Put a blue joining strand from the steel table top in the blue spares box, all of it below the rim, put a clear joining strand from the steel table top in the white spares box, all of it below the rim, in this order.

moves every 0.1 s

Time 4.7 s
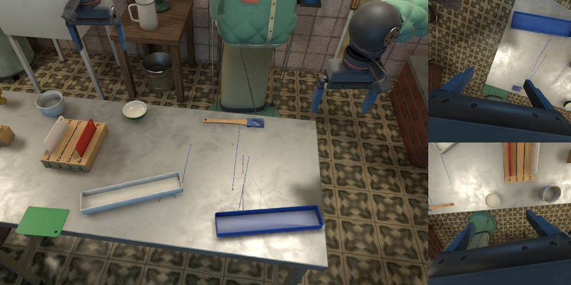C551 R425631440500600500400500500110e358604544 L577637384500600500400500500110e679599458

R501498501500500500495 L501499501
R508501497500499500500
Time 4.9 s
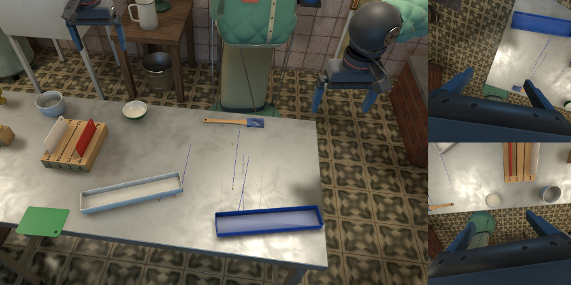C551 R425631439500600500400500500105e358604543 L577637384500600500400500500110e679599458

R519507491500498500487
R531513484500497500500
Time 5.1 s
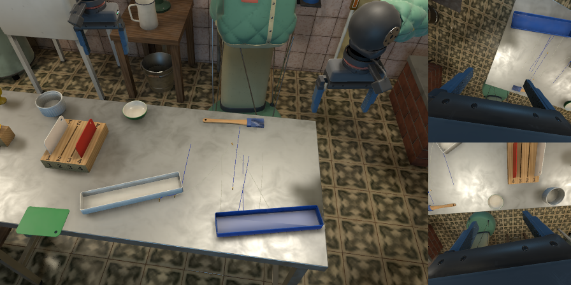C551 R430634436500600500400500498096e359602541 L577637384500600500400500500110e679599458

R540518479500497500492e517473464 L502499501
R544520477500496500500e520472460
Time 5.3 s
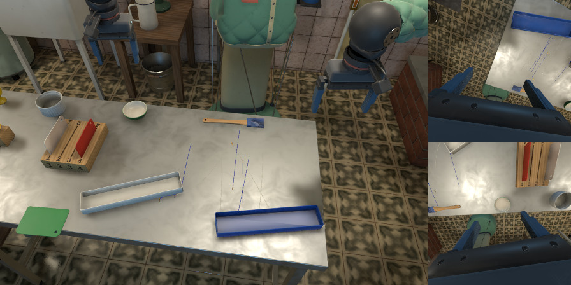C551 R439638431500600501400500495088e362596534 L578637384500600500400500500110e679599458

R544519476499496500492e523474457
R544520476499496500500e525477455
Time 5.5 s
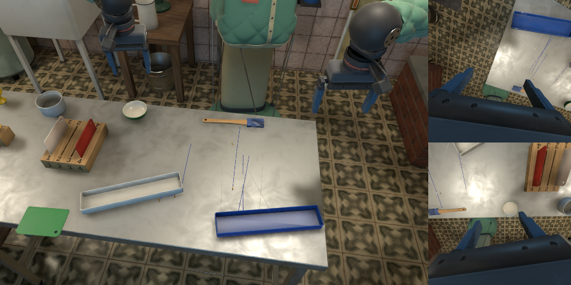C551 R448643426500600501400500492080e366591526 L578637384500600500400500500110e679599458

R544520476499496500491e527481453
R544521476499496500500e529485452
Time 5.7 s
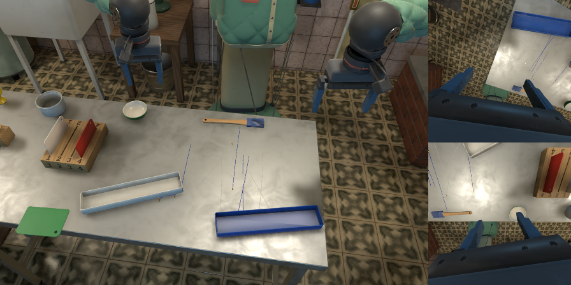C551 R457648420499600500401499489071e372586517 L578637384500600500400500500110e679599458

R544520476499496499492e531487452
R544519476499496499500e533490452
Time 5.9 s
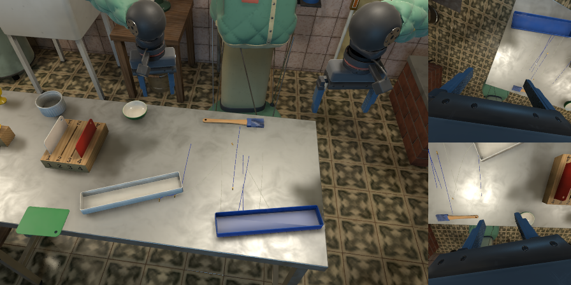C551 R466652415500600500401500486063e378583508 L578637384500600500400500500110e679599458

R544519476499496500491e535492452 L500498502
R545521476500495500500e537496451
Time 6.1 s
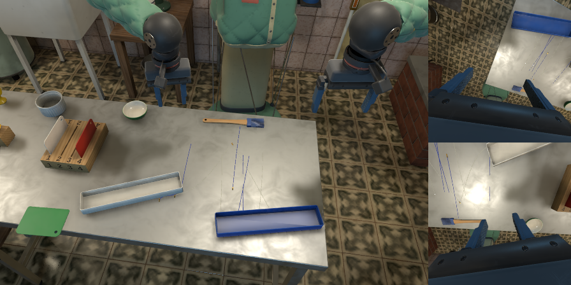C551 R476657409499600500401499483054e384581499 L578637384500600500400500500110e679599458

R545520475500495500492e538499452 L501498501
R545521475499496499500e540501453
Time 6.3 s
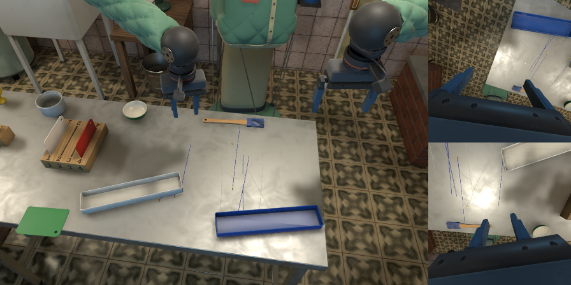C551 R485662403499600501402500480046e392580489 L578637384500600500400500500110e679599458

R544520476499496499491e540504456
R544519476499496500500e541507457
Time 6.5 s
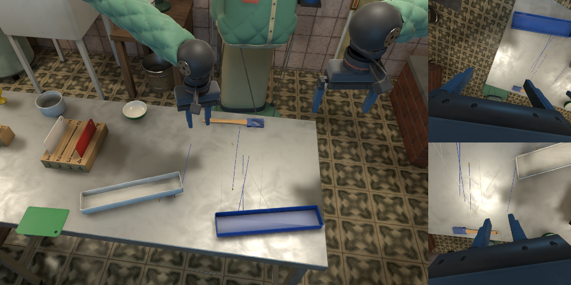C551 R494667398500600501403500477037e399580481 L578637384500600500400500500110e679599458

R545520476499496500492e544509457
R545520476499496500500e544511459
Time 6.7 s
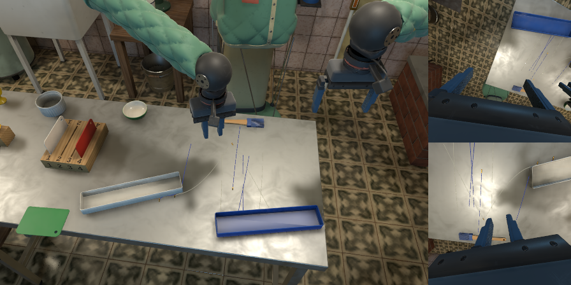C551 R504672392500600500403500474029e408581473 L578637384500600500400500500110e679599458

R543520476499496500492e544514461
R544521475499496499500e546517462
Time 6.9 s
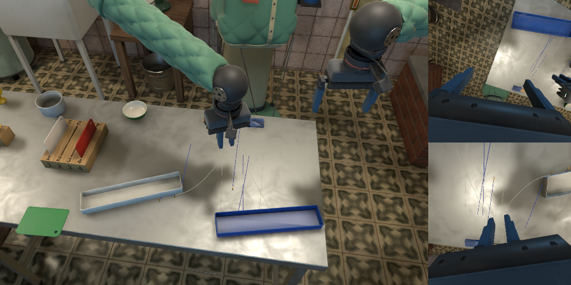C551 R513676387499600500404500471021e416583465 L578637384500600500400500500110e679598458

R544522476499496499493e547519464
R538523479500496500500e543522468
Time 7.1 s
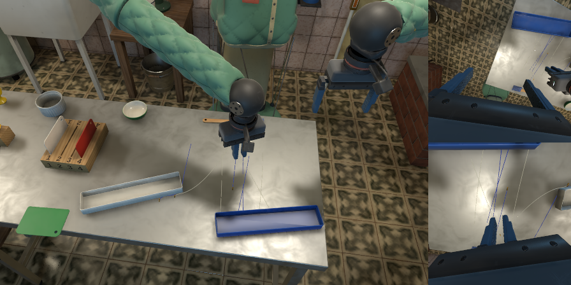C551 R523682382500600500405500468014e426585458 L578637384500600500400500500110e679599458

R531524483499496500500e537523473
R522521488499496500500e529521479
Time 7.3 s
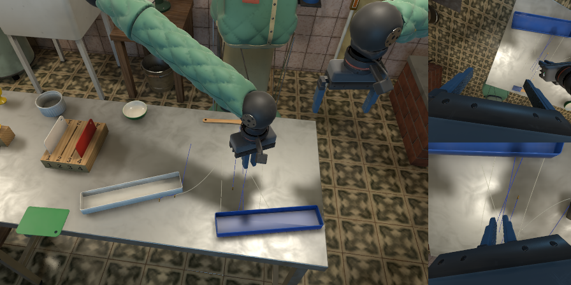C551 R529687378500600500406500465014e433589453 L578637384500600500400500500110e679599458

R514515493499497500500e520518485 L499498502
R507508496499498499500e513514490
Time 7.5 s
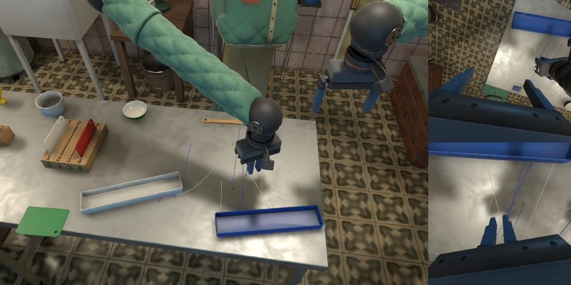C551 R531690376499600500407499463014e436591451 L578637384500600500400500500110e679598458

R502503499500499499497
hold
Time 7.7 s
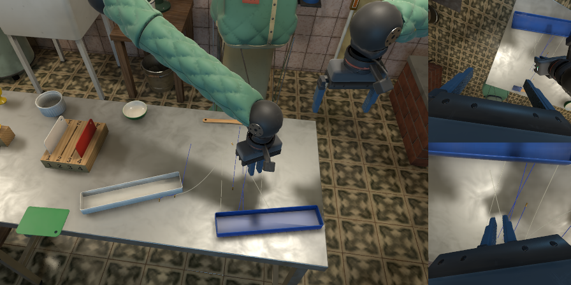C551 R532691376500600500407500463011e437592450 L578637384500600500400500500110e679599458

R499499501500500500497
hold
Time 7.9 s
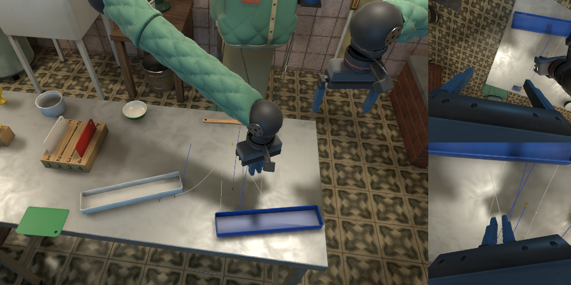C551 R532691376500600500407500463011e437592450 L578637384500600500400500500110e679599458

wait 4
R500498501
R499497501
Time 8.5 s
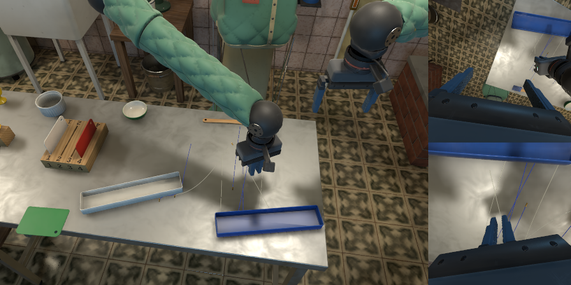C551 R532691376500600500407500463011e437592450 L578637384500600500400500500110e679599458

R499497502
hold
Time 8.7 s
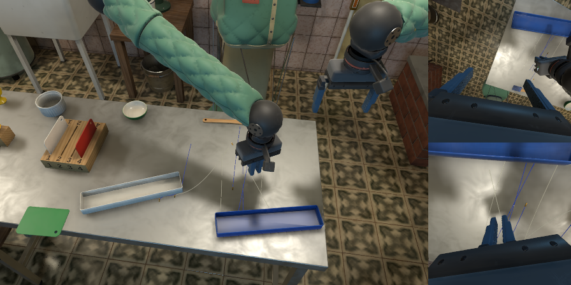C551 R531691376500600500407500463011e437592450 L578637384500600500400500500110e679599458

hold
R499498501
hold
R499504501
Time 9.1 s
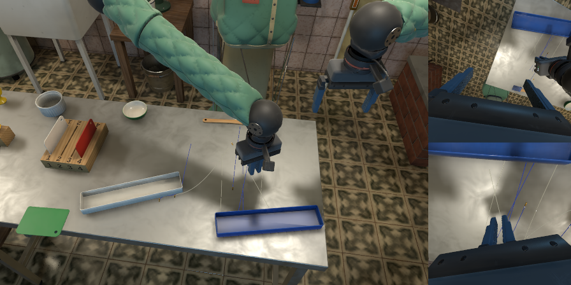C551 R531690376500600500407500463011e437592450 L578637384500600500400500500110e679599458

R500515502
R500522502
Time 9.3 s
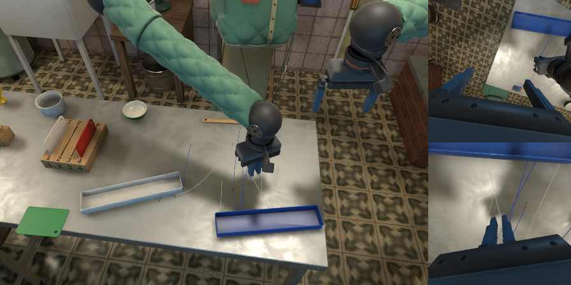C551 R531693376500600500407500463011e437593450 L578637384500600500400500500110e679599458

R500521502
R499515501
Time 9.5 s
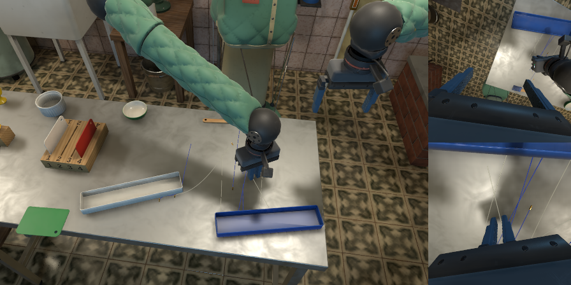C551 R532699377500600501407500463011e437596449 L578637384500600500400500500110e679599458

R499508501499500500500
R499503501
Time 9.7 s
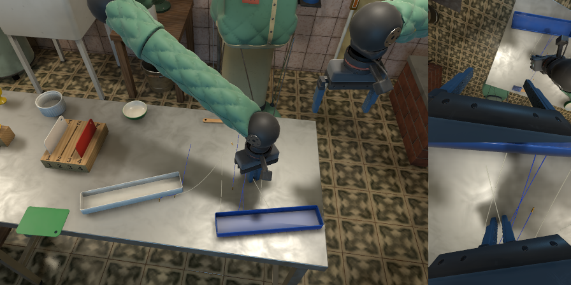C551 R531701376500600500407500463011e437597448 L578637384500600500400500500110e679599458

R500501501
hold
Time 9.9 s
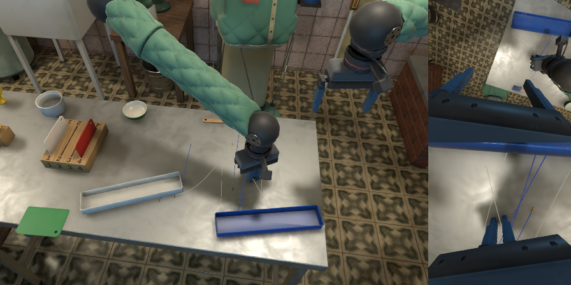C551 R531701376500600500407500463011e437597448 L578637384500600500400500500110e679599458

R500501501500500500489
hold
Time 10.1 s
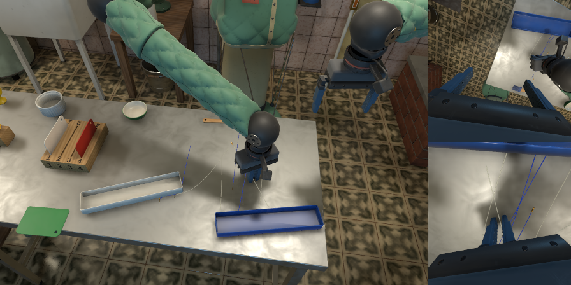C551 R531701376500600500407500463011e437598448 L578637384500600500400500500110e679599458

hold
R499501501
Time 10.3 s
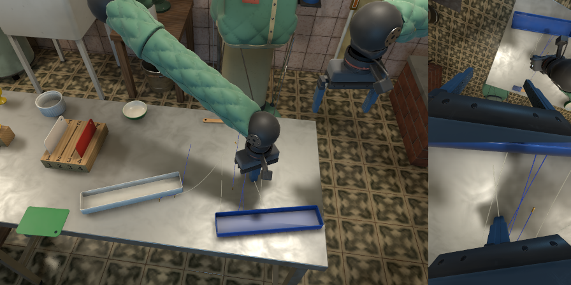C551 R532701376500600500407500463000e437598448 L578637384500600500400500500110e679599458

R499498501
R499492501e506501497
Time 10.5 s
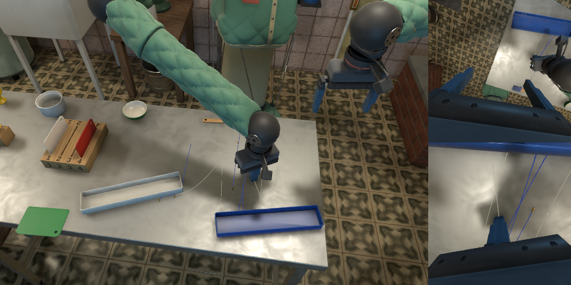C551 R531701376500600500407500463000e437598448 L578637384500600500400500500110e679599458

R500483501e505496499
R500473502e504494500
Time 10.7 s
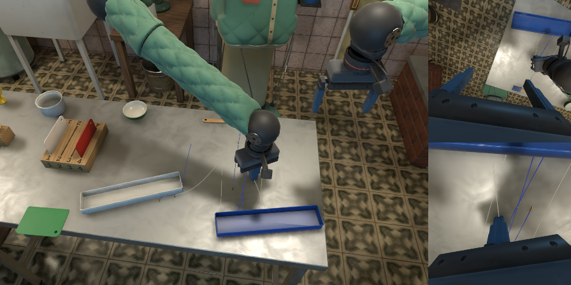C551 R531698376500600500407500463000e437595449 L578637384500600500400500500110e679599458

R500470502e502494501
R500472501e503496500
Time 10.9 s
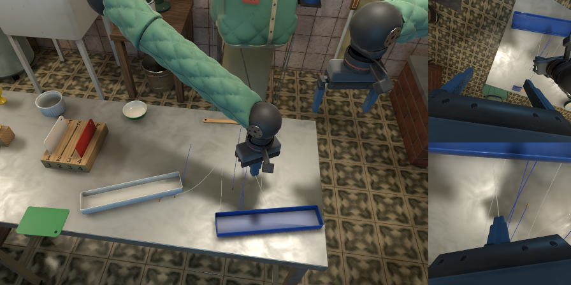C551 R532692377500600499407500463000e437592450 L578637384500600500400500500110e679599458

R499479501e504500498
R499487501e505502497
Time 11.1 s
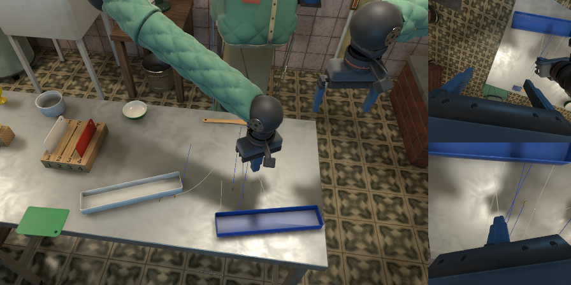C551 R532687377500600500407500463000e436590451 L578637384500600500400500500110e679599458

R499493501
hold
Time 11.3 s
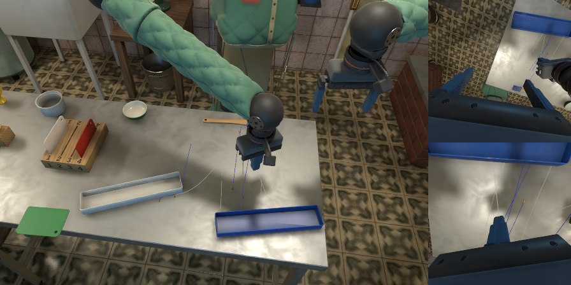C551 R531686377500600500407500463000e436589451 L578637384500600500400500500110e679599458

hold
hold
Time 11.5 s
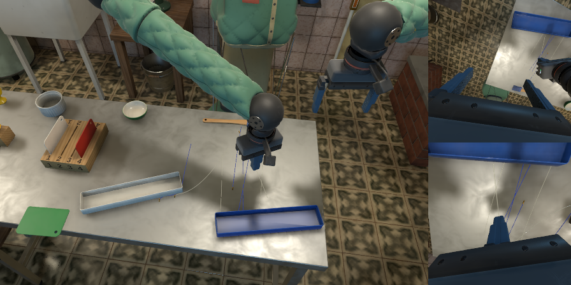C551 R531686377500600500407500463000e436589451 L578637384500600500400500500110e679599458

hold
hold
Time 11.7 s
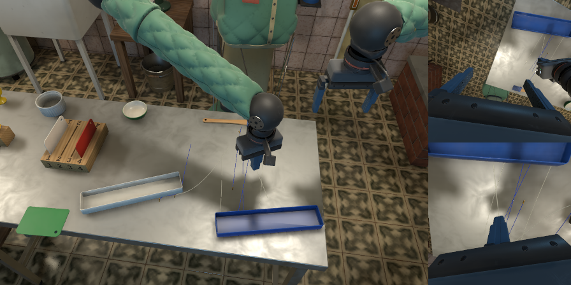C551 R531686377500600500407500463000e436589451 L578637384500600500400500500110e679599458

hold
hold
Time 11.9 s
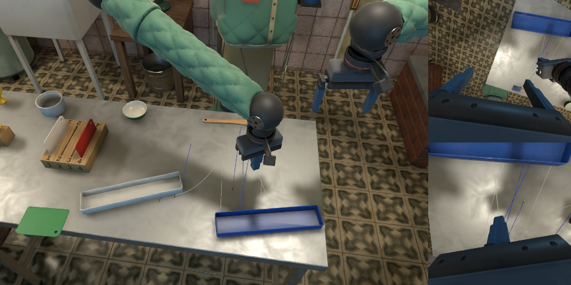C551 R531686377500600500407500463000e436589451 L578637384500600500400500500110e679599458

hold
hold
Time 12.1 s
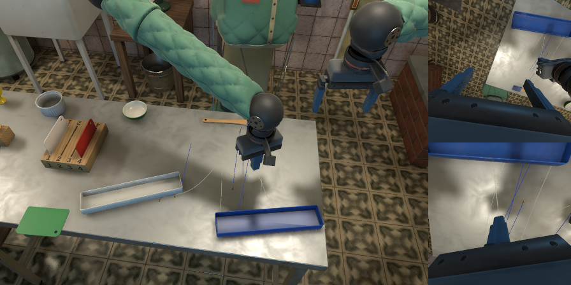C551 R531686377500600500407500463000e436589451 L578637384500600500400500500110e679599458

hold
hold
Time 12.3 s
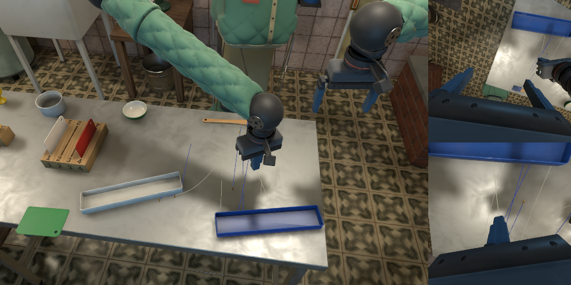C551 R531686377500600500407500463000e436589451 L578637384500600500400500500110e679599458

hold
hold
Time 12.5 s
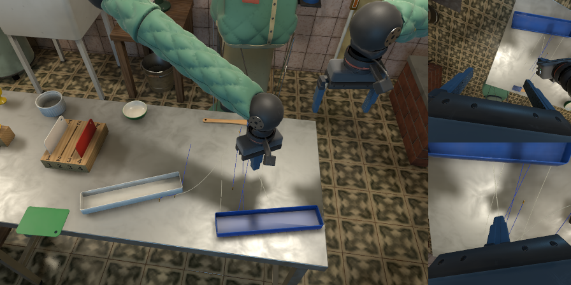C551 R531686377500600500407500463000e436589451 L578637384500600500400500500110e679599458

hold
hold
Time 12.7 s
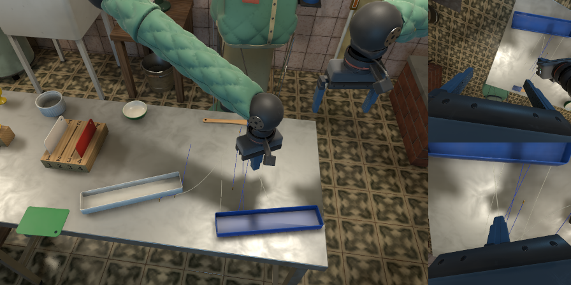C551 R531686377500600500407500463000e436589451 L578637384500600500400500500110e679599458

hold
hold
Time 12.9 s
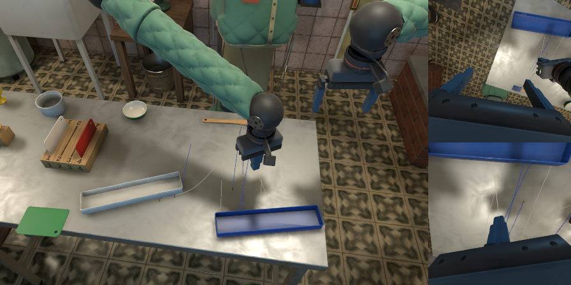C551 R531686377500600500407500463000e436589451 L578637384500600500400500500110e679599458

hold
hold
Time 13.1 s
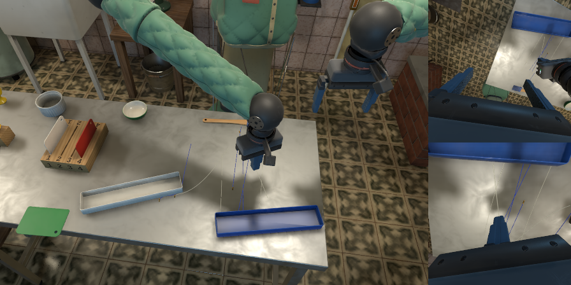C551 R531686377500600500407500463000e436589451 L578637384500600500400500500110e679599458

hold
hold
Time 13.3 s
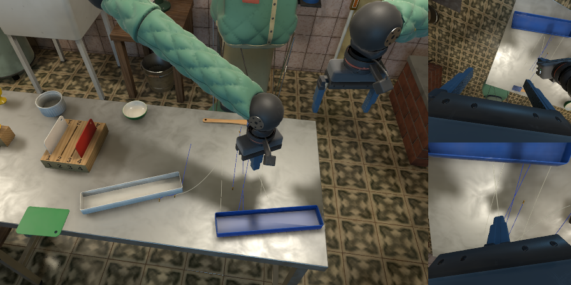C551 R531686377500600500407500463000e436589451 L578637384500600500400500500110e679599458

hold
hold
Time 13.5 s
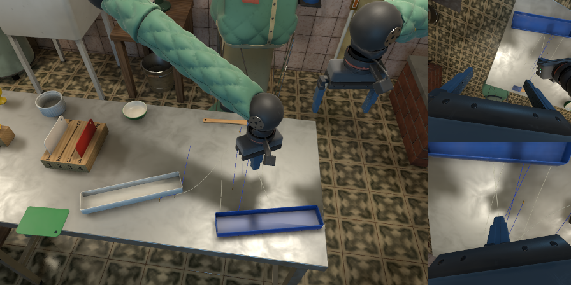C551 R531686377500600500407500463000e436589451 L578637384500600500400500500110e679599458

hold
hold
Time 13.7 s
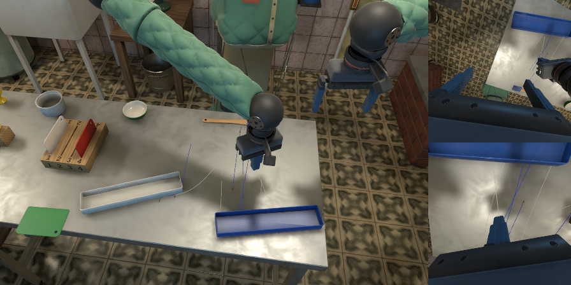C551 R531686377500600500407500463000e436589451 L578637384500600500400500500110e679599458

hold
hold
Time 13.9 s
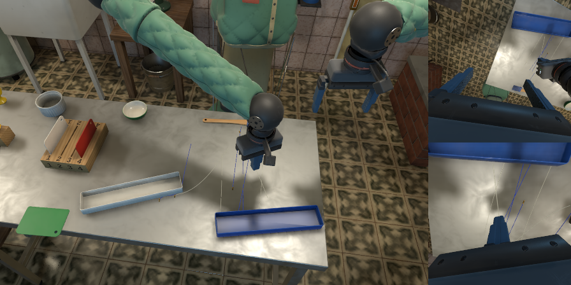C551 R531686377500600500407500463000e436589451 L578637384500600500400500500110e679599458

hold
hold
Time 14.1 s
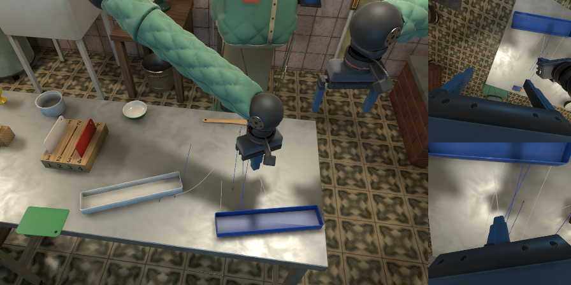C551 R531686377500600500407500463000e436589451 L578637384500600500400500500110e679599458

hold
hold
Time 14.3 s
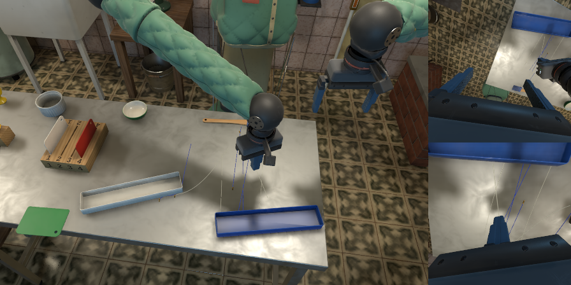C551 R531686377500600500407500463000e436589451 L578637384500600500400500500110e679599458

hold
hold
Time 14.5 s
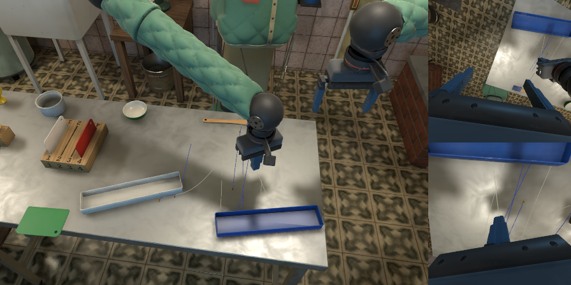C551 R531686377500600500407500463000e436589451 L578637384500600500400500500110e679599458

R491498499500505500500
R481498498500510500500
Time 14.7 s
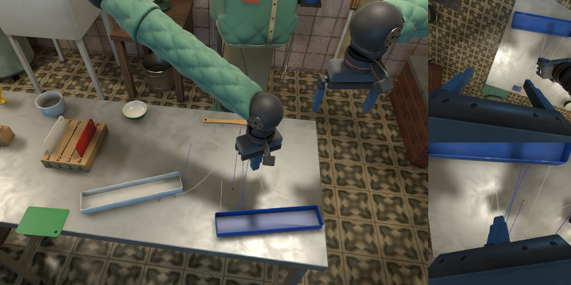C551 R530686376500600500406500466000e435589452 L578637384500600500400500500110e679599458

R470497496501514500500
R463497495501517500500e486504505 L497500502500500500491
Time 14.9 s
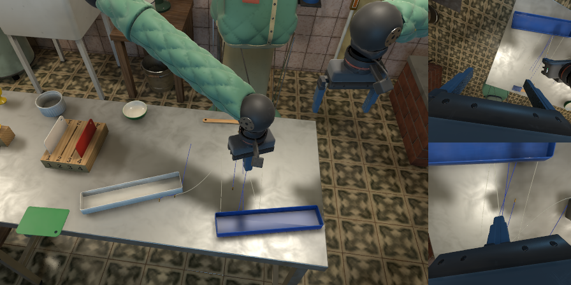C551 R524686375500600500403500475000e432589453 L578637384500600500400500500110e679599458

R459497494500519500500e484503507 L488508503
R458497494500519500500e484504507 L478518504500501500477
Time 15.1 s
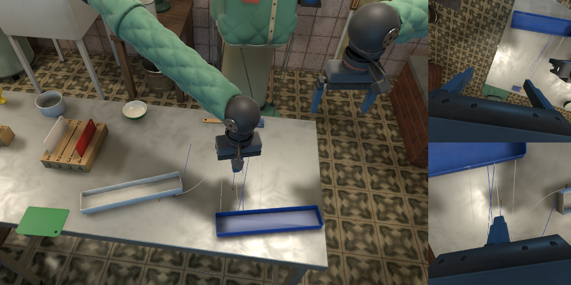C551 R516685374500600501401500489000e427588456 L576638384500600500400500500101e678599457

R458498494501518500500e484506507 L467527506500502500500
R458498494501519500500e485507506 L460532507500503500486
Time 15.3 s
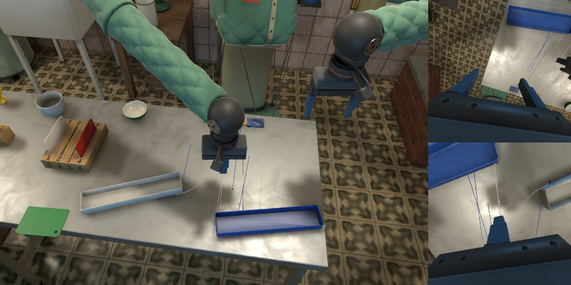C551 R507685373500600501400500503000e422588459 L569644385500600500400500501087e675601455

R458498494500519500500e486506506 L458535507500503500500
R458498494500518500500e486509505 L459535507499503500485
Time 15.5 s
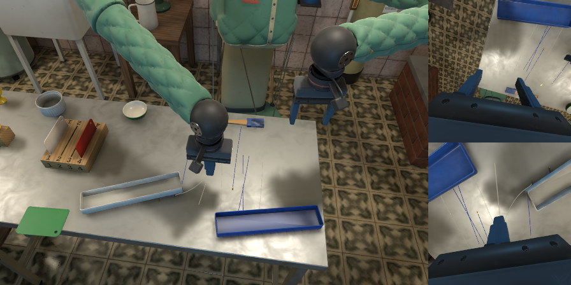C551 R497685371501600502401500517000e418588462 L560652387500600501400500504073e669604451

R460498494501518500500e482519505 L459535508
R459499494501519500500e481524504 L459535508500502501486
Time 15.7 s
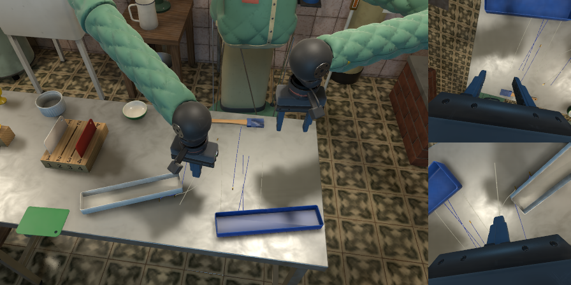C551 R489685370501600502405500530000e413591464 L551660388501600500400501505058e663607447

R459500494500519500500 L459535507500503501500
R460499494500518500500 L460536507500503500486
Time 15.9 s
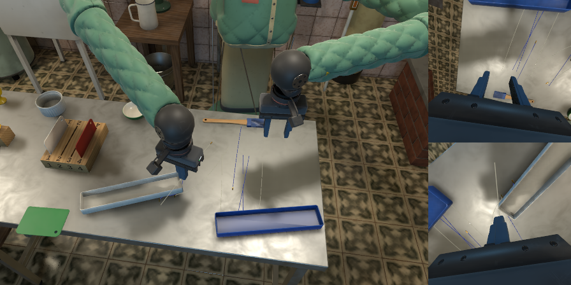C551 R479685368502600502410500543000e408594467 L542668390500600500400500507043e657611444

R460499494500518501500 L460536508500503500500
R460499494500519500500 L461535508499503501490e464522486
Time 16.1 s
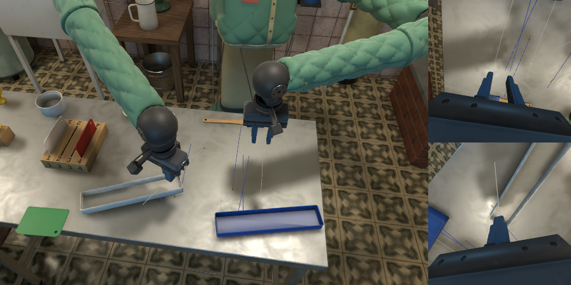C551 R470686367502600502417500555000e404595470 L533676391501600501400501509029e650615441

R460500494501519500500e489519503 L466533506499502501500e466520488
R460500494501518500500e489522502 L473527505500502500495e471519492
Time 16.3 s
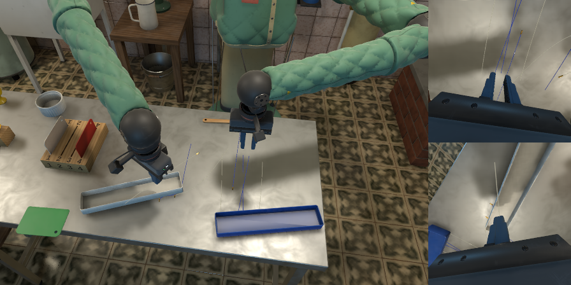C551 R462686365503600503425500567000e400597472 L525684392500600500401500511019e643618439

R460501494500519500500 L480521504500502500500e477518493
R460501494500519500500 L487515504e483515495
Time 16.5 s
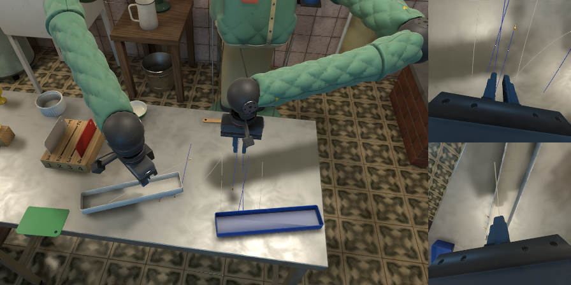C551 R453687364503600503435500576000e397600474 L521689393501600500401501513014e639621437

R466499495500519500500 L494506502499501501500e489508497
R473499496500518500500 Le493507498
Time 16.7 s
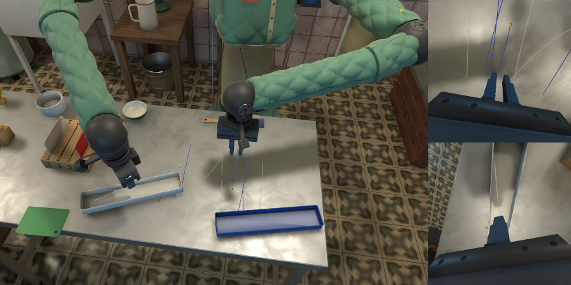C551 R445687362504600502447500585000e395600476 L519691393500600500401500513014e638622437

R481499497500515500500 L501498501
R488499499500512500500
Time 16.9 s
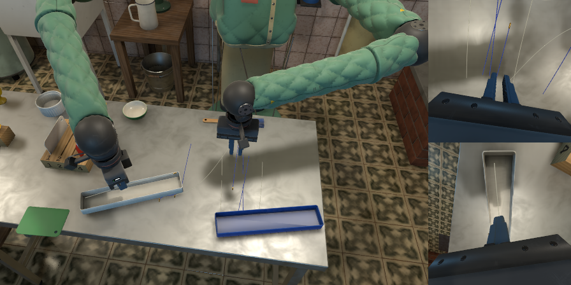C551 R440687361505600502457500590000e394601477 L519691393500600500401500514014e638622437

R494499500 L501499501
hold
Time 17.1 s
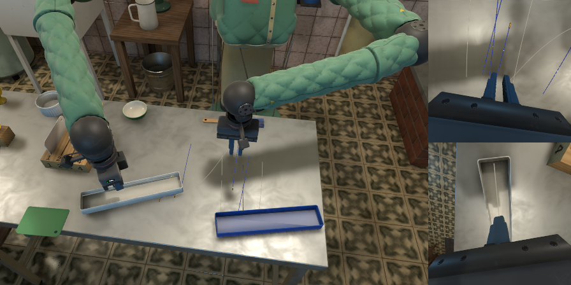C551 R438687361505600502463500593000e393601477 L519691393500600500401500514014e638622437

hold
hold
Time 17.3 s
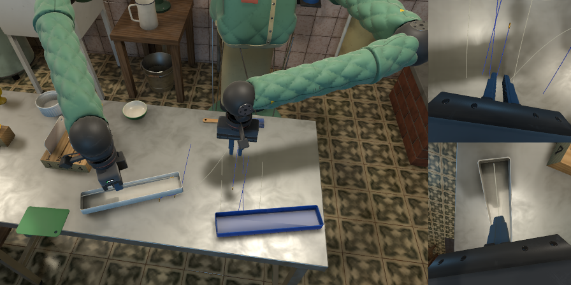C551 R438687361505600502463500593000e393601477 L519691393500600500401500514014e638622437

hold
R501498501500501500500
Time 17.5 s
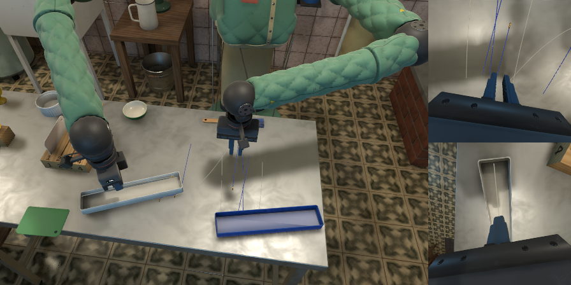C551 R438687361505600502462500593000e393601477 L519691393500600500401500514014e638622437

R503498501 L502497502
hold
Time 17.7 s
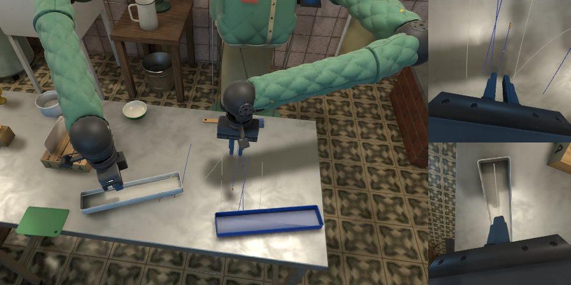C551 R439687361505600502463500593000e394601477 L519691394500600500401500514014e638622437

hold
R501497501
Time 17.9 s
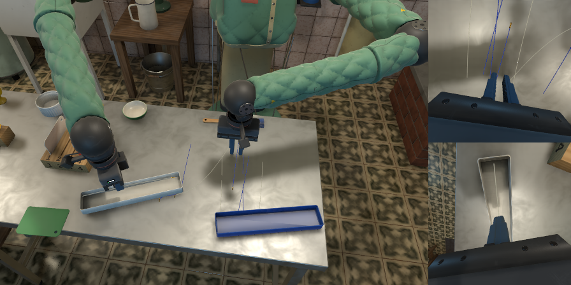C551 R439687361505600502463500593000e394601477 L519691394500600500401500514014e638622437

hold
hold
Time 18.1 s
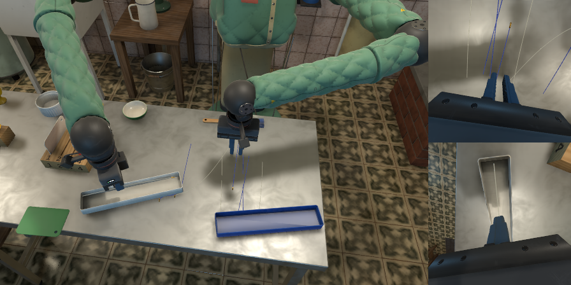C551 R439687361505600502463500593000e394601477 L519691394500600500401500514014e638622437

hold
L501510501
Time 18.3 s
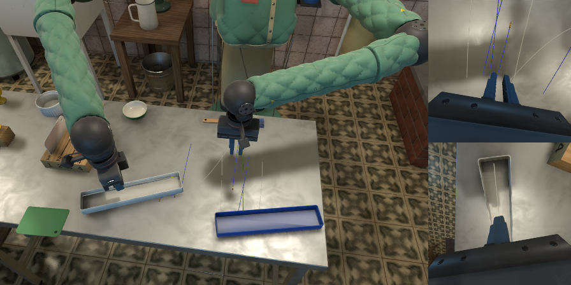C551 R439687361505600502463500593000e394601477 L519691394500600500401500514014e638622437

L501521501
L501523501
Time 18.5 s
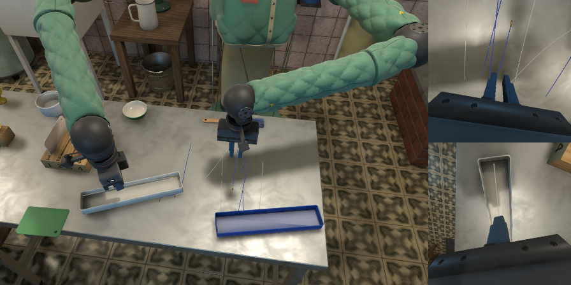C551 R439687361505600502463500593000e394601477 L519696394500600500401500514014e638625437

L501516500
R501498502 L501511501500500500500e492508498
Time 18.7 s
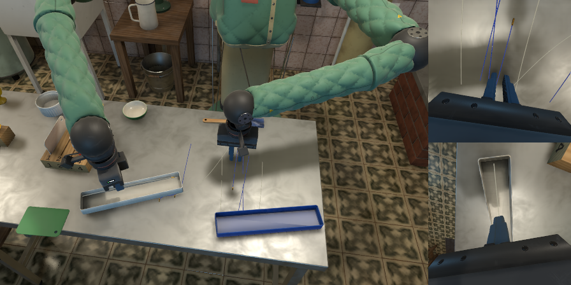C551 R439687361505600502463500593000e394601477 L519700393500600500401500514014e638628437

L501505501
L501501501
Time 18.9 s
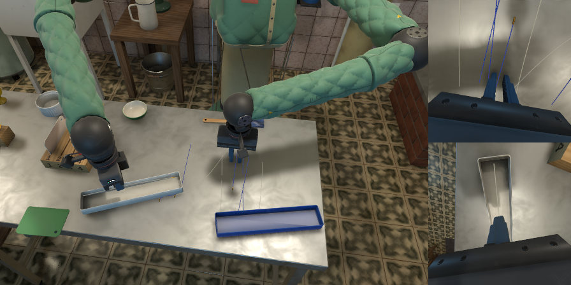C551 R439687361505600502463500593000e394601477 L519701393500600500401500514014e637627437

hold
L501501501500500500486
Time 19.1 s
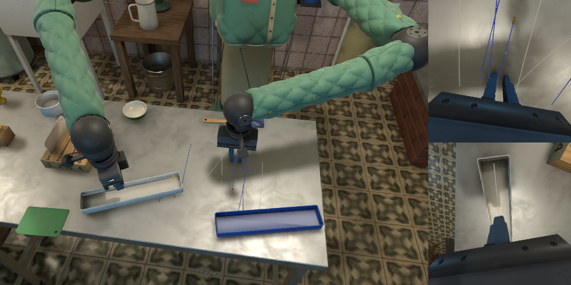C551 R439687361505600502463500593000e394601477 L519701393500600500401500514014e637627437

hold
hold
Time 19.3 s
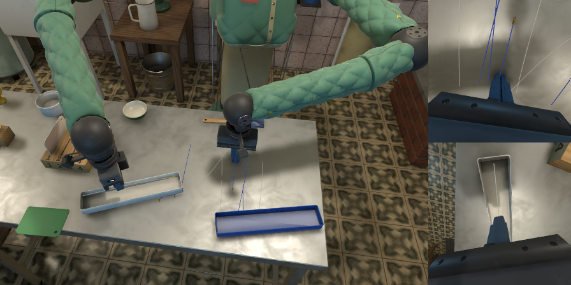C551 R439687361505600502463500593000e394601477 L519701393500600500401500514000e637627437

hold
L501500501
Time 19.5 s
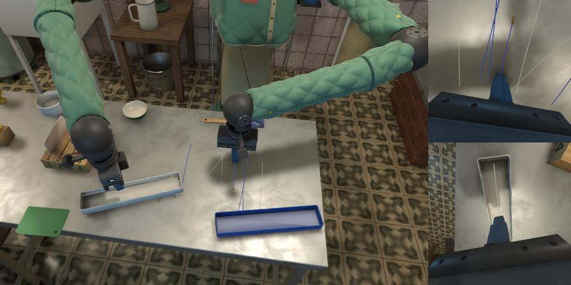C551 R439687361505600502463500593000e394601477 L519701393500600500401500514000e637627437

L501492501
L501482501
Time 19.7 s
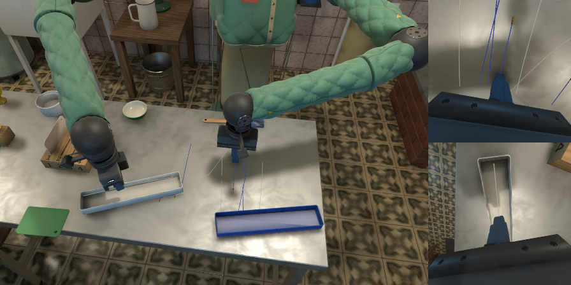C551 R439687361505600502463500593000e394601477 L519700393500600500401500514000e637627437

L501471501
L501468502
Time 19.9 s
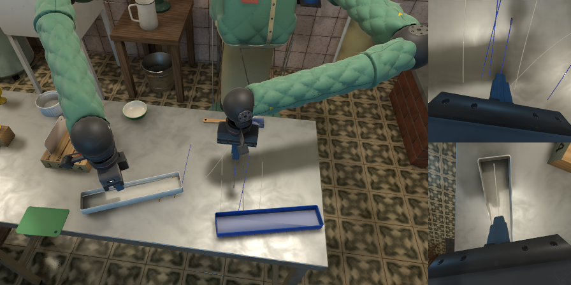C551 R439687361505600502463500593000e394601477 L519695393500600500401500514000e638624437

L501476502
L501487501
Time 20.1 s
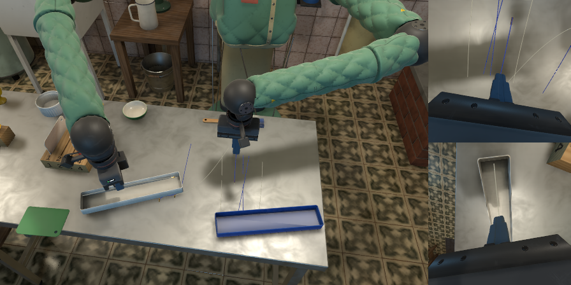C551 R439687361505600502463500593000e394601477 L519689394500600500401500514000e638622437

hold
hold
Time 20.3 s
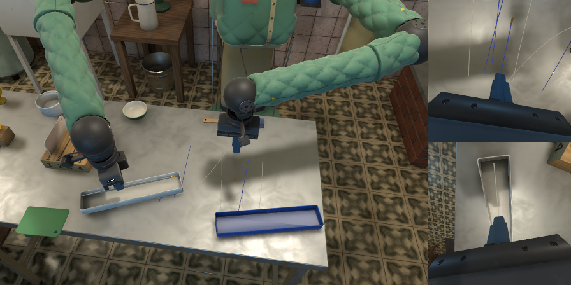C551 R439687361505600502463500593000e394601477 L519688393500600500401500514000e638622437

hold
hold
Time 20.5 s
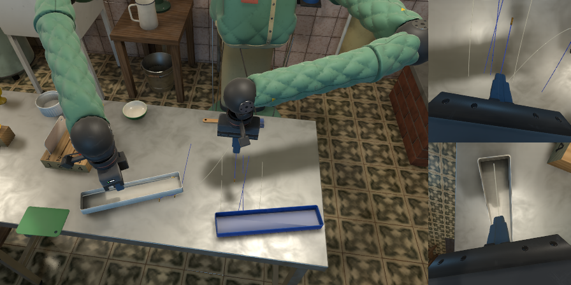C551 R439687361505600502463500593000e394601477 L519689393500600500401500514000e638622437

hold
L502498496500505500500
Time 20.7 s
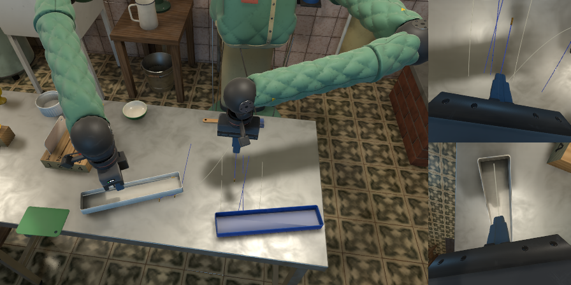C551 R439687361505600502463500593000e394601477 L519688393500600500401500514000e638622437

L504497489500510500500e492504498
L507497483500513500500e492503498
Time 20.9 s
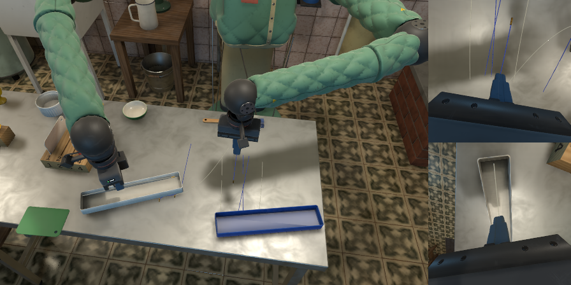C551 R439687361505600502463500593000e394601477 L520688391500600500402500521000e638622437

L508497479500516500500e492505498
L509497476500518500500e492508498
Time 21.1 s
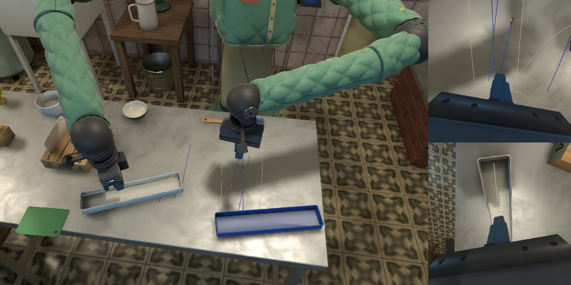C551 R439687361505600502463500593000e394601477 L521688386500600500405500532000e637621437

L508497476500518500500e491508498
L508498476499517500500e488507497
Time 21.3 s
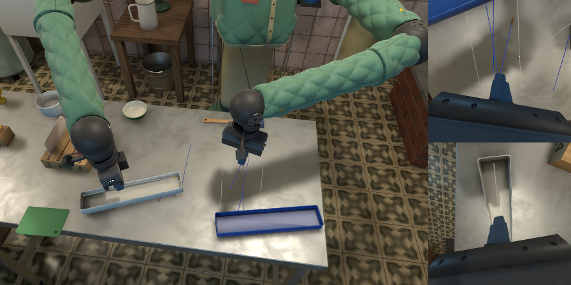C551 R439687361505600502463500593000e394601477 L523688381500600500410500545000e637622437

L509498475499517500500e488509497
L509499475500518500500e487510497
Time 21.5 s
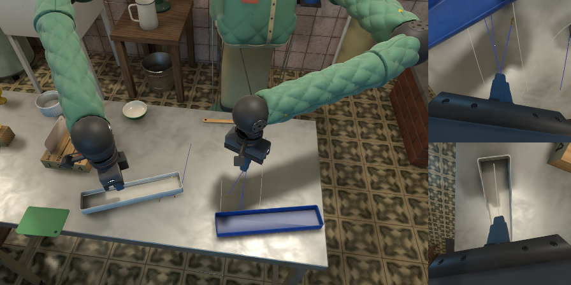C551 R439687361505600502463500593000e394601477 L524688375500600500417500556000e636623437

L509498475500518500500e486508497
L508499475499518500500e484506497
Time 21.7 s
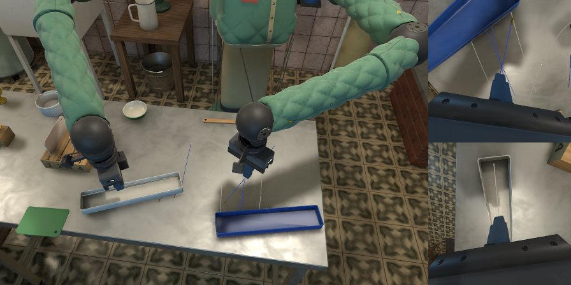C551 R439687361505600502463500593000e394600477 L526688370500600501425500566000e634623436

L508500475499518500500
L508499476499517500500
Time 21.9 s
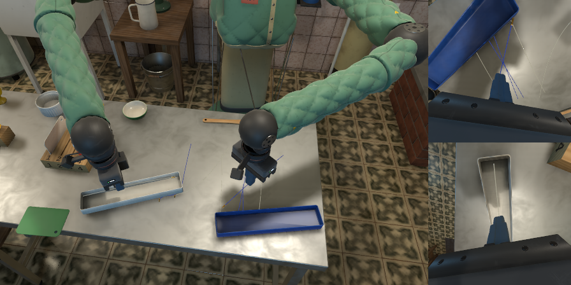C551 R439687361505600502463500593000e394601477 L527688364500600500435500576000e632624436

L509499475500518500500
L509500475500518500500
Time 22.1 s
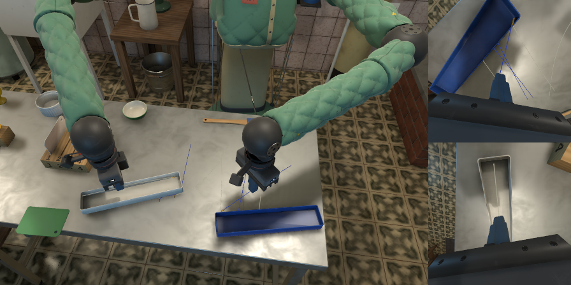C551 R439687361505600502463500593000e394601477 L529688358500600500446500584000e631625436

L509501475499518500500
L509501475499518500500
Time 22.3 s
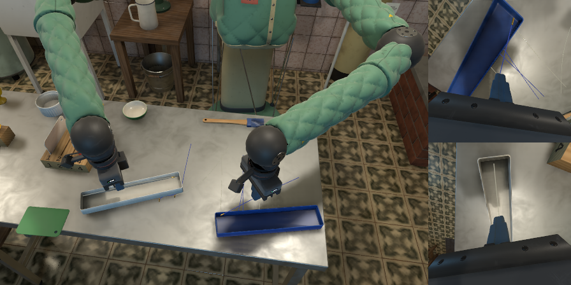C551 R439687361505600502463500593000e394601477 L531689353500600500457500590000e628626435

L509501476499518500500e475506496
L507501480500517500500
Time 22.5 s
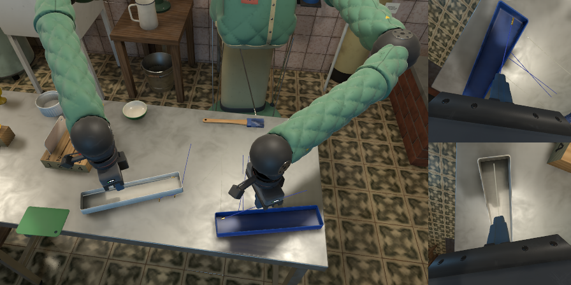C551 R439687361505600502463500593000e394601477 L532689347500600500470500595000e625626435

L506499483500517500500
L505500488499515500500
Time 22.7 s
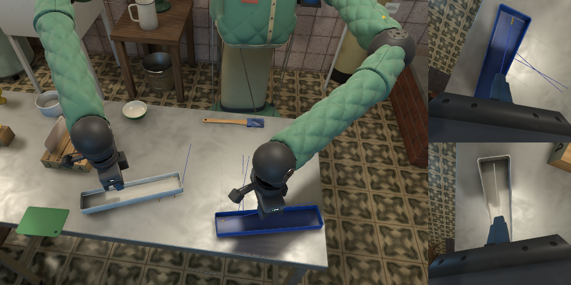C551 R439687361505600502463500593000e394601477 L533690343500600501482499598000e623627435

L503499493499512500500
L502499498
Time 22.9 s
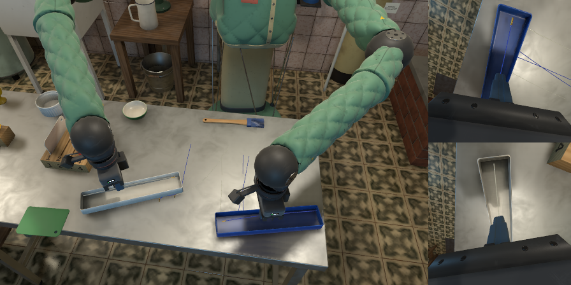C551 R439687361505600502463500593000e394601477 L534690341500600500492500600000e622627434

hold
hold
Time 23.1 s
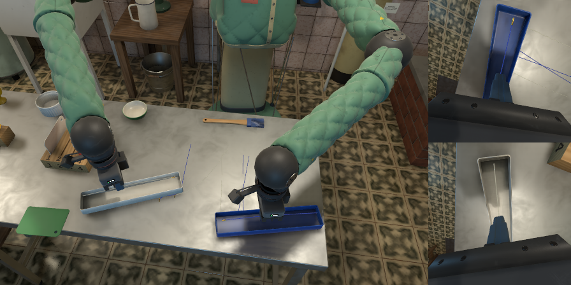C551 R439687361505600502463500593000e394601477 L534690341500600500493500600000e622627434

R501498501
L501499501
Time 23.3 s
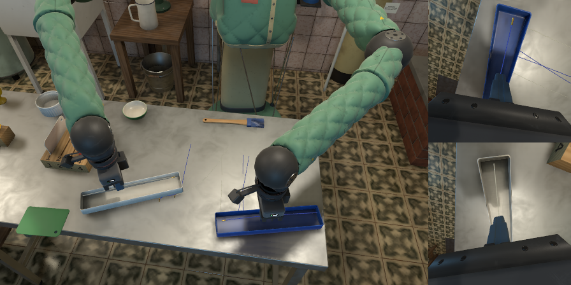C551 R439687361505600502463500593000e394601477 L534690341500600500493500600000e622627434

L501504501
L500510501
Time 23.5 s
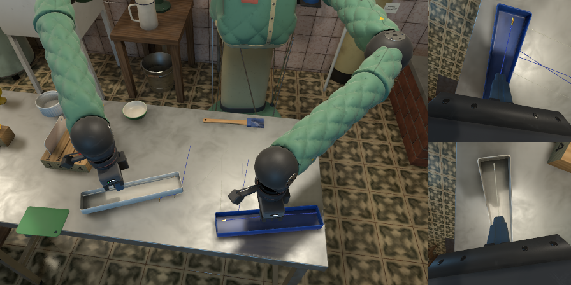C551 R439687361505600502463500593000e394601477 L534691341500600500493500600000e621628434

L500515501
L501516501
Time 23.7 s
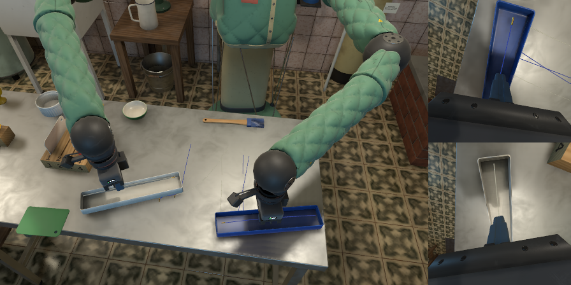C551 R439687361505600502463500593000e394601477 L534694341500600500493500600000e621630434

L501513502
L501508502500500501513
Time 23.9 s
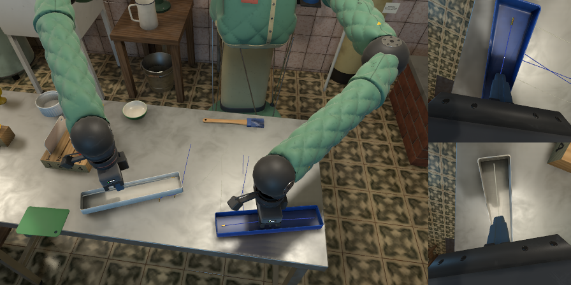C551 R439687361505600502463500593000e394601477 L534698341500600500493500600000e621632434

hold
L501499501
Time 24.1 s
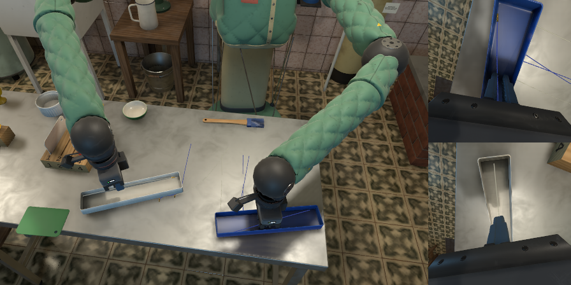C551 R439687361505600502463500593000e394601477 L534699341500600500493500600013e621633434

hold
hold
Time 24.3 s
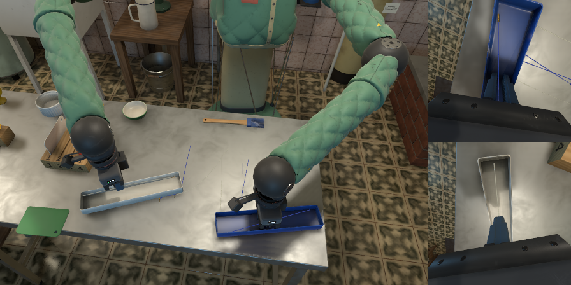C551 R439687361505600502463500593000e394601477 L534699341500600500493500600013e621633434

hold
L501491501e486498499
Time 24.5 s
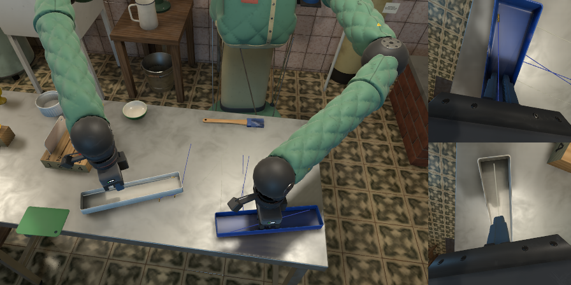C551 R439687361505600502463500593000e394601477 L534699341500600500493500600013e621633434

L501482502
L501470502
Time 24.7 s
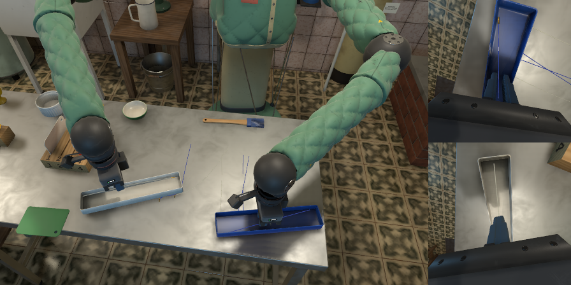C551 R439687361505600502463500593000e394601477 L534694341500600500493500600013e621630434

L503466503500500500524
L508460507
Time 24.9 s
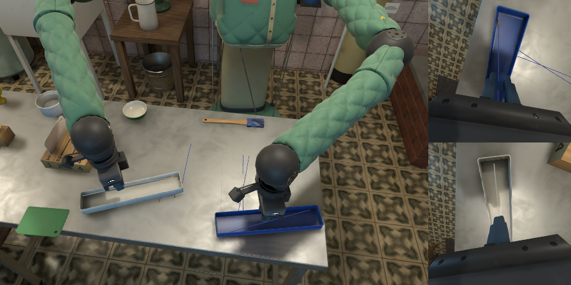C551 R439687361505600502463500593000e394601477 L534686341500600500493500600029e622627435

R501499501 L513461514500500500540e507485501
R501506501499500501500 L519464520500500500530e517484503
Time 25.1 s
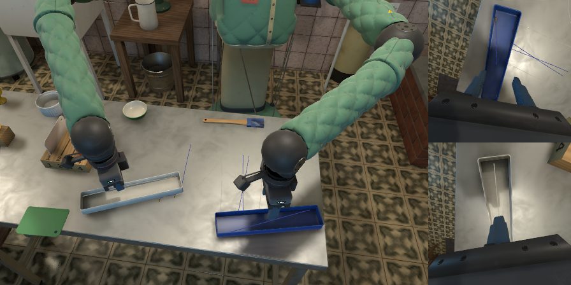C551 R439688361505600502463500593000e394601477 L538679345500600500493500600067e627622435

R501514502499499502500 L523467524500500500537
R501521502499499502500 L525470524
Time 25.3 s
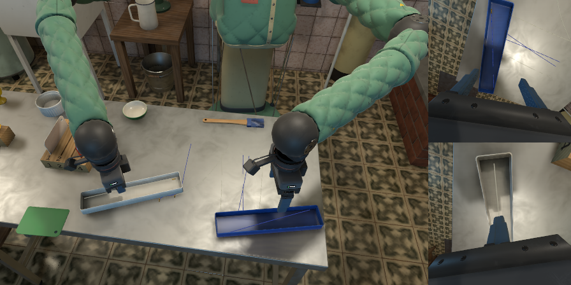C551 R439692361503600501462500593000e394602477 L543672350500600499493501600095e635618437

R501522501499500502500 L523474523501500500522
R500517501499500502500 L519477519
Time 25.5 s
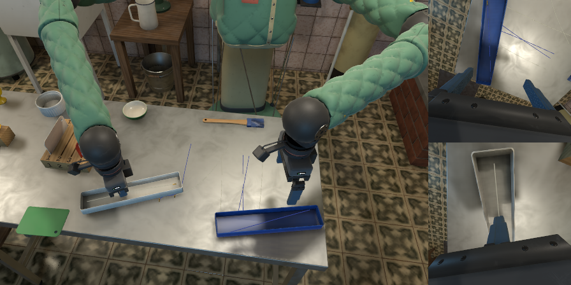C551 R439697361502600501463500593000e394604476 L547667354500600500493500600110e642616439

R500508501499499502513 L513483515
R500502501e506511491 L507491509
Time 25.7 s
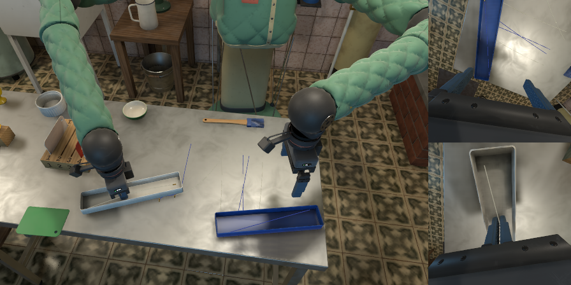C551 R439699361500600500462500592013e394605476 L549664357500600500493500600110e646614440

L504496504
hold
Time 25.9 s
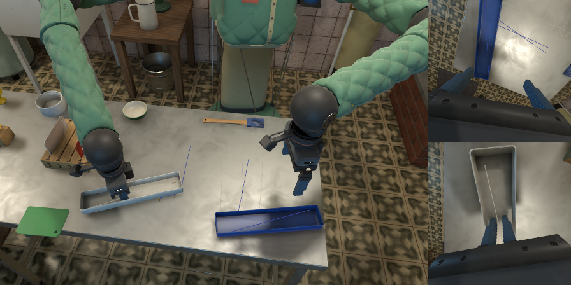C551 R439699361500600500462500592013e394606476 L550664357500600500493500600110e647614440

L501499501
hold
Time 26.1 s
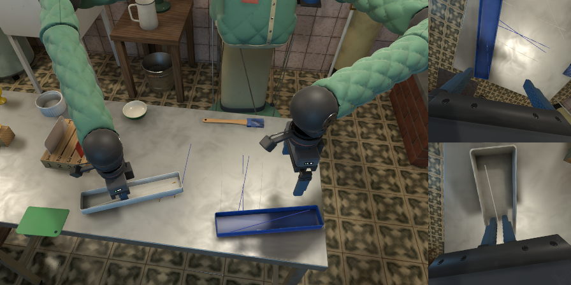C551 R439699361500600500462500592013e394606476 L550664357500600500493500600110e647614440

hold
hold
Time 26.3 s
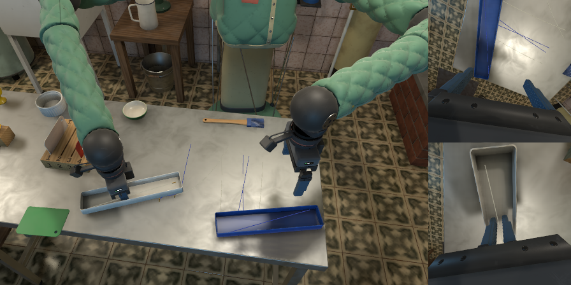C551 R439699361500600500462500592013e394606476 L550664357500600500493500600110e647614440

R501498502
hold
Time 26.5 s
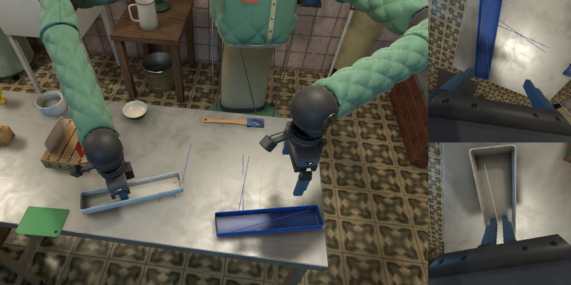C551 R439699361500600500462500592013e394606476 L550664357500600500493500600110e647614440

R501498501
L500499501
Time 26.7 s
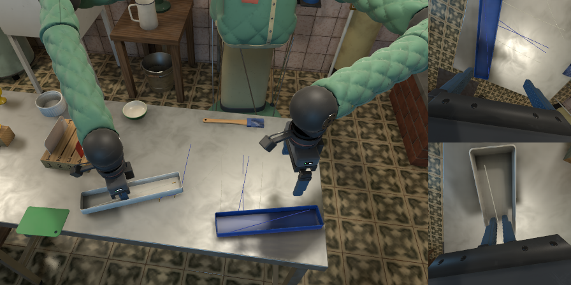C551 R439699361500600500462500592013e394606476 L550664357500600500493500600110e646614440

hold
hold
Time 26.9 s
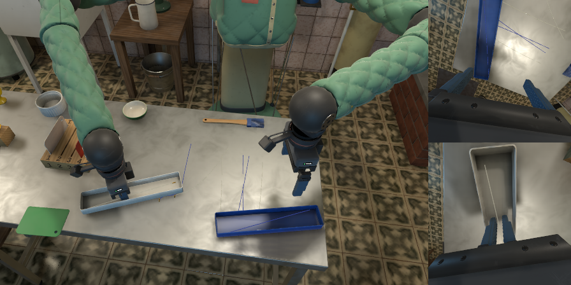C551 R439699361500600500462500592013e394606476 L549664357500600500493500600110e646614440

hold
R501490501
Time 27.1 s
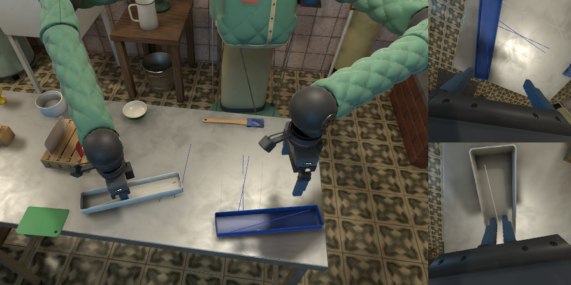C551 R439699361500600500462500592013e394606476 L549664357500600500493500600110e646614440

R501481501
R501471502 L501498502
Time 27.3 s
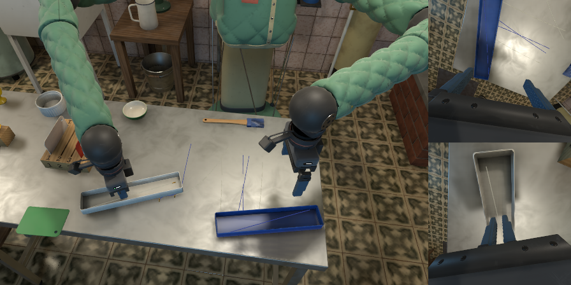C551 R439694361500600500462500592013e393605476 L549664357500600500493500600110e646614440

R500464504500500500524
R499460510
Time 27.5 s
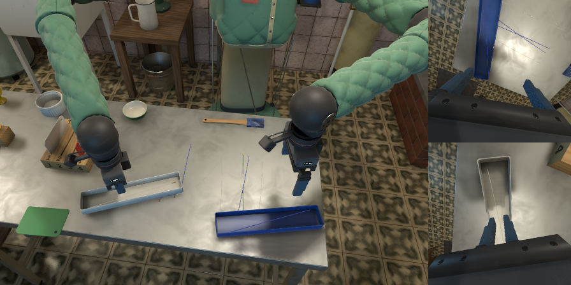C551 R439686362500600500462500592029e393602478 L550664357500600500493500600110e646614440

R498459518500500500540e497487507
R496464526500500500530
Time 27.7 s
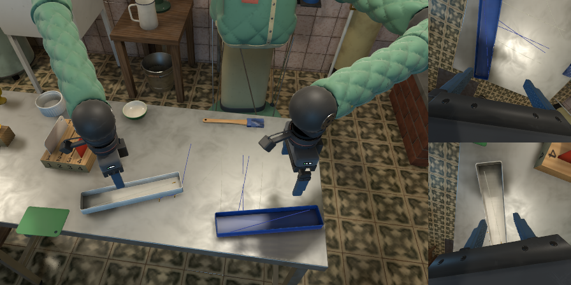C551 R438678366500600500462501592067e390599482 L549664357500600500493500600110e646614440

R495468531500500501537
R495471533
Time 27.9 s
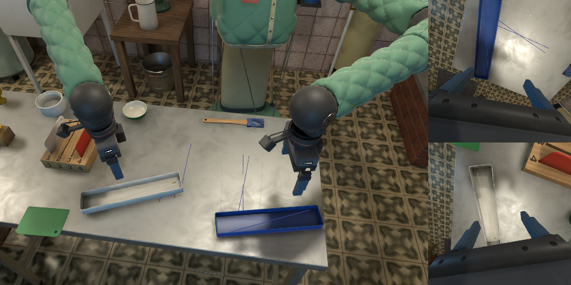C551 R437672373500600499462501592095e386596487 L550664357500600500493500600110e646614440

R495471532501500500522
R496477526
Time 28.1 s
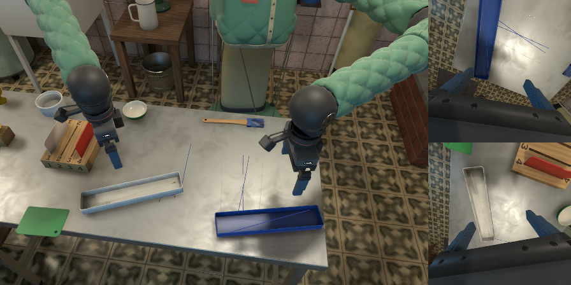C551 R436666380500600500462500592110e382595493 L549664357500600500493500600110e646614440

R497482521e496497507
R499490512
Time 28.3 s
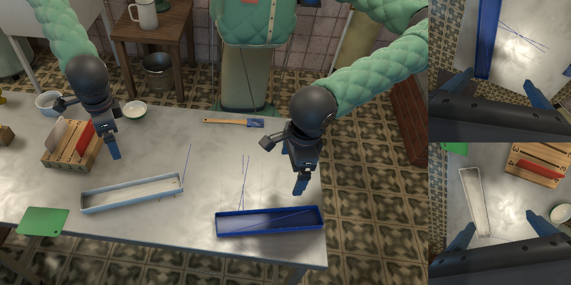C551 R435664383500600500462500592110e380594497 L549664357500600500493500600110e646614440

L502498501
hold
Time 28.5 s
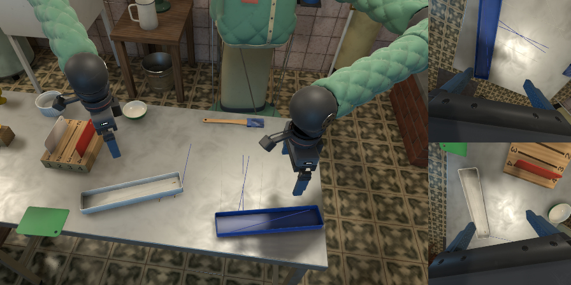C551 R435663384500600500462500592110e379594498 L550664357500600500493500600110e646614440

hold
hold
hold
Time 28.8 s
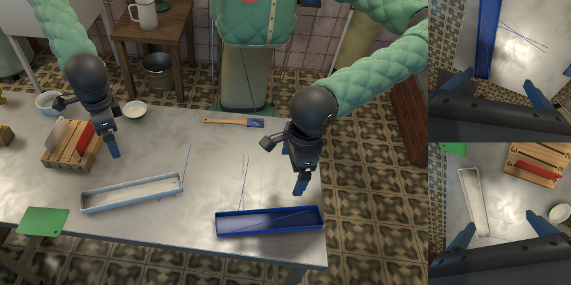C551 R435664384500600500462500592110e379594498 L550664357500600500493500600110e646614440

hold
L501499501
L501499501
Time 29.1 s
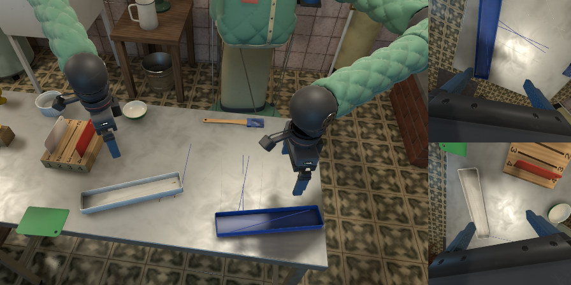C551 R435663384500600500462500592110e379594498 L550664357500600500493500600110e646614440

hold
hold
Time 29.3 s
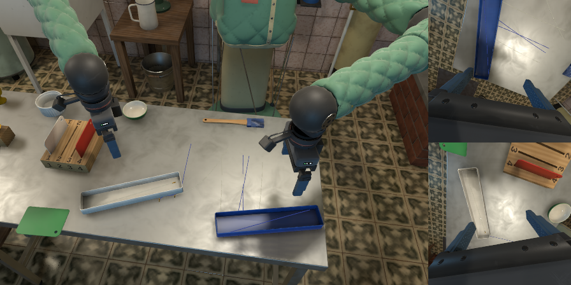C551 R435664383500600500462500592110e380594498 L550664357500600500493500600110e646614440

hold
hold
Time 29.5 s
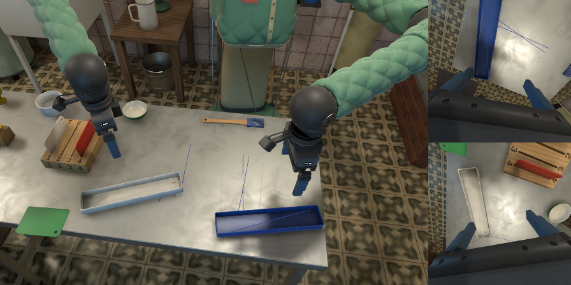C551 R435664383500600500462500592110e380594498 L550664357500600500493500600110e646614440

hold
hold
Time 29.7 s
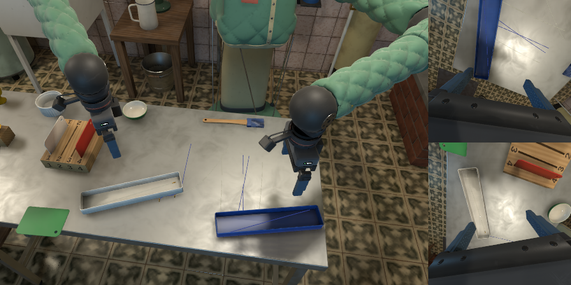C551 R435663383500600500462500592110e380594498 L550664357500600500493500600110e646614440

hold
hold
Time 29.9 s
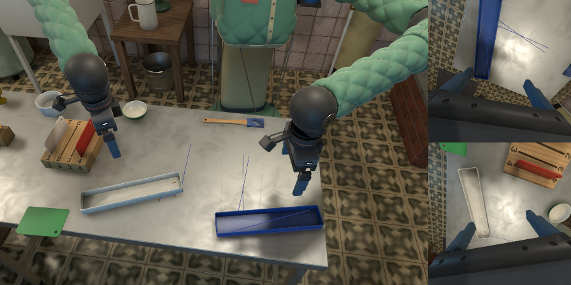C551 R435663383500600500462500592110e380594498 L550664357500600500493500600110e646614440

done
